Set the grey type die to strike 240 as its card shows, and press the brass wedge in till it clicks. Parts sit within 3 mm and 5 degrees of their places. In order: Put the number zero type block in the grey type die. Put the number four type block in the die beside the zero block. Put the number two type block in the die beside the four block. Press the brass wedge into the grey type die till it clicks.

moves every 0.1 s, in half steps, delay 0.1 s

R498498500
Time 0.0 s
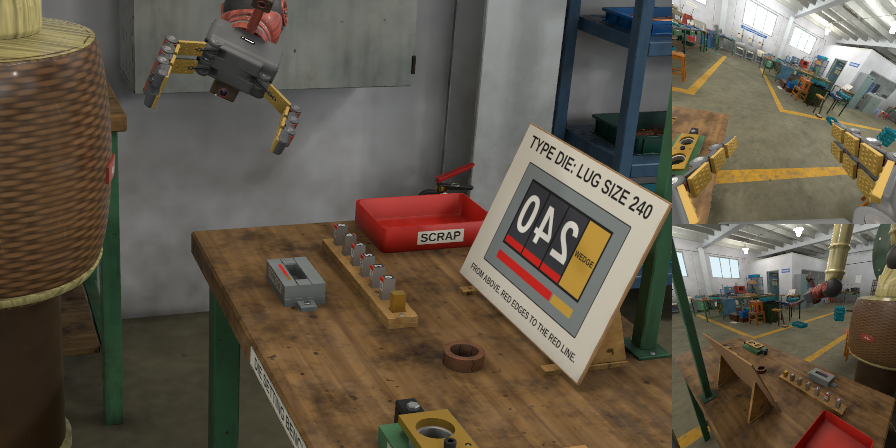C520 R473581543494525403408460496132e453462613

B501496500
B504484500
B508469501
B512457501
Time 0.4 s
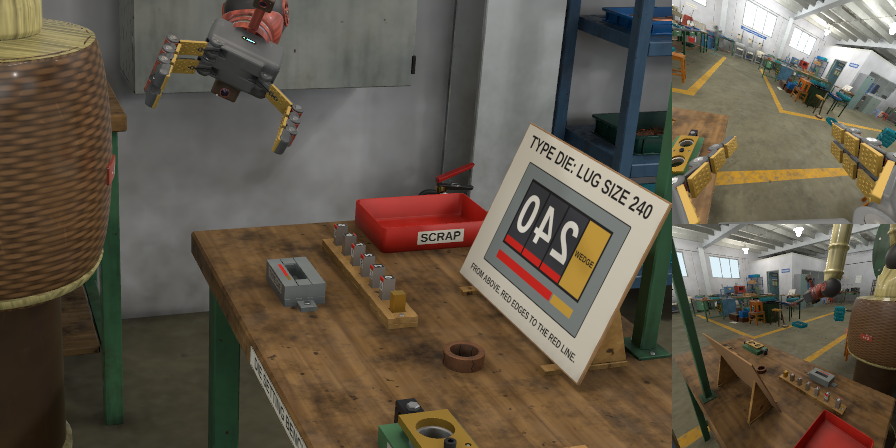C520 R474580540494524403408461496132e454462611

B514449501
R499498494 B515446501
B514449501
B512457501
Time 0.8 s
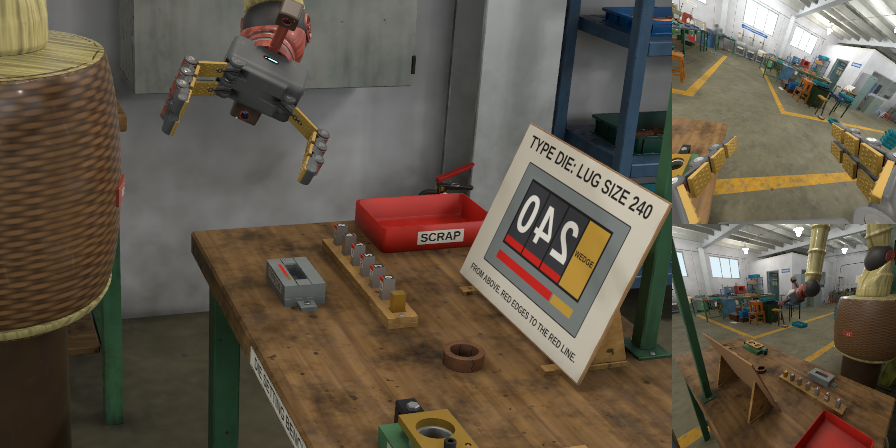C520 R482581517494525403408460495132e461462590

B508470500
B504485500
hold
hold
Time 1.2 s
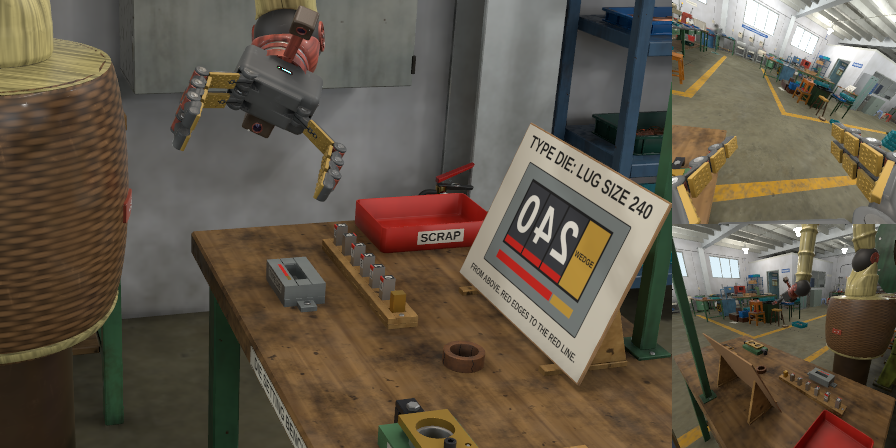C520 R486581507494525403408460495132e465461579

hold
hold
R506506511504500497497
R512510534506498497490
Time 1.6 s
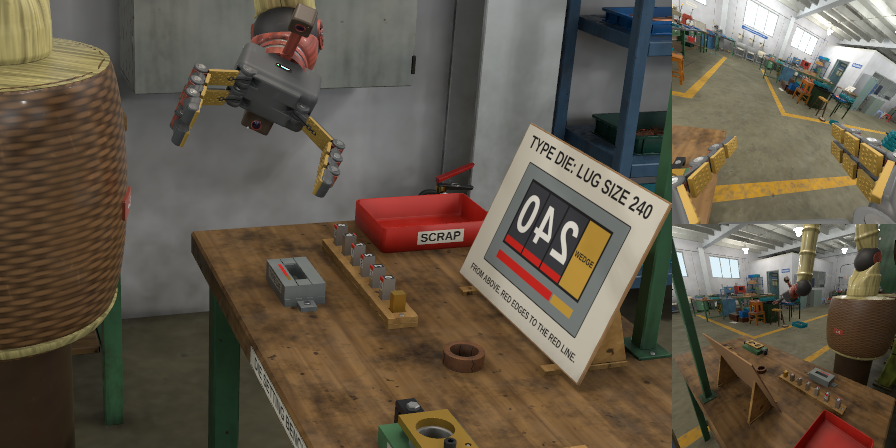C520 R486581508494525403408461495132e465462578

R521516561507496495500
R529522582511496492481
R537528599512494490500
R540532605514494489483
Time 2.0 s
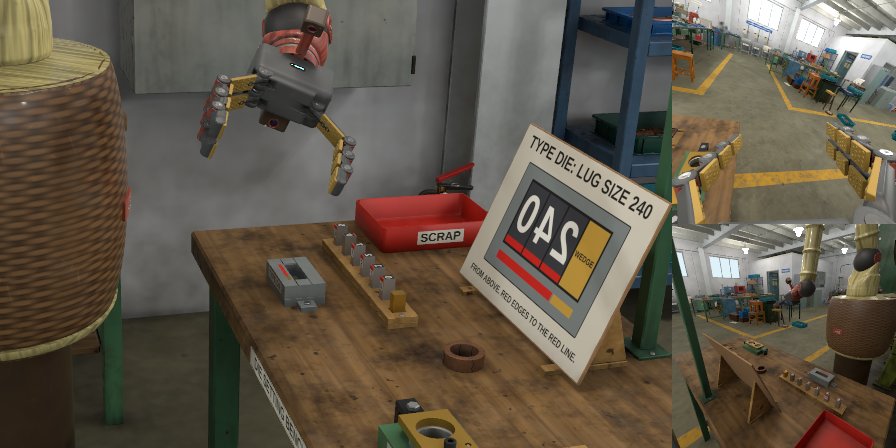C520 R491585522498531405407466490117e467462586

R538534607516494489500
R540534607516494489487
R542534606516494489500
R542536604517492491485
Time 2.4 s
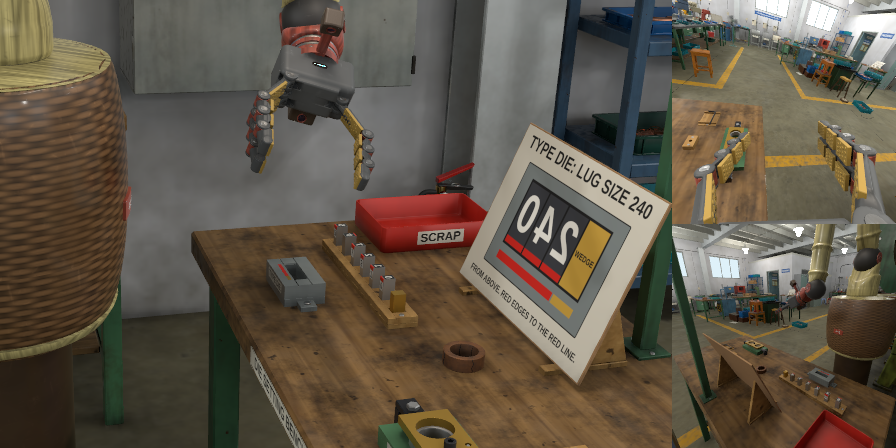C520 R500593546505540409405475483098e468464601

R542536604517492491500
R540534607516494489486
R542534606518494489500
R542534606518494489486
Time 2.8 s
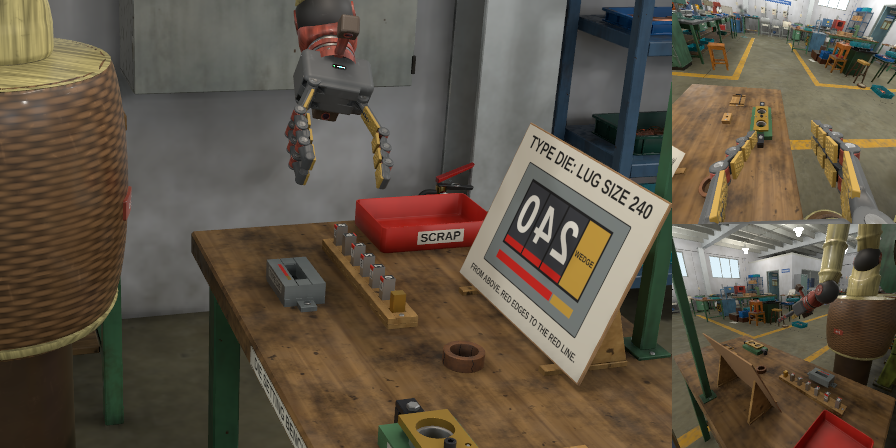C520 R509601569513549414404484477080e468467615

R541540602516494489500
R539546601516492489486
R538556597517492491500
R537564591517494491500
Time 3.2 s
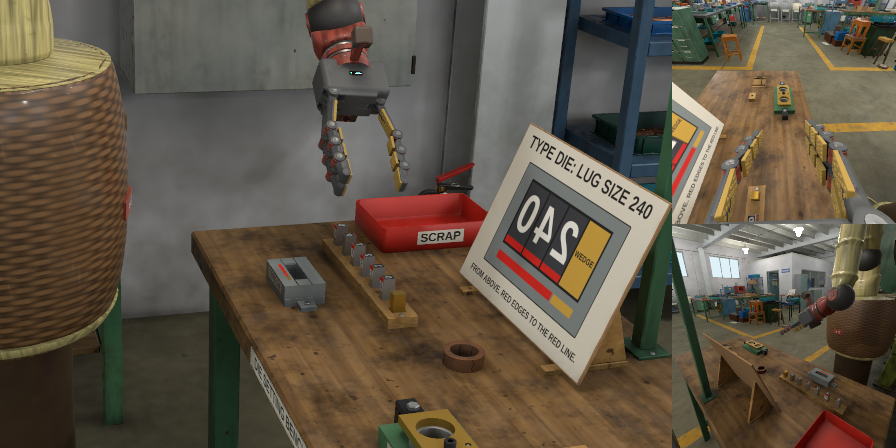C520 R518610592521557421404495471062e468473626

R531568578511496494500
R524564563
R516550544
R511534526
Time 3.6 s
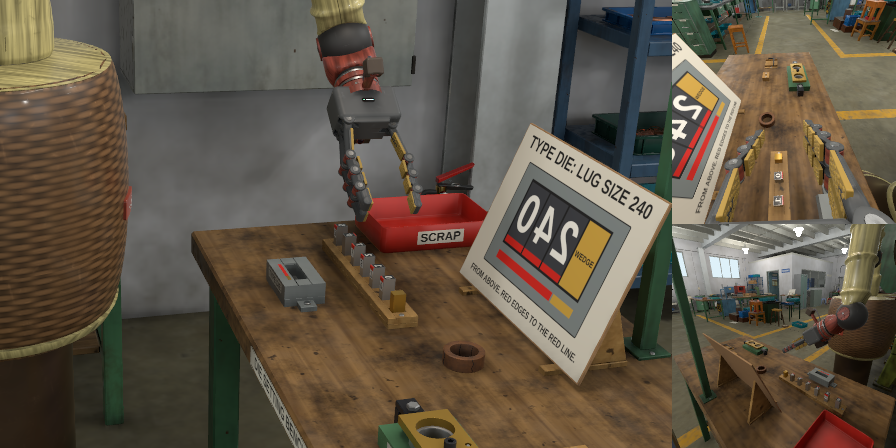C520 R524625608524560424405499469060e472485637

R504514511
hold
hold
hold
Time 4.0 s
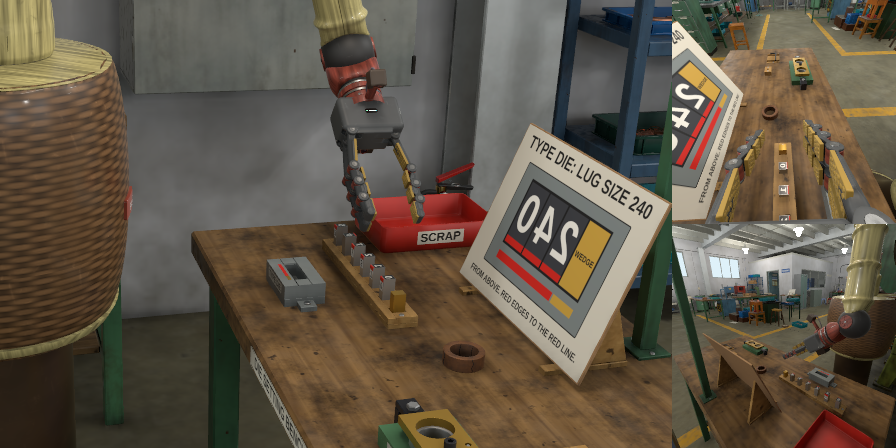C520 R525628610525561424405499469060e473490639

R500498498
hold
hold
R497494496
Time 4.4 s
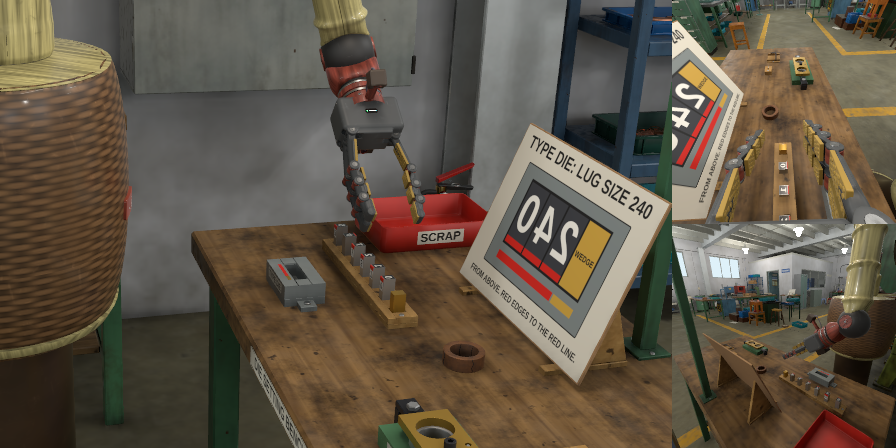C520 R525628610525561425405499469060e473490639

hold
hold
hold
R500498498
R500504500502500500493
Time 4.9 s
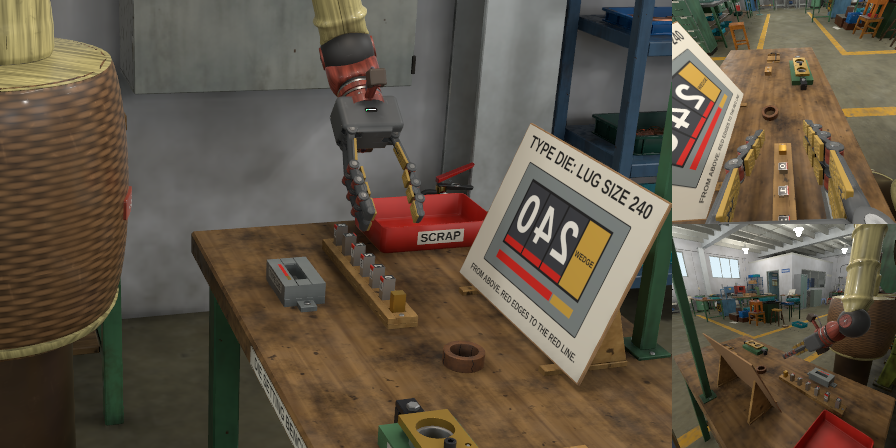C520 R525628610525561425405499469060e473489639

R498516502
R497530505500498498481
R498542509
R496550511500500500476
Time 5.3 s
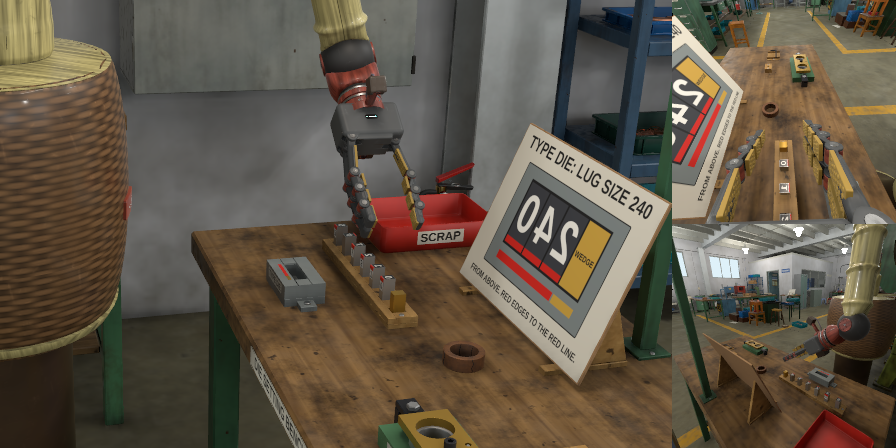C520 R525631611525561425405500468057e474493640

R498552513502500500500
R498552509
R497550505
R496540503
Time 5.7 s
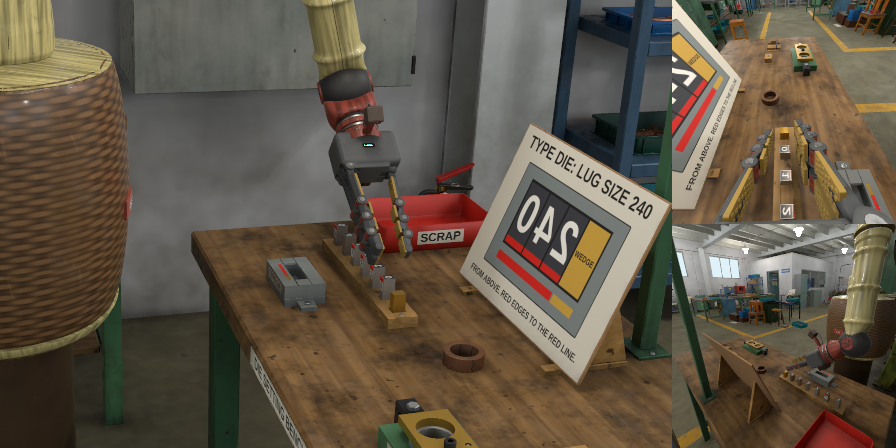C520 R525643614525561425405500468033e476503644

R498526500
R498514498
hold
R498498498
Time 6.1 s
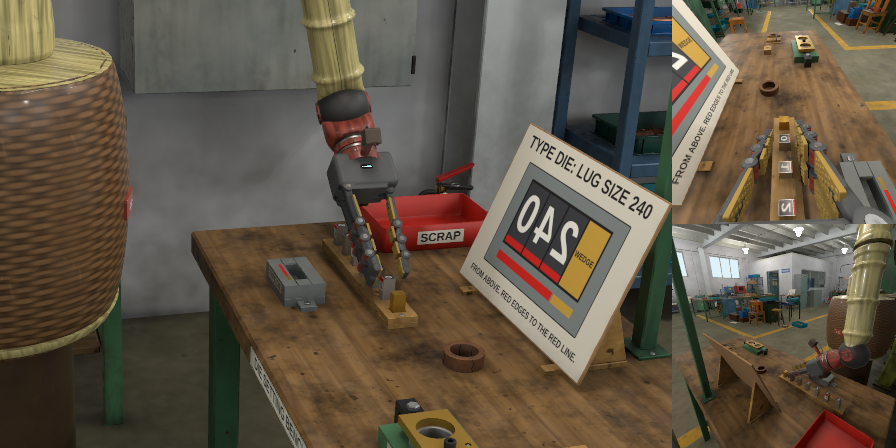C520 R525650614525561425405500468033e477510645

R498496498500500500467
hold
hold
hold
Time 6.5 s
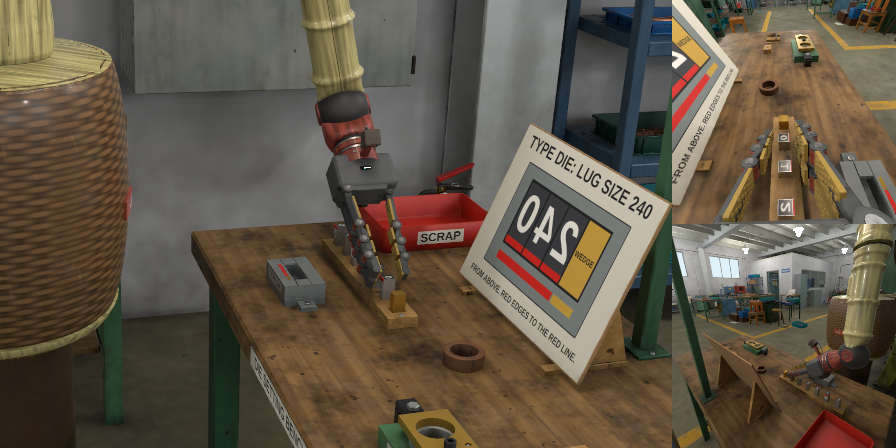C520 R525650614525561425405500468033e477510645

hold
hold
hold
hold
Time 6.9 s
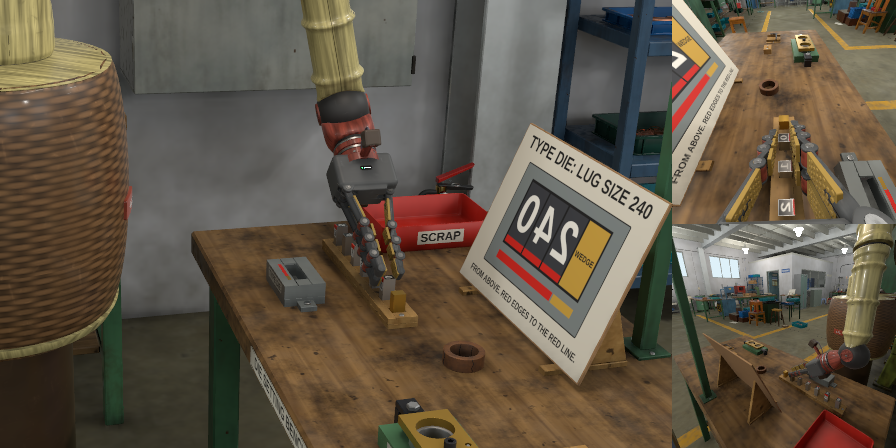C520 R525650614525561425405500468018e477510645

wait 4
R498496498
hold
hold
R498478498
R495458497
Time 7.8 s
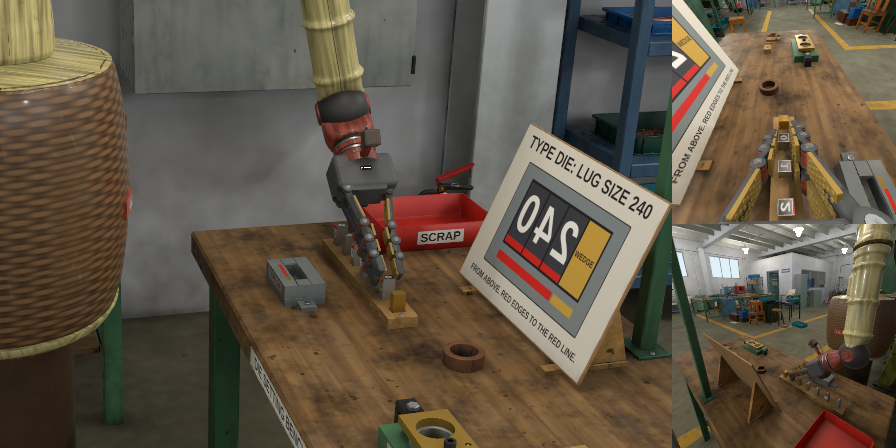C520 R525650614525561425405500468017e477510645

R486438501
R468432504
R442452517
R418482529
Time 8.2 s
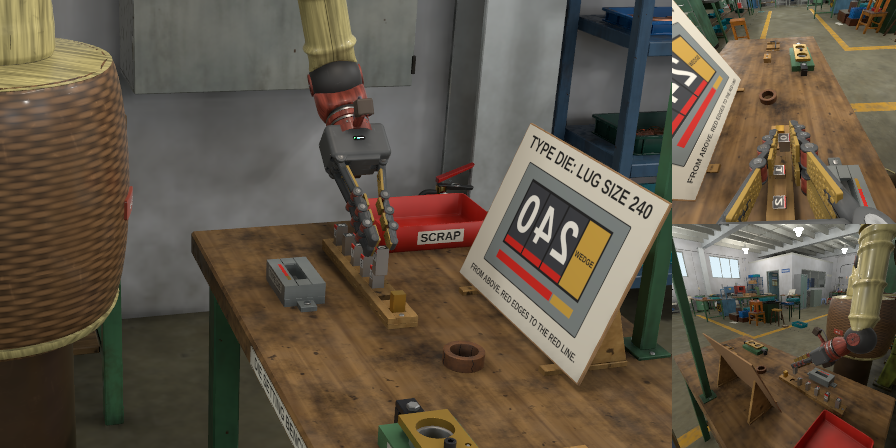C520 R521638615526562426405501468017e473499644

R410502541
R413508549
R419512543500500500500
R423514535
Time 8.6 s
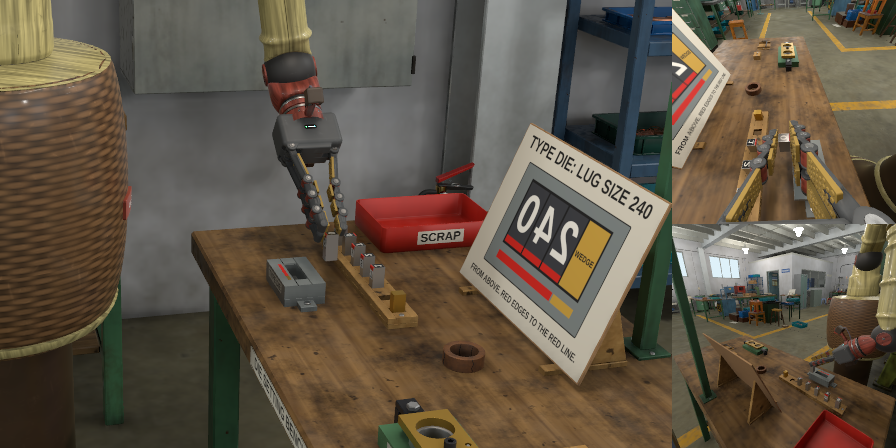C520 R500639626527560425406501467017e461497656

R439514521
R458510514
R478506504
hold
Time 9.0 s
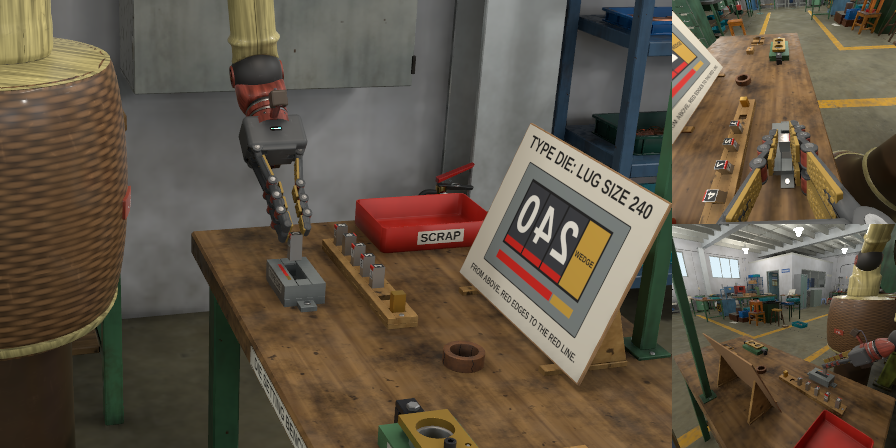C520 R491642630527561425406501467017e456498660

hold
R498496498
hold
R496500501
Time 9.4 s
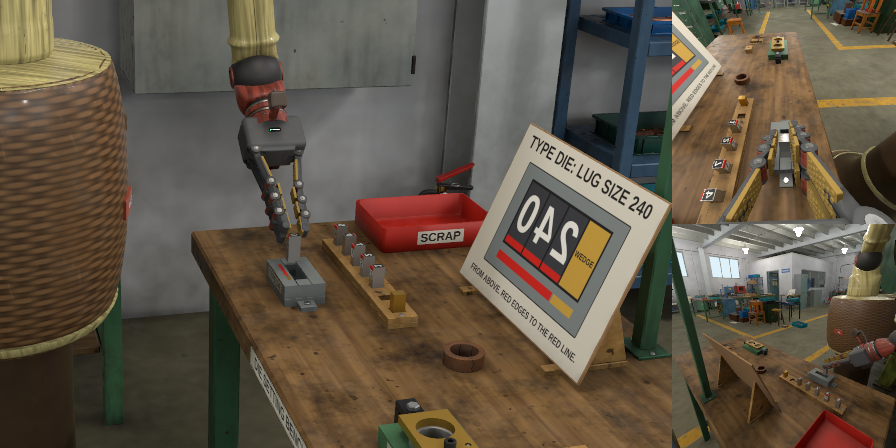C520 R491642630526561425405500467017e456498661

R496504503498500500500
R497506505
R498508502498502498500
R498508500
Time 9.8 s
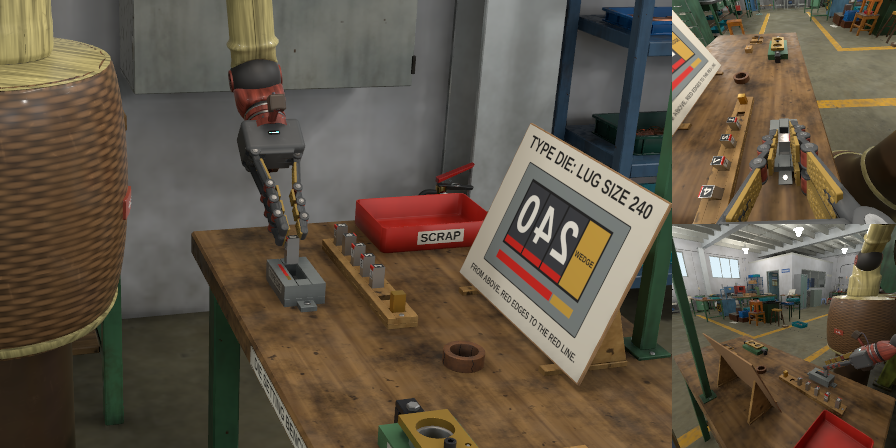C520 R490644631526560424405500468017e456500662

R498508498
R500508498502498500500
R500508498
R498508498
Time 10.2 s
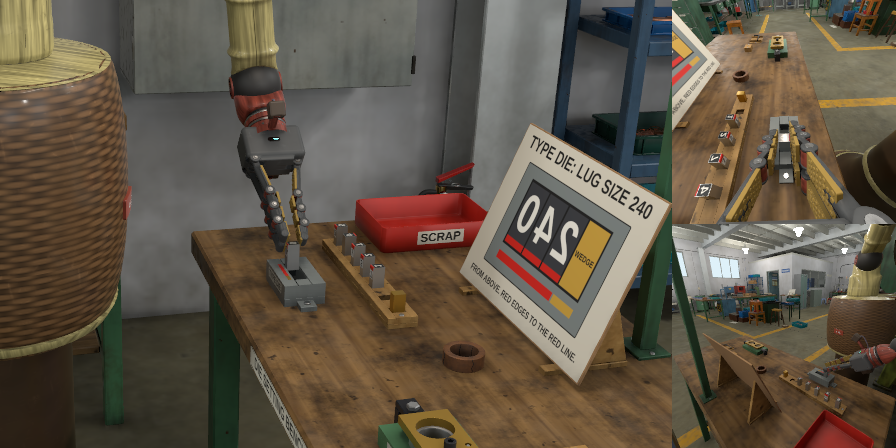C520 R491646631526560424405500468017e456503662

R498506498
R498506498
R498506498
R498506500
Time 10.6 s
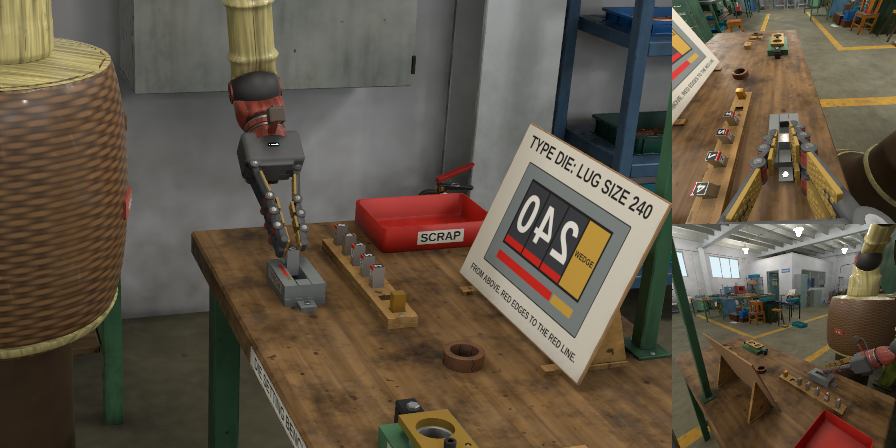C520 R491648631526560424405500468017e456505663

R498502500500500500516
hold
hold
hold
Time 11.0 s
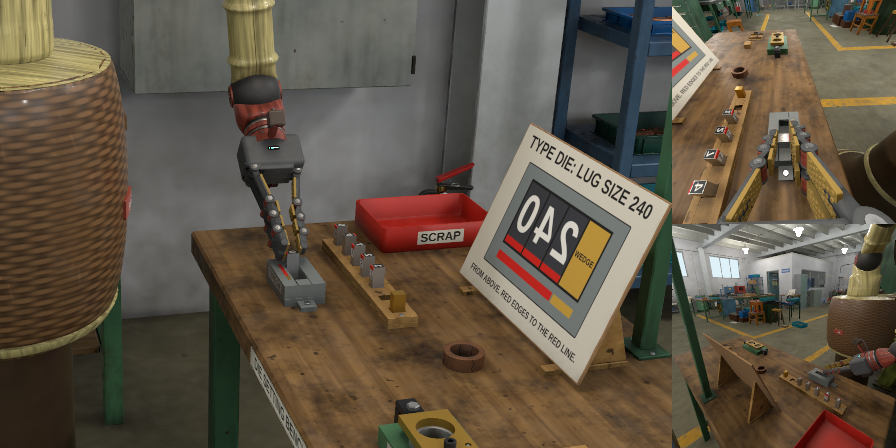C520 R491649631526560424405500468017e456506663

hold
hold
R497498496
hold
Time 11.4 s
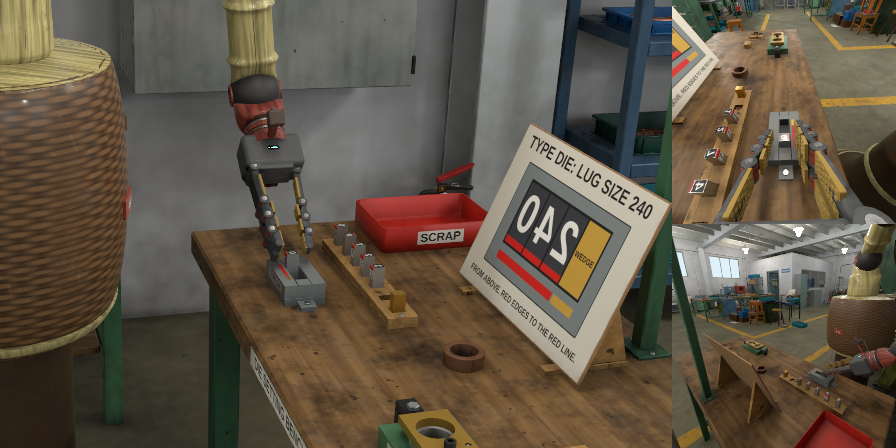C520 R490649631526560424405500468033e456506663

hold
hold
R500478498
R502462502
R520458521
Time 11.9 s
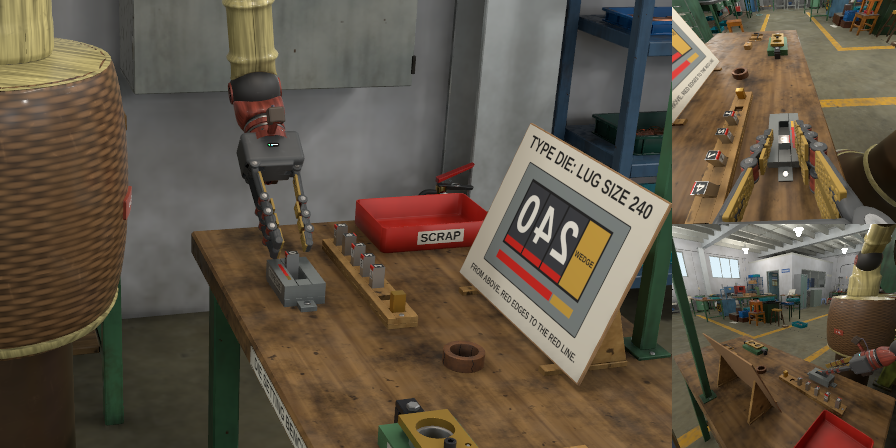C520 R491647631526560424405500468033e456505663

R538466542
R556478561500502502500
R561492568
R561502566
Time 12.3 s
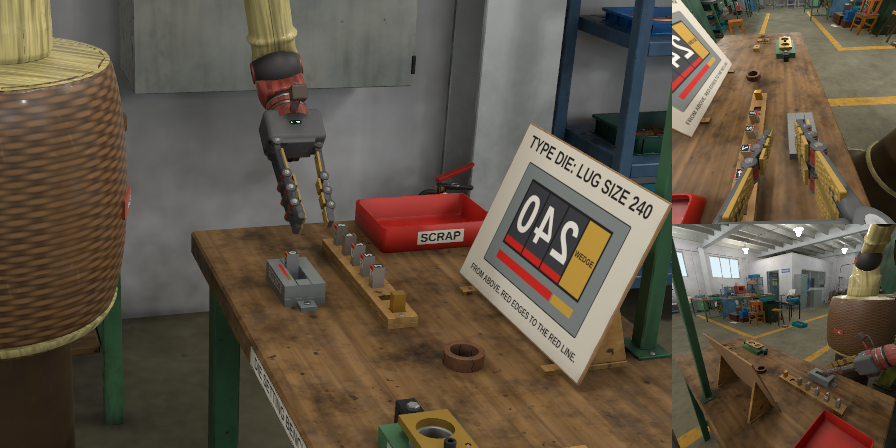C520 R502641643525560424405500469033e458503664

R556504559502500500500
R541502543
R527500527
R512498510
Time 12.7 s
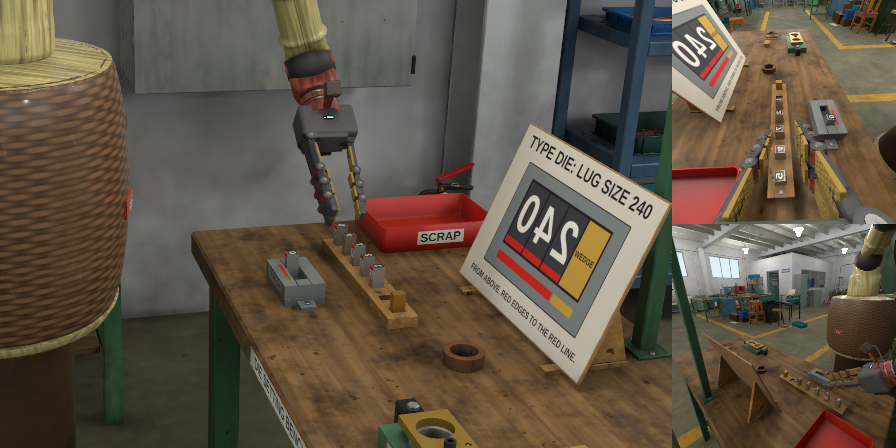C520 R511643653524561424405499469033e461508666

hold
hold
R498518498502498498500
R498536498
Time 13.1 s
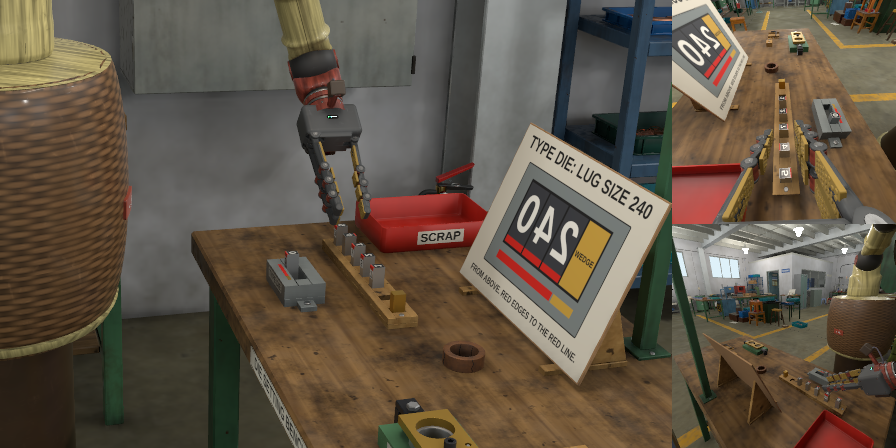C520 R512643654525561425405500469033e461509666

R497538496500498500500
R500524498
R498510498
hold
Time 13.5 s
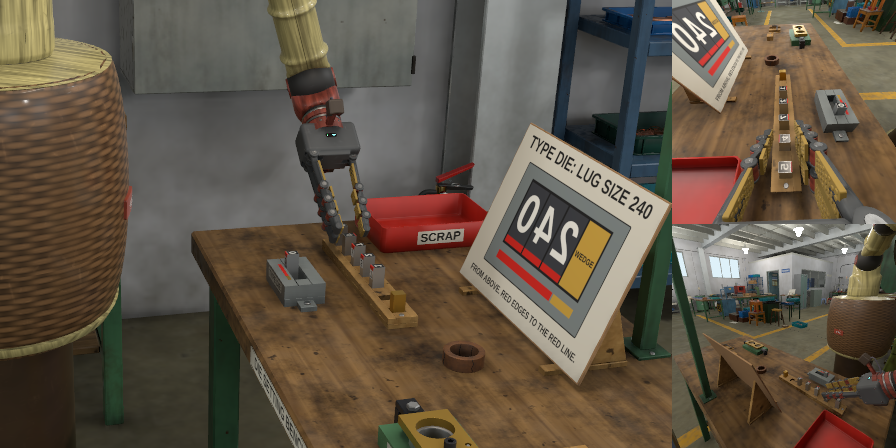C520 R512651654526561425405500468033e462515667

hold
R497496496500500500467
hold
hold
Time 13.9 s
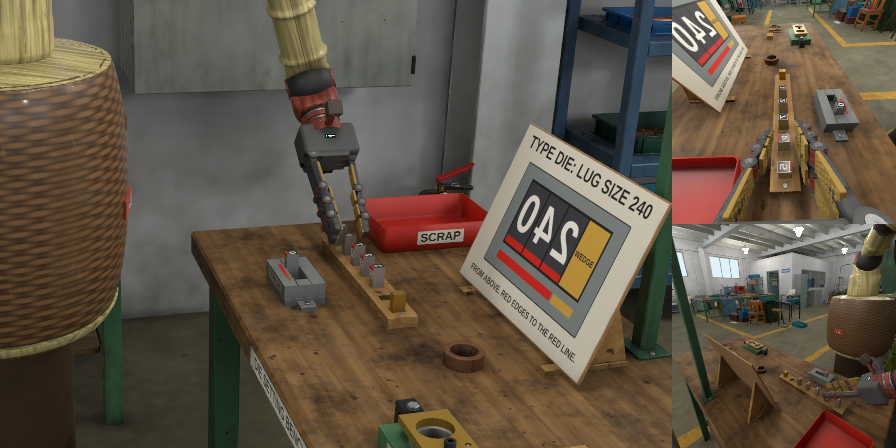C520 R512651654526561425405500468033e462515667

hold
hold
hold
hold
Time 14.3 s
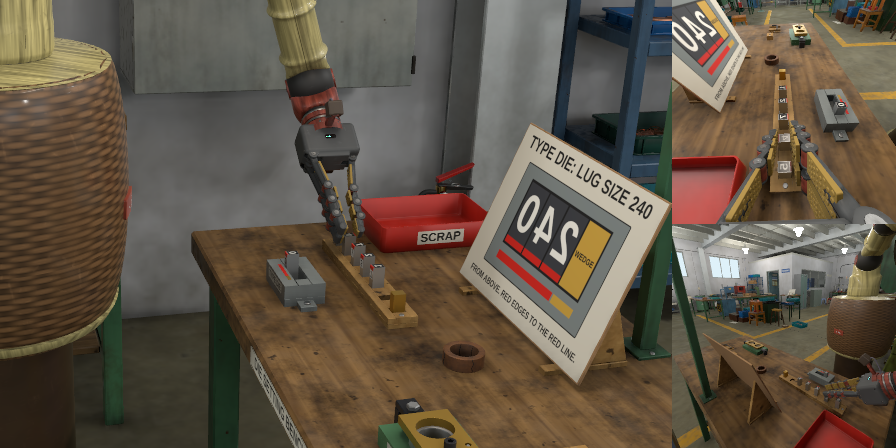C520 R512651654526561425405500468018e462515667

hold
hold
hold
R500476498
R498456498502502500500
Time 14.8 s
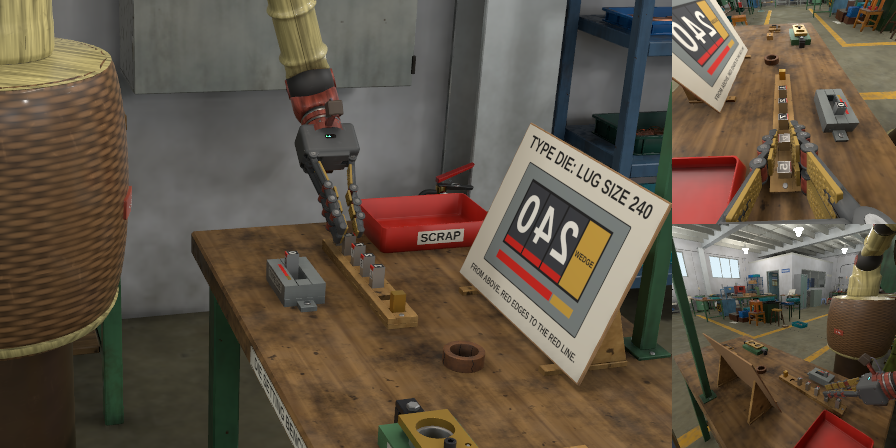C520 R512651654526561425405500468017e462515667

R497444496508514501500
R494446491515530503500
R494460487523546504500
R491476483527558505500
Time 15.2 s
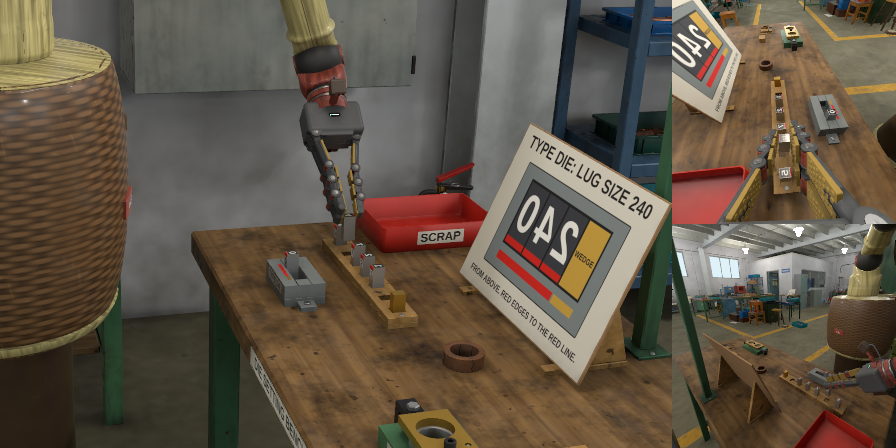C520 R511641653518566427403501477017e463505664

R490486479531562502500
R490490477530562498500
R485494474527564493500
R485496472525566491500
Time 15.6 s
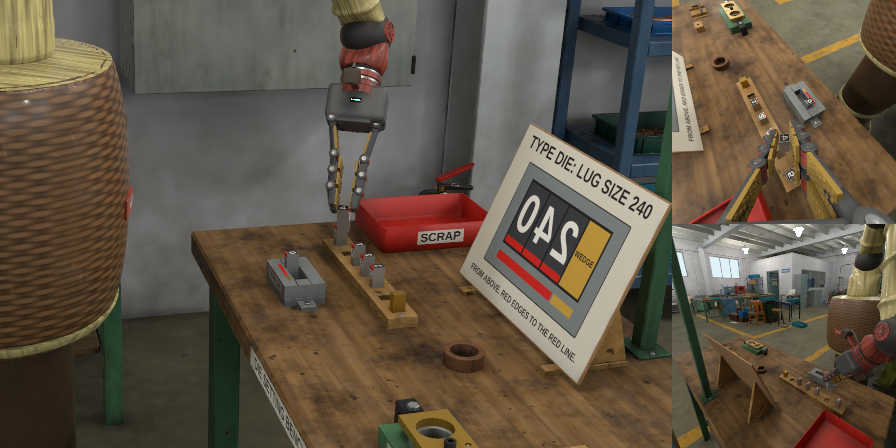C520 R510638650488580441402501520017e471496651

R487496474523566490500
R489494474519566490500
R489496474512566490500
R489496474510566490500
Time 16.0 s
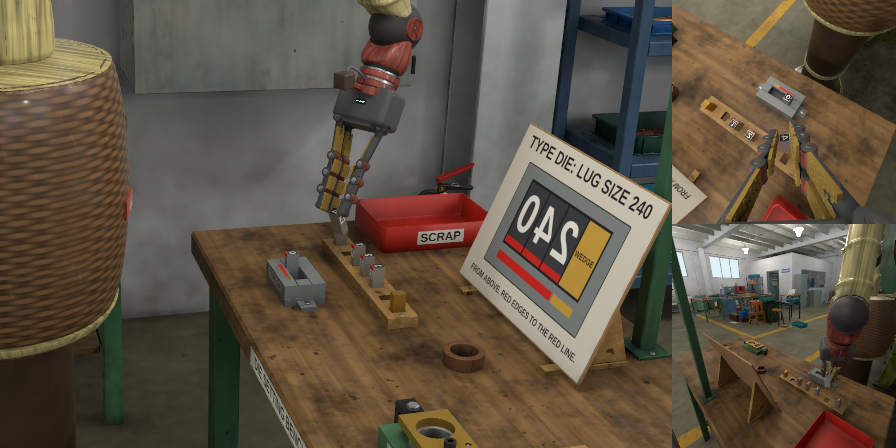C520 R507638644472589465423500563017e476488638

R489496474507568493500
R489496472503568495500
R490494469500568500500
R489494472501568504500
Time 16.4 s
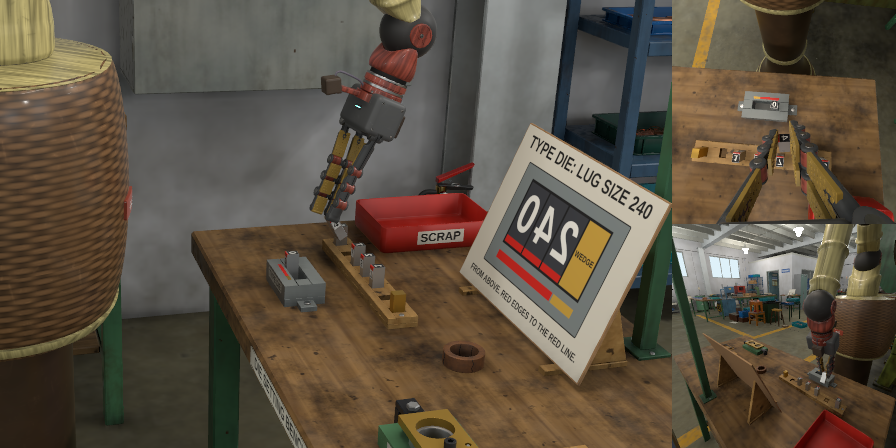C520 R505638639465592486463500593017e479484626

R489496472499566508500
R489498472500566512500
R489498474503566516500
R489496474505564517500
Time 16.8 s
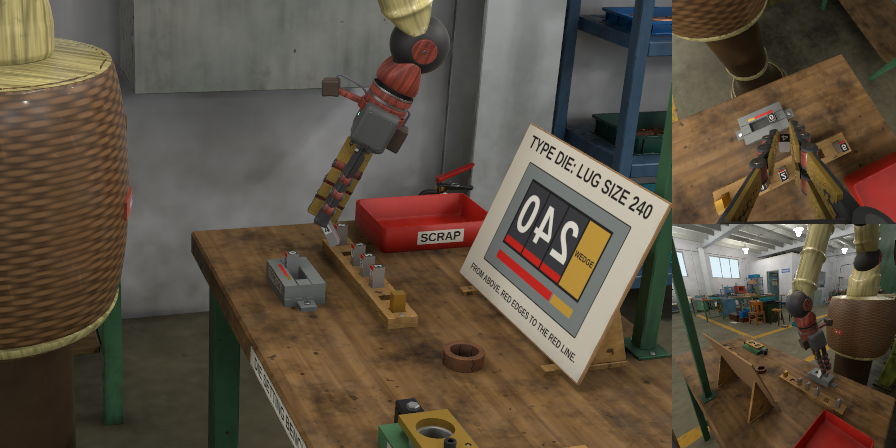C520 R503638633457590505512500599017e483484614

R489496474510564521500
R491496473514564522500
R491496473516562521500
R491496475520560521500
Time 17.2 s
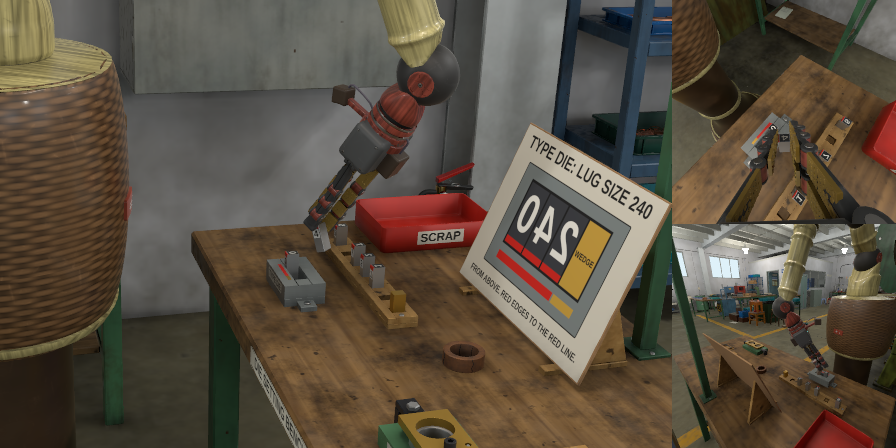C520 R501638627453582533557500582017e487487599

R490496477524560518500
R489496476526560518500
R488500468523552512500
R481506465518538509500
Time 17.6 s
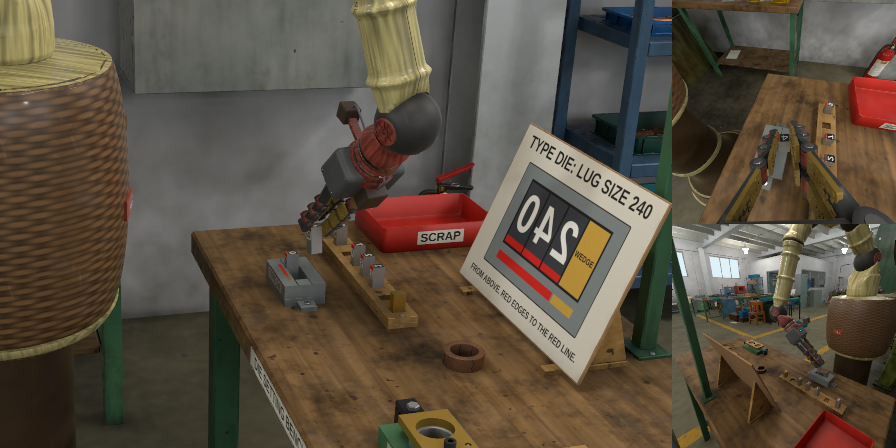C520 R500638622464568564587499550017e488492581

R474512480511522504500
R473518499
R481514508
hold
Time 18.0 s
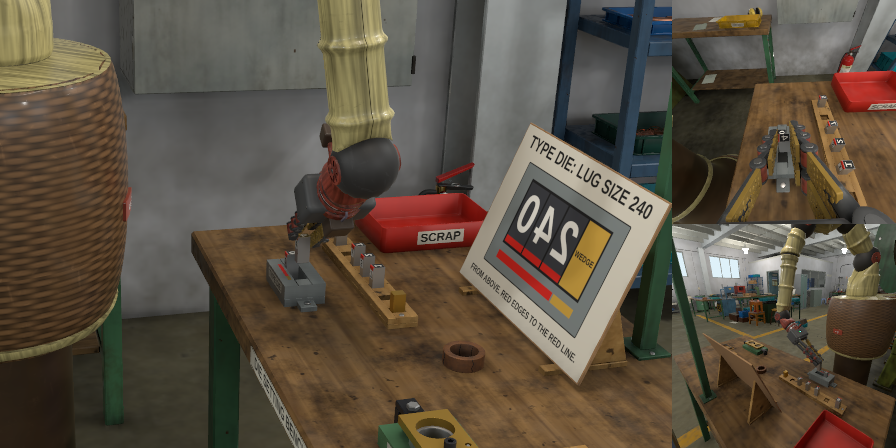C520 R495641618475560576595499532017e486497571

hold
hold
hold
R496498503
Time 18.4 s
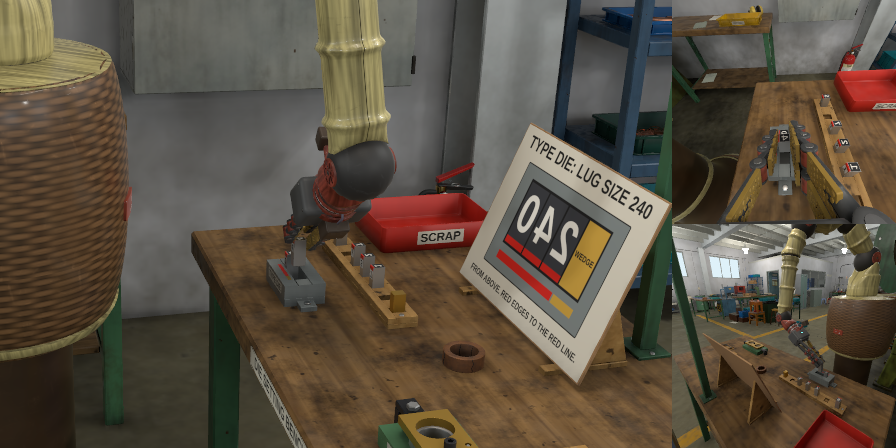C520 R495642619474561575595500533017e486498571

R495500507
R494502511502500500500
R494504511
R494504509
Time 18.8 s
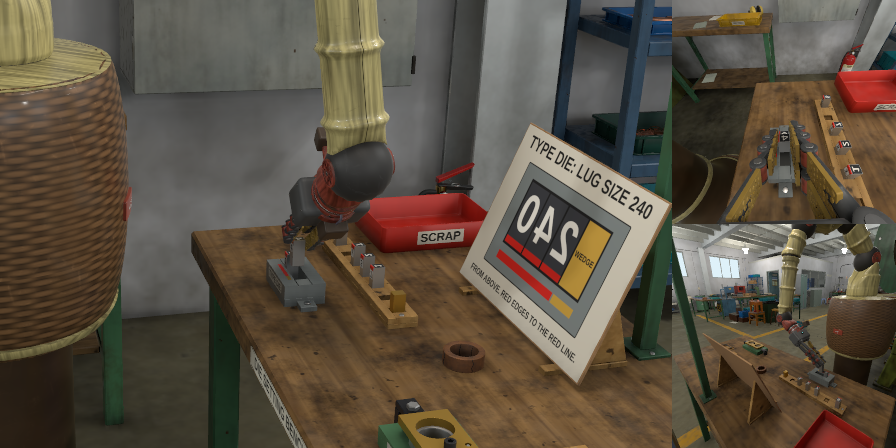C520 R494642620474561575595499533017e487499572

R495504505
R494506503
R496508503
R498508500
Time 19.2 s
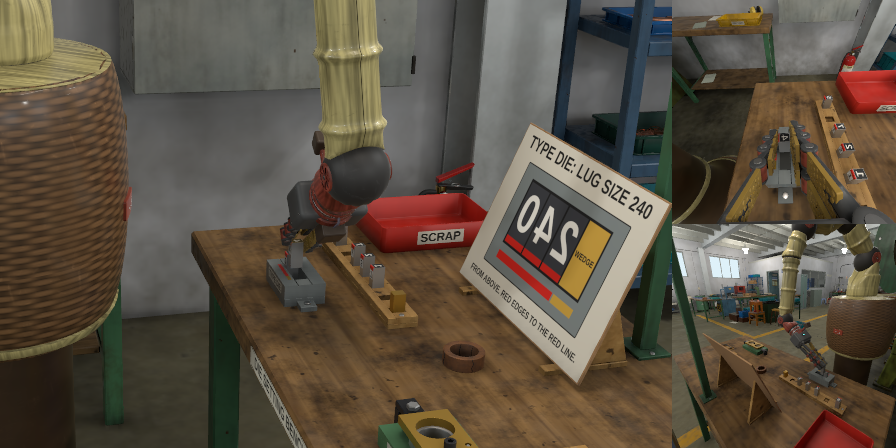C520 R494644621474560576595499533017e487500573

R498508500
R498508500500502500500
R498508500
R498508498
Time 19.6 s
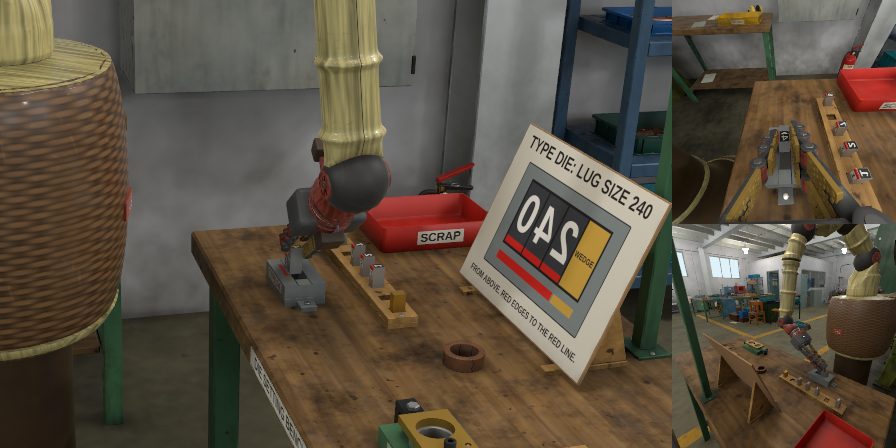C520 R493646622475560576595499532017e488503573

R498508498
R498506500
R498504500
R498504500500500500516
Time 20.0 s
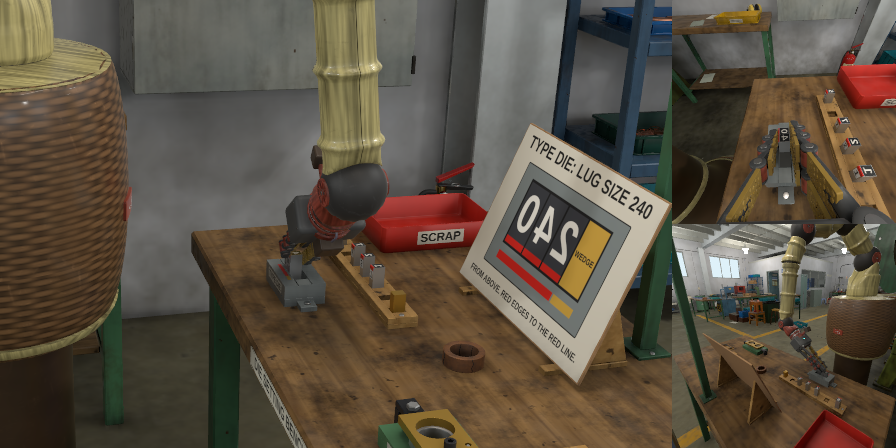C520 R493649622475560576595499532017e488505573

R498502500
hold
R498498500
hold
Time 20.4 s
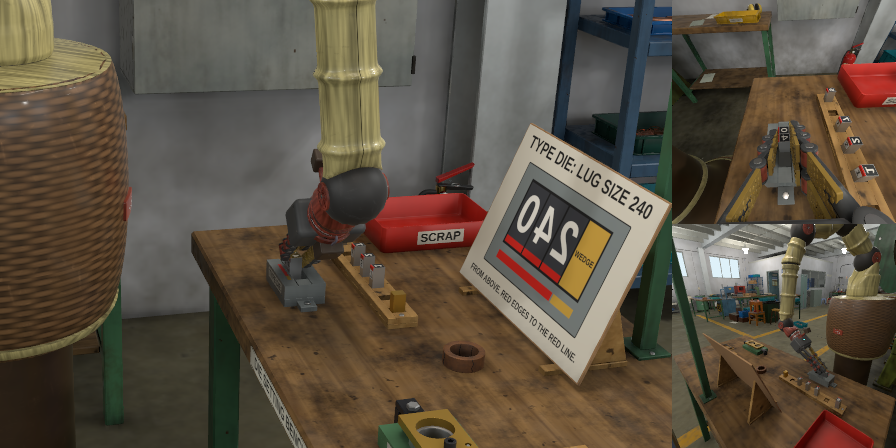C520 R493650622475560576595500532017e489506573

hold
hold
hold
hold
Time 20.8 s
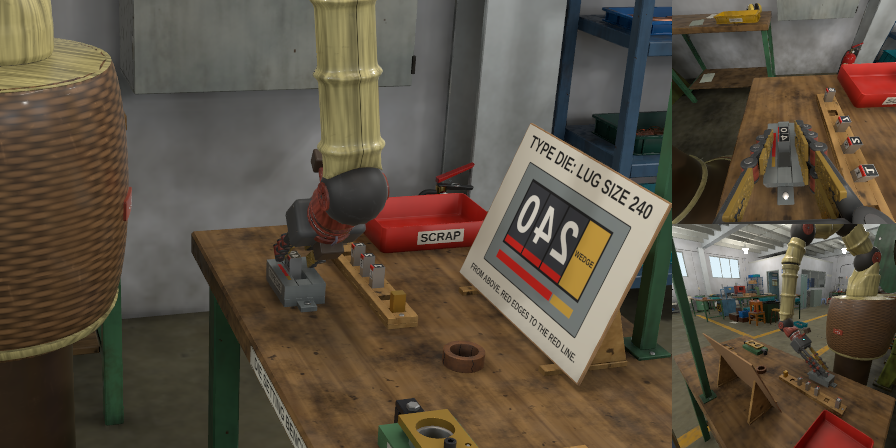C520 R493650622475560576595499532033e489506573

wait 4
R498498502
hold
hold
R498496498
hold
R498486498
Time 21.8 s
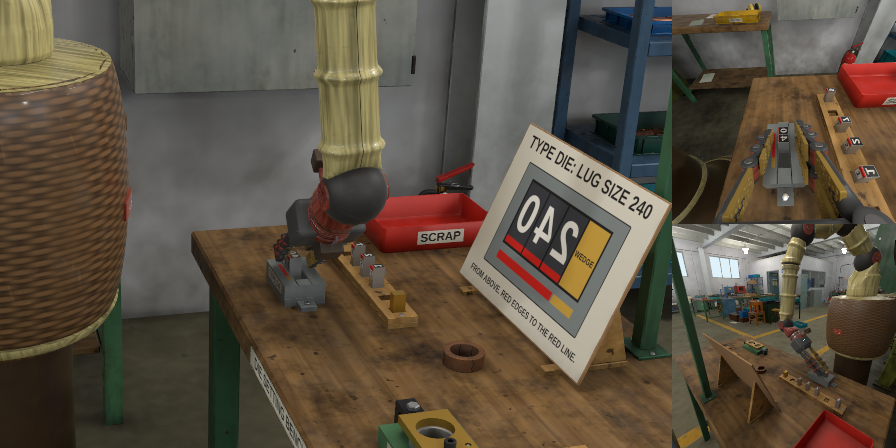C520 R493650622475560576595499532033e489506573

R498472500
R515460505
R536458510
R562470515
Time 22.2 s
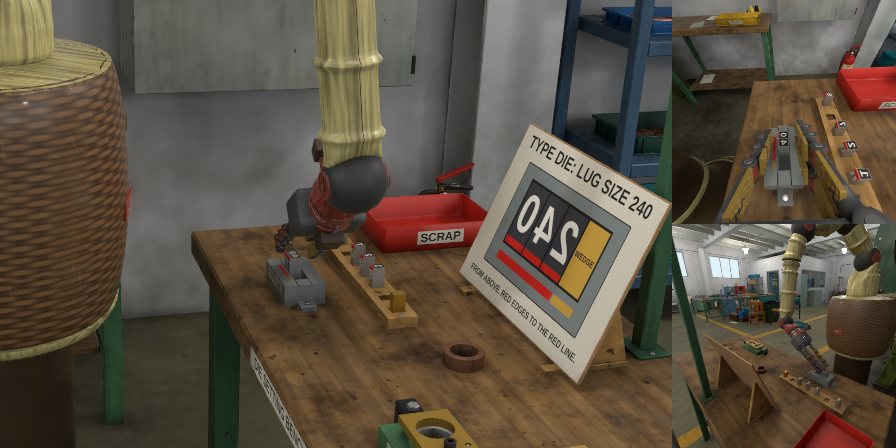C520 R495645622475560576595499532033e488502573

R579488520498498500500
R581500522
R575502521
R556502516
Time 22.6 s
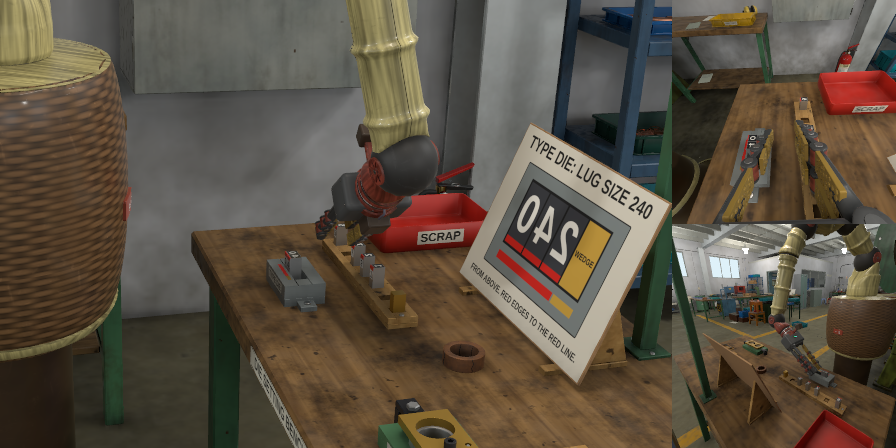C520 R510642626474561575594500533033e491502578

R538500509
R519498505
hold
hold
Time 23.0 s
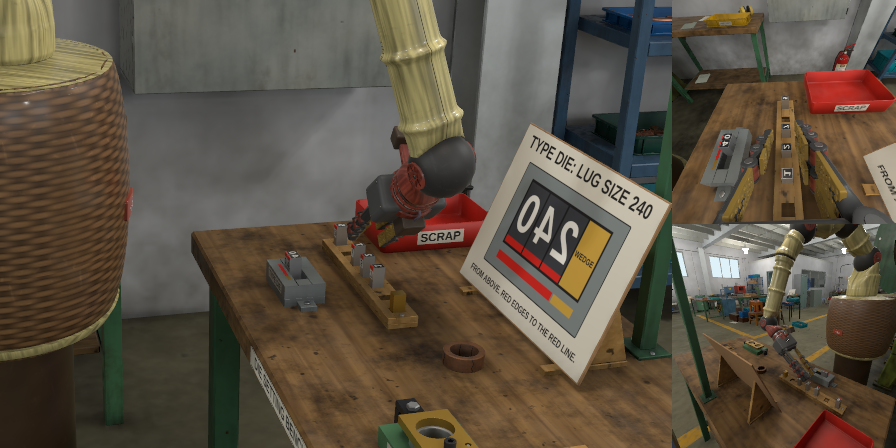C520 R520643629474561575594500533033e494505580

R498516498500502500500
R500534498498504500500
R500536498
R500524498
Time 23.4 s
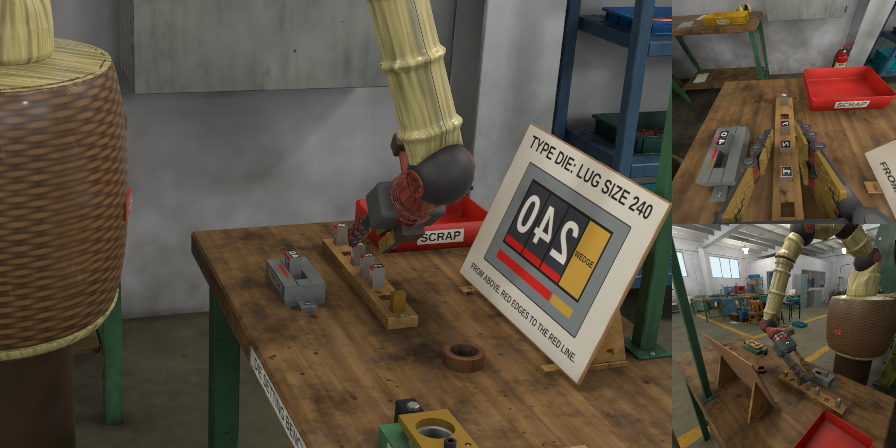C520 R520647629475561575595501532033e494508580

R498510498
R496502499
hold
R498496498500500498467
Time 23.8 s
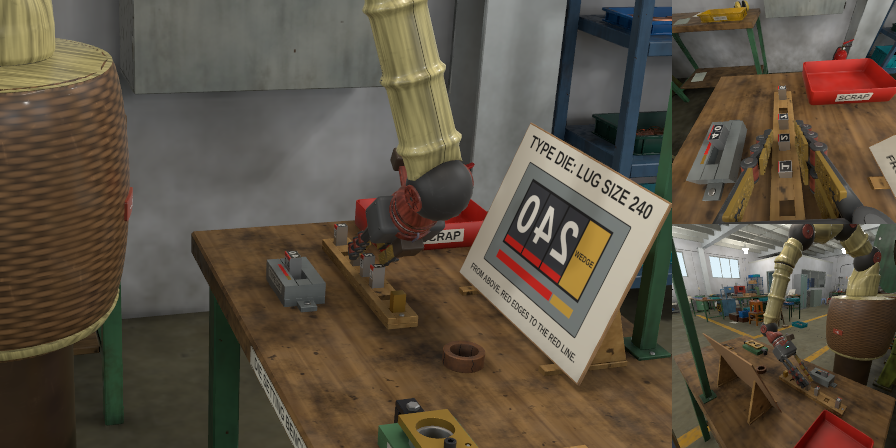C520 R520651629475561575595501531033e495512580

hold
hold
hold
hold
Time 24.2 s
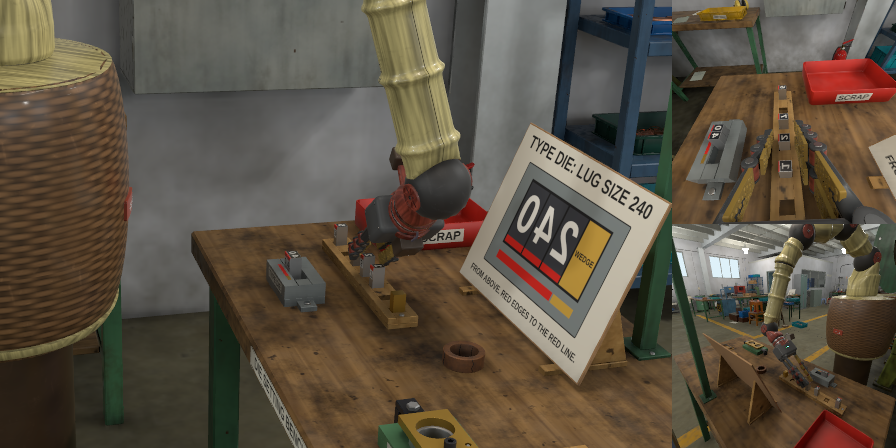C520 R520650629476562575595500531030e495511580

hold
hold
hold
hold
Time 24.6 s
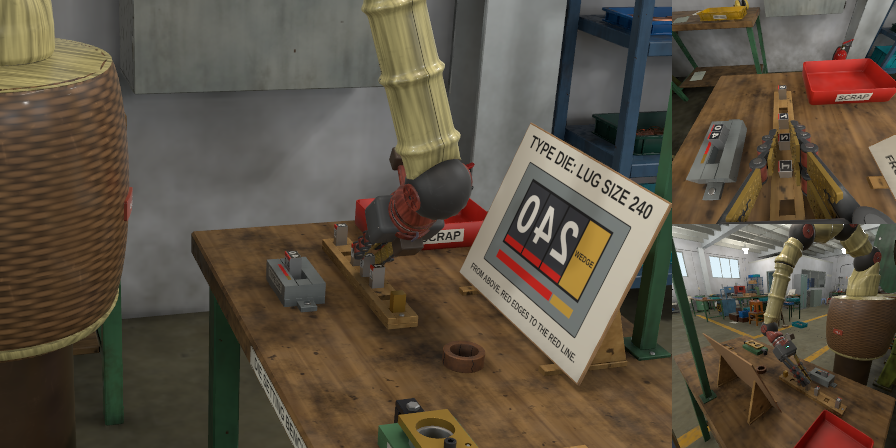C520 R520650629476562575595500531017e495511580

hold
R498480500
R494462499
R480448491
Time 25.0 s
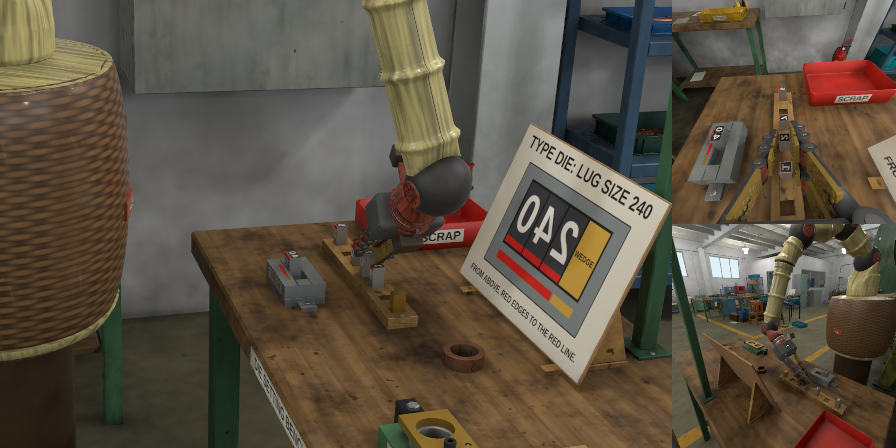C520 R520648629476562575595500531017e495510580

R460448481
R439466467
R423488457
R419502458
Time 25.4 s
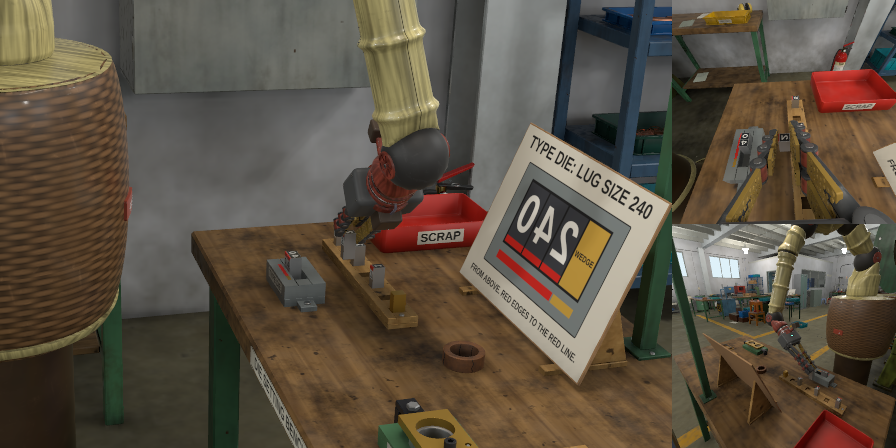C520 R510640624476562575595499531017e490500577

R426506465
R443508478500498502500
R461506489
R479502496
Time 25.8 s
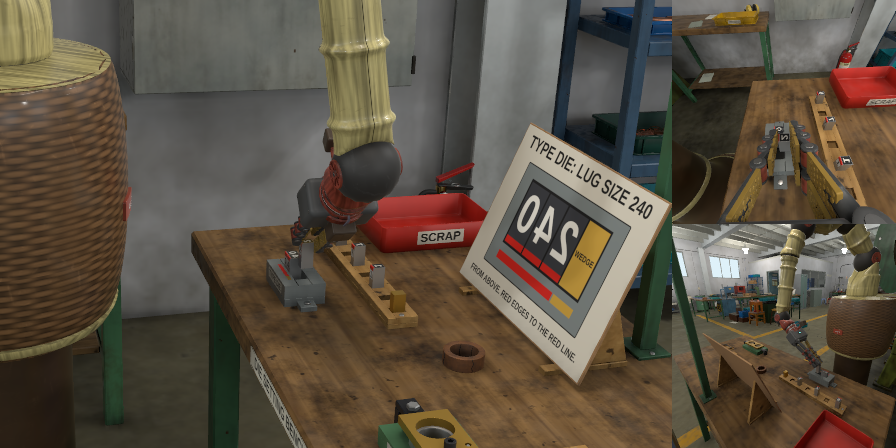C520 R497642617476561575595500531017e487498571

hold
R498498500
R498498500
hold
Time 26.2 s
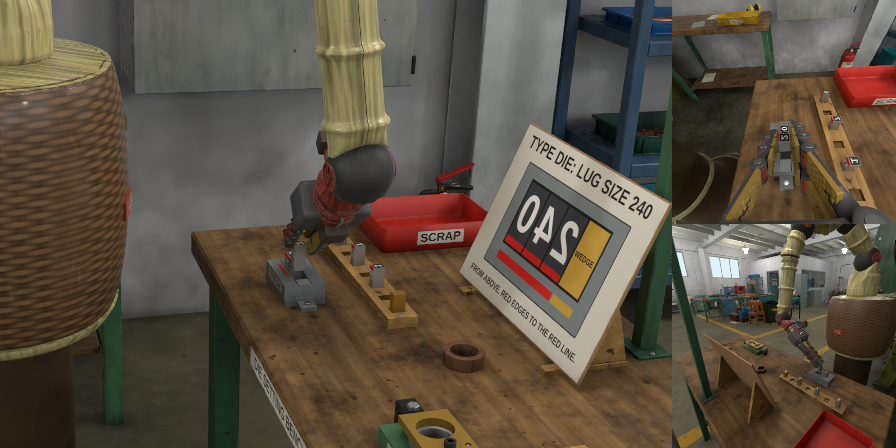C520 R495643617475561575595500531017e487499570

R498500502
R497504505502500500500
R495506505
R496508503
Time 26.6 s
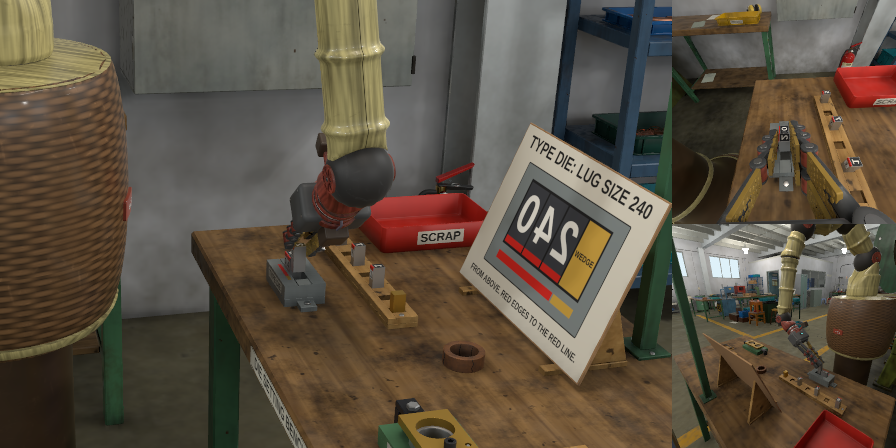C520 R495644618475561575595500532017e487500570

R498508502
R498508500
R498508500500500500500
R498508500
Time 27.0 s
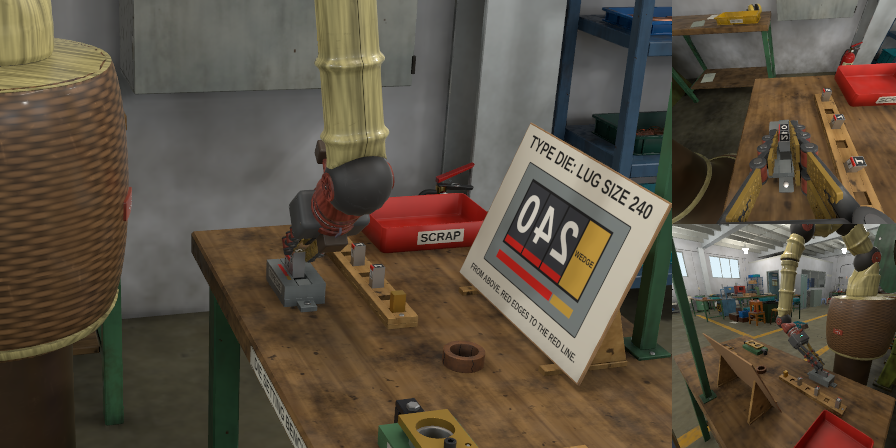C520 R495646618475561575595500532017e488503570

R498508500
R498506500
R498506500
R498506500
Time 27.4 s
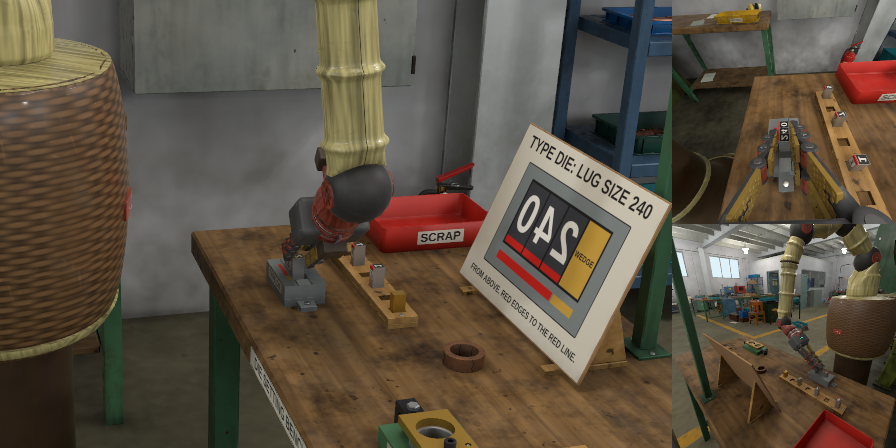C520 R495648618475561575595500532017e488504570

R498504500500500500516
R498502500
hold
hold
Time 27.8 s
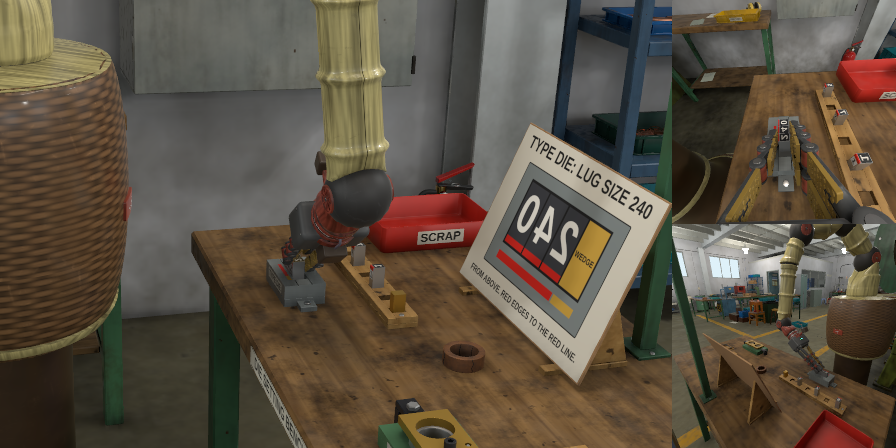C520 R495650618475561575595500532020e489506570

hold
hold
hold
hold
R498480500
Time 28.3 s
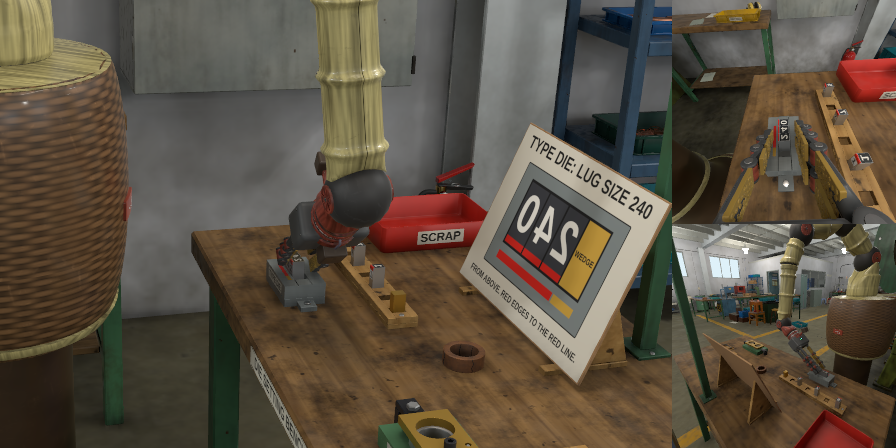C520 R495650618475561575595500532033e489506570

R502462498
R522456488498500498500
R546462473496500499500
R566476463494500499500
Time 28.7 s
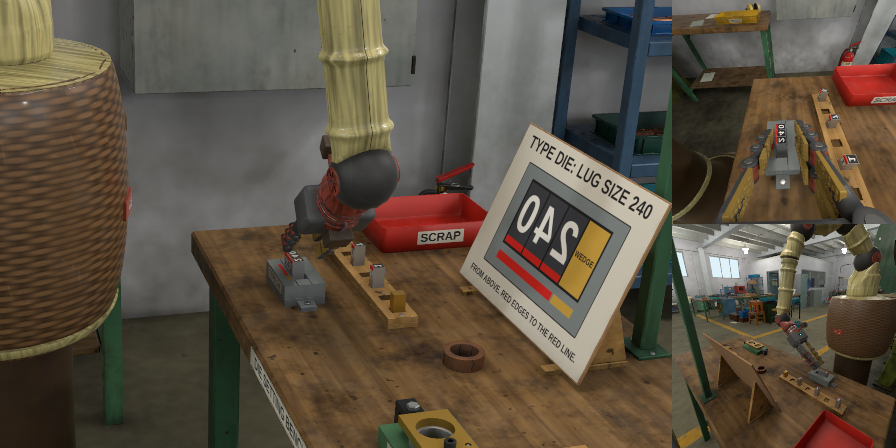C520 R498643617475562575595500531033e487500570

R578490457491500498500
R581498455491500498500
R581500455491498496500
R576502458491498496500
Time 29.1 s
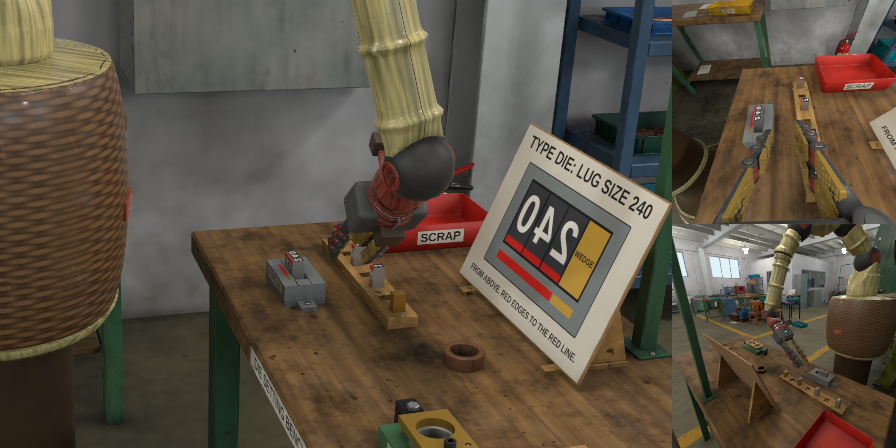C520 R515642607476566571595501531033e489499567

R568502463491500498500
R549502471
R533500480
R517500491
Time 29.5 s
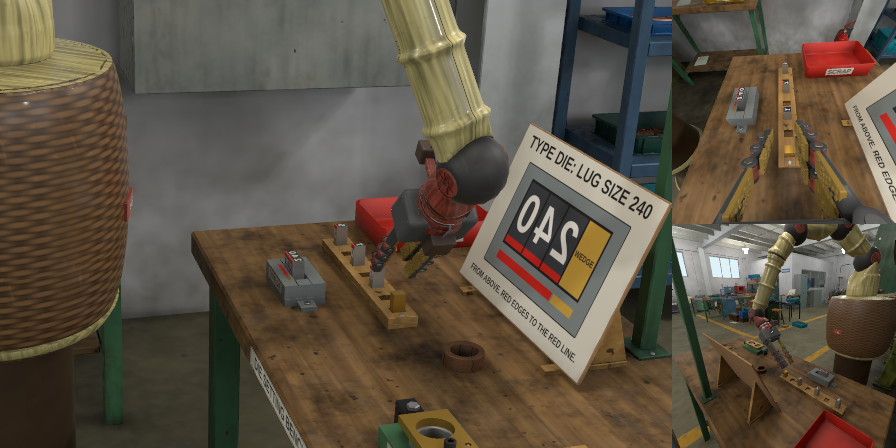C520 R528642600476569568595501532033e492503565

hold
hold
hold
hold
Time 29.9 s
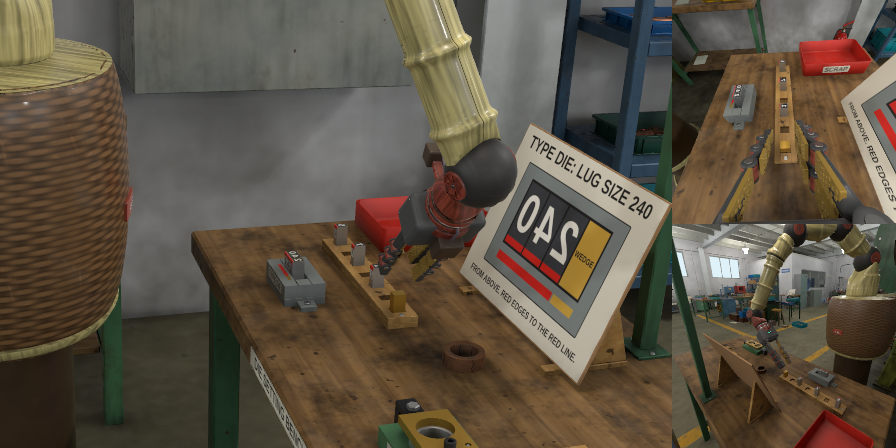C520 R530643599477570568595501532033e493504565

hold
R500518500500502498500
R500538498
R498540498
R500526500
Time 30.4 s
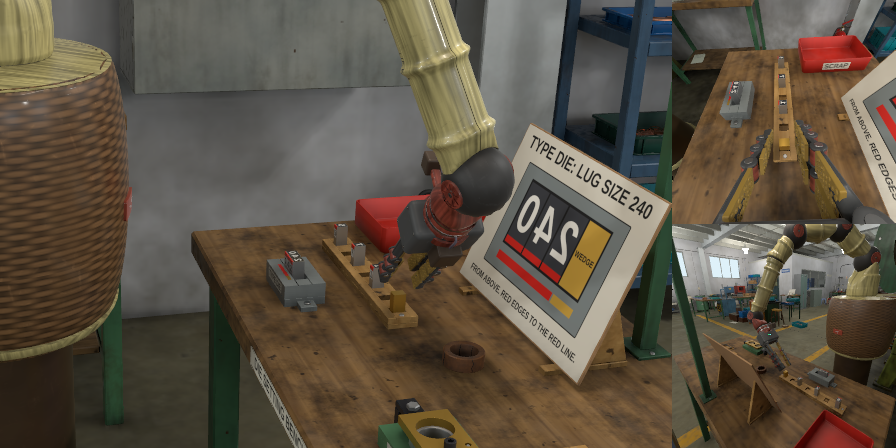C520 R530647599478570568595500531033e494508564

hold
R496500501498500498500
hold
R496496503500500498467
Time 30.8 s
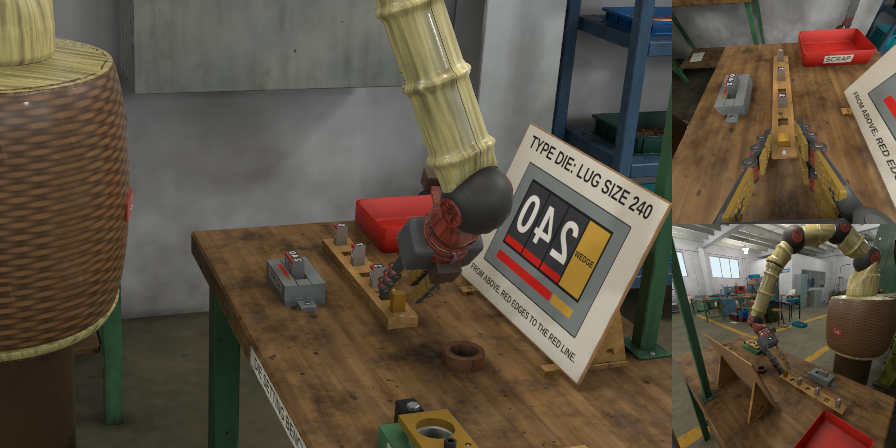C520 R530651599478570568595500531033e494511564

hold
hold
R498498500
hold
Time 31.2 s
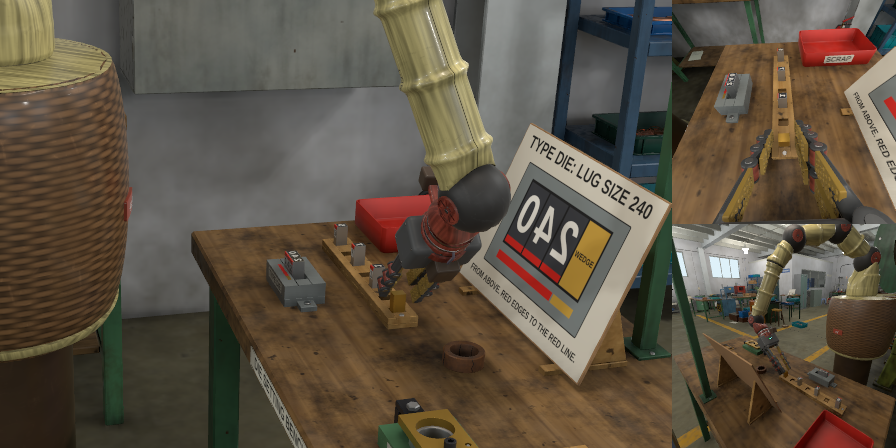C520 R530651599478570568595499531031e494511564

hold
hold
hold
hold
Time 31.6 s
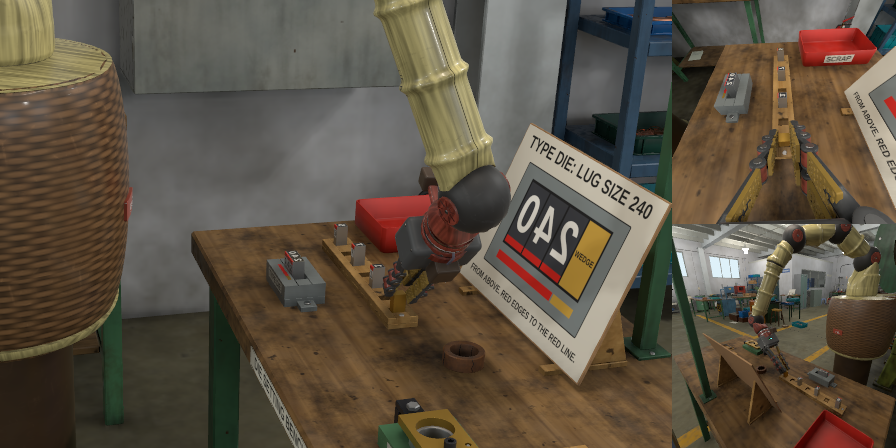C520 R530651599478570568595499531017e494511564

hold
R498478500
R496458501
R486438503
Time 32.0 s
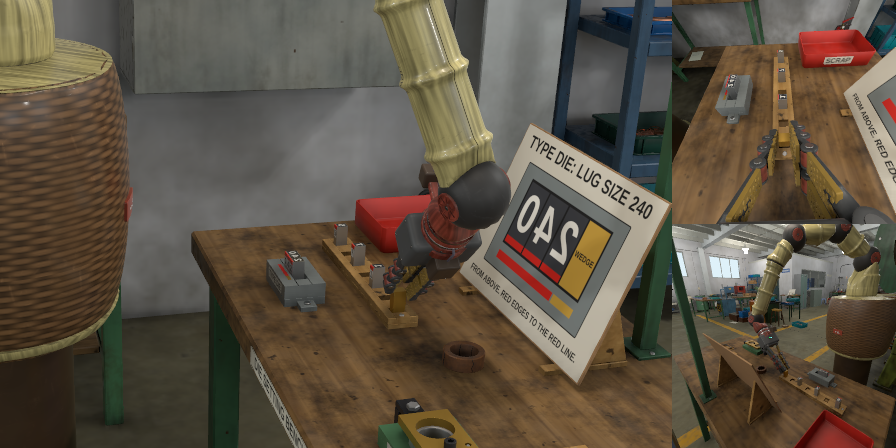C520 R530648599479570568595499531017e494510564

R469432508500500502500
R442452519
R419482533
R409502547
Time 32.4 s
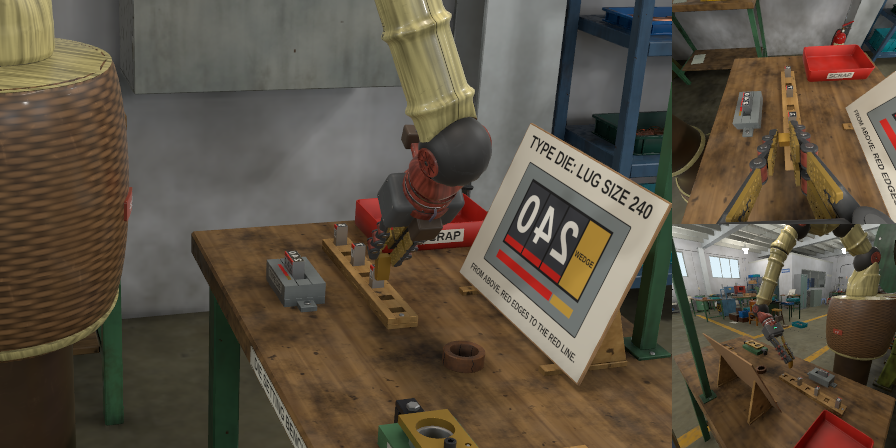C520 R521638601479571567595499531017e489496565

R416508550500498500500
R419512545
R424514538
R440512525
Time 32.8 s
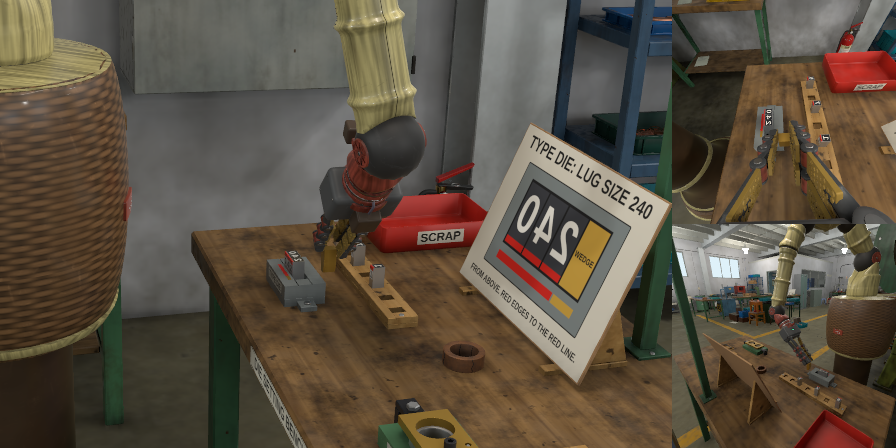C520 R504641611478571567595500531017e486492570

R458508514
R477504506
hold
hold
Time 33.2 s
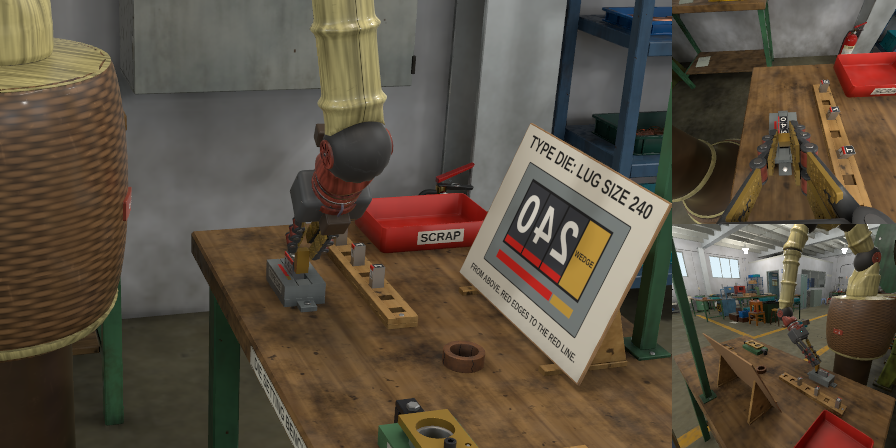C520 R496643614478571567595500531017e484493572

hold
R498498500
R496502501502500502500
R494506503
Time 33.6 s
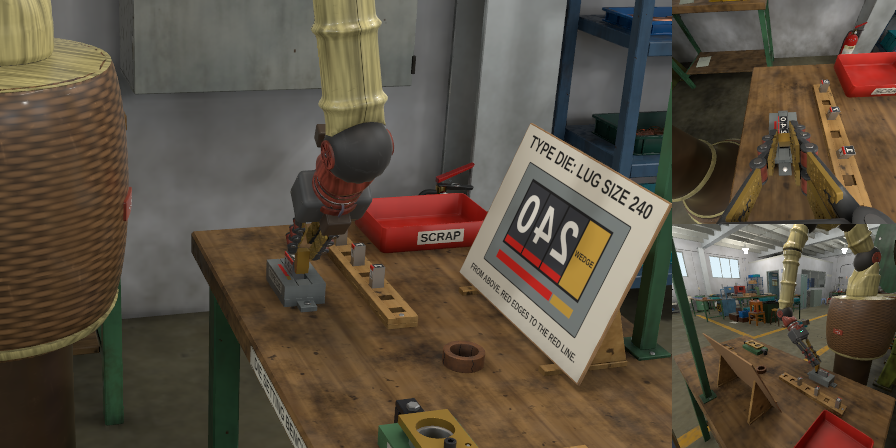C520 R496643614478570567595500531017e485493572

R496510501502500500500
R498510500502500500500
R498508500
R498508500
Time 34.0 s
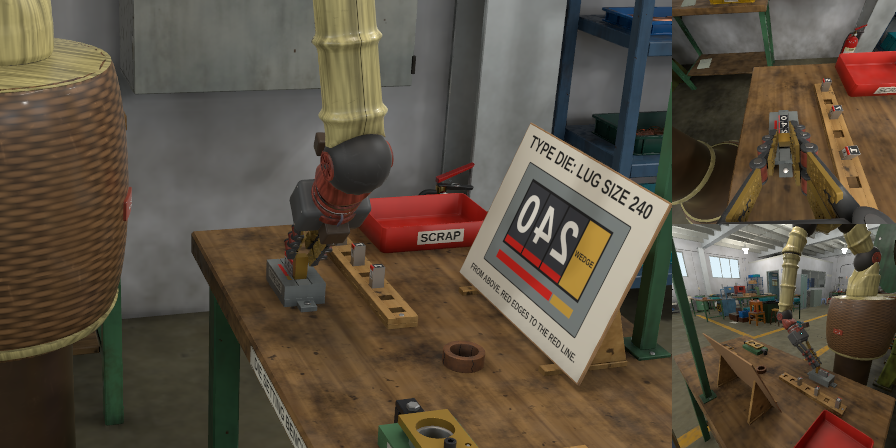C520 R496646615477569569595500532017e486496572

R498508498
R498508498
R498508500
R498508500
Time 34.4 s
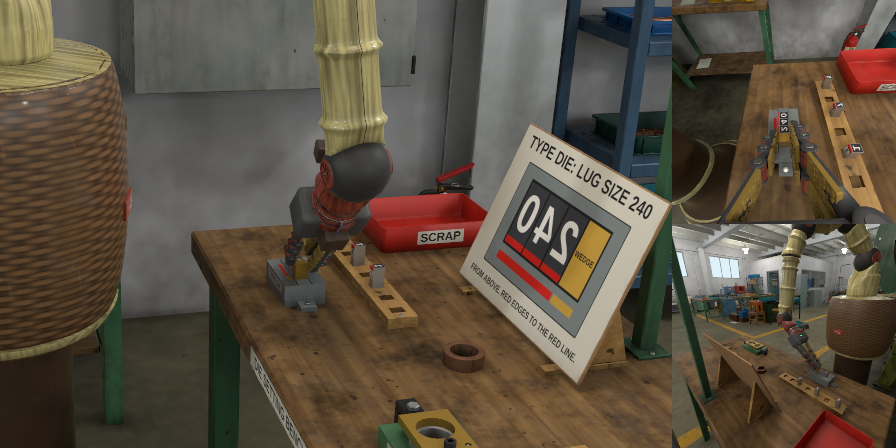C520 R496648615477569569595500531017e486498571

R498508500
R498506500
R498506500
R496508501
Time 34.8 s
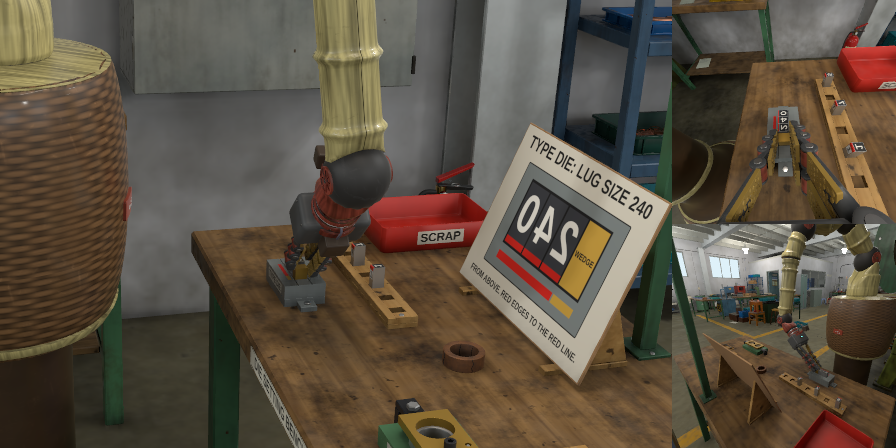C520 R496650615477569569595500531017e487500571

R496510501
R496512501
R496512501
hold
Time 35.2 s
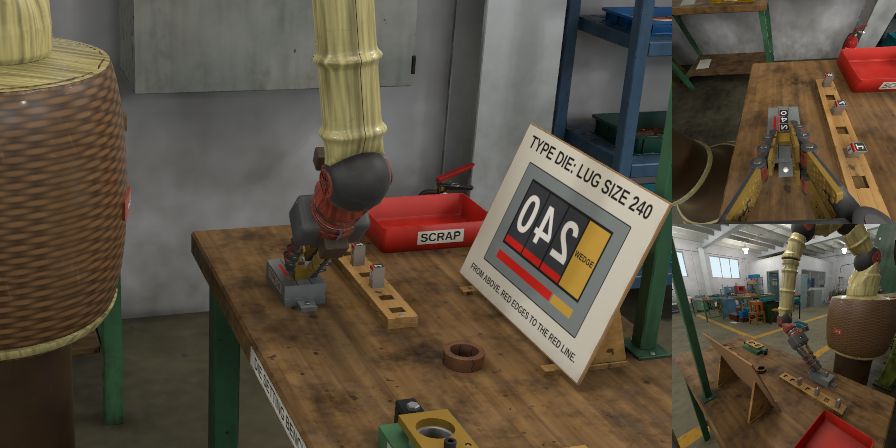C520 R496650615477568570595500532017e487501571

hold
hold
R498504500496500499515
R498500500
hold
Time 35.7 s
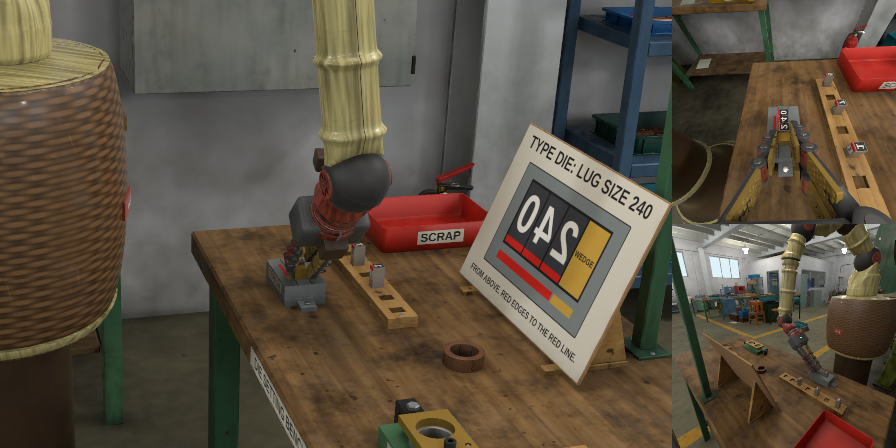C520 R496651615477568569595499532017e487501571

hold
hold
hold
hold
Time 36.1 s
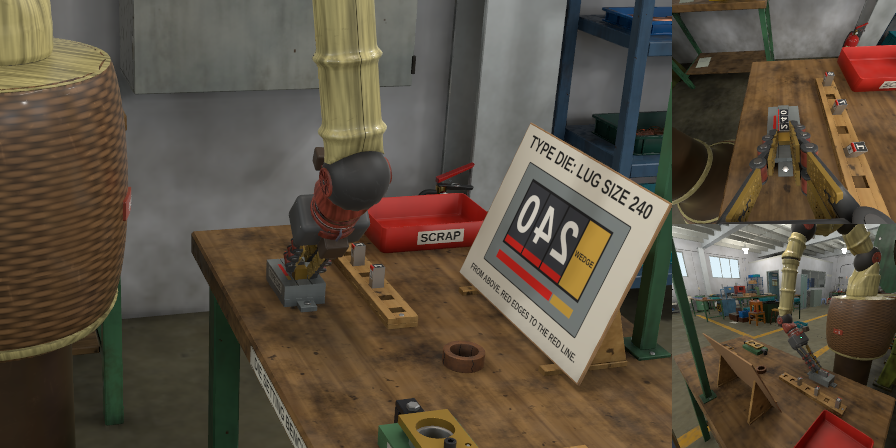C520 R496650615477569569595500532017e487501571

hold
R498498500500500500500
hold
hold
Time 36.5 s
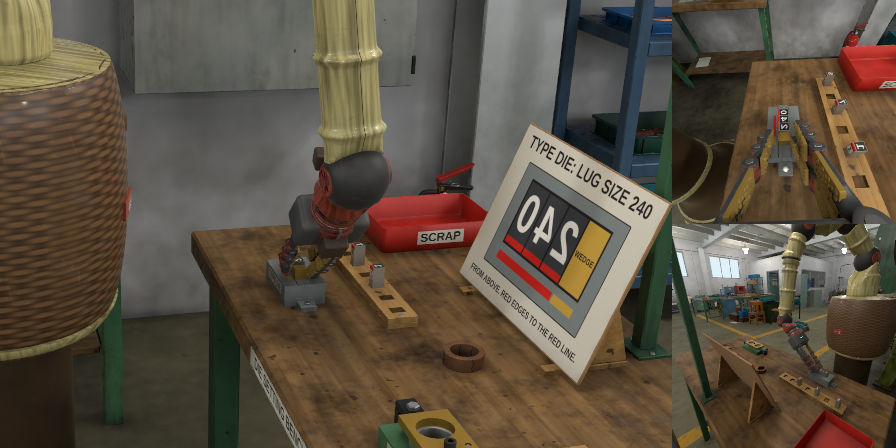C520 R496651615477569569595500532032e487501571

R498480500
R498456498500500500512
R501428492
R503412483500500500530
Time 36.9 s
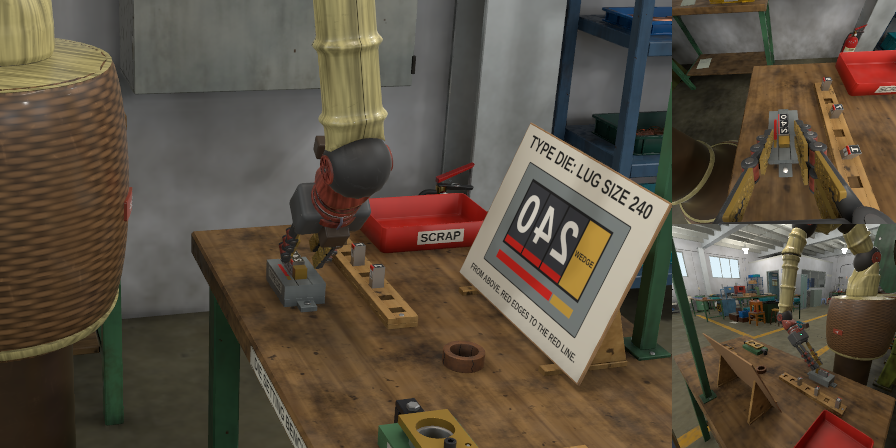C520 R496645615477569569595500531033e486497571

R508408468
R513416459500500500537
R514436463
R507458474500498502500
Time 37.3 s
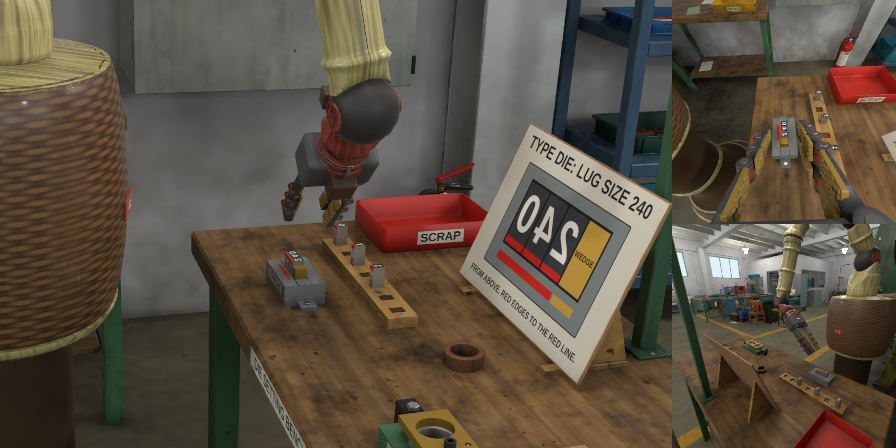C520 R498627608479570568595499531046e479481569

R504478487
hold
hold
hold
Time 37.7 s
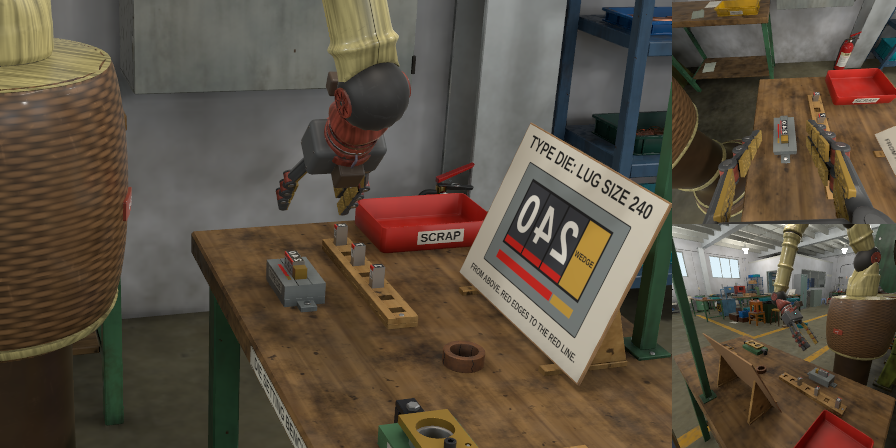C520 R499623605477569568595500532070e477477567

hold
hold
hold
hold
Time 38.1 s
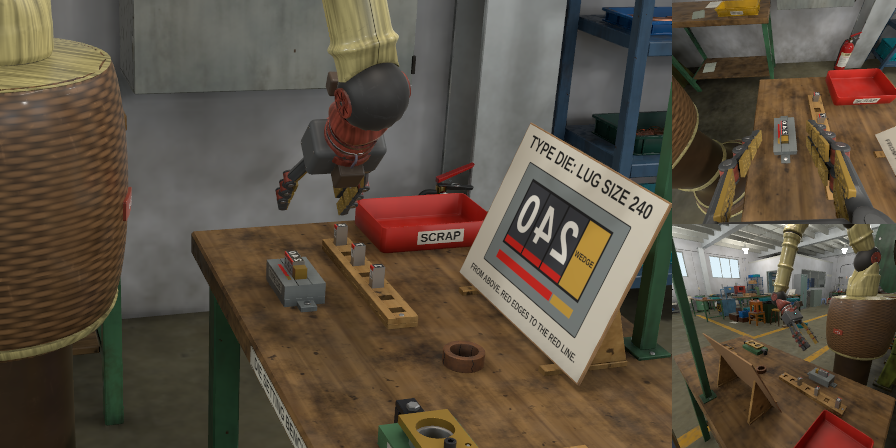C520 R499623605477569568595500532070e477477567

hold
hold
hold
hold
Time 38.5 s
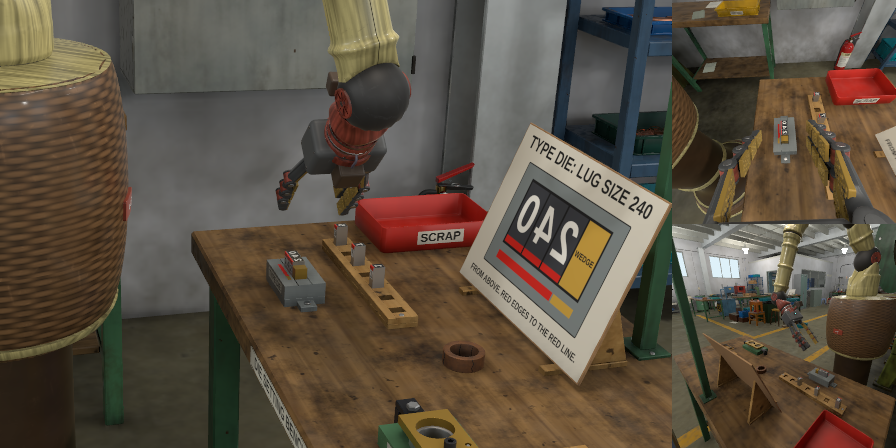C520 R499623605477569568595500532070e478478567

done
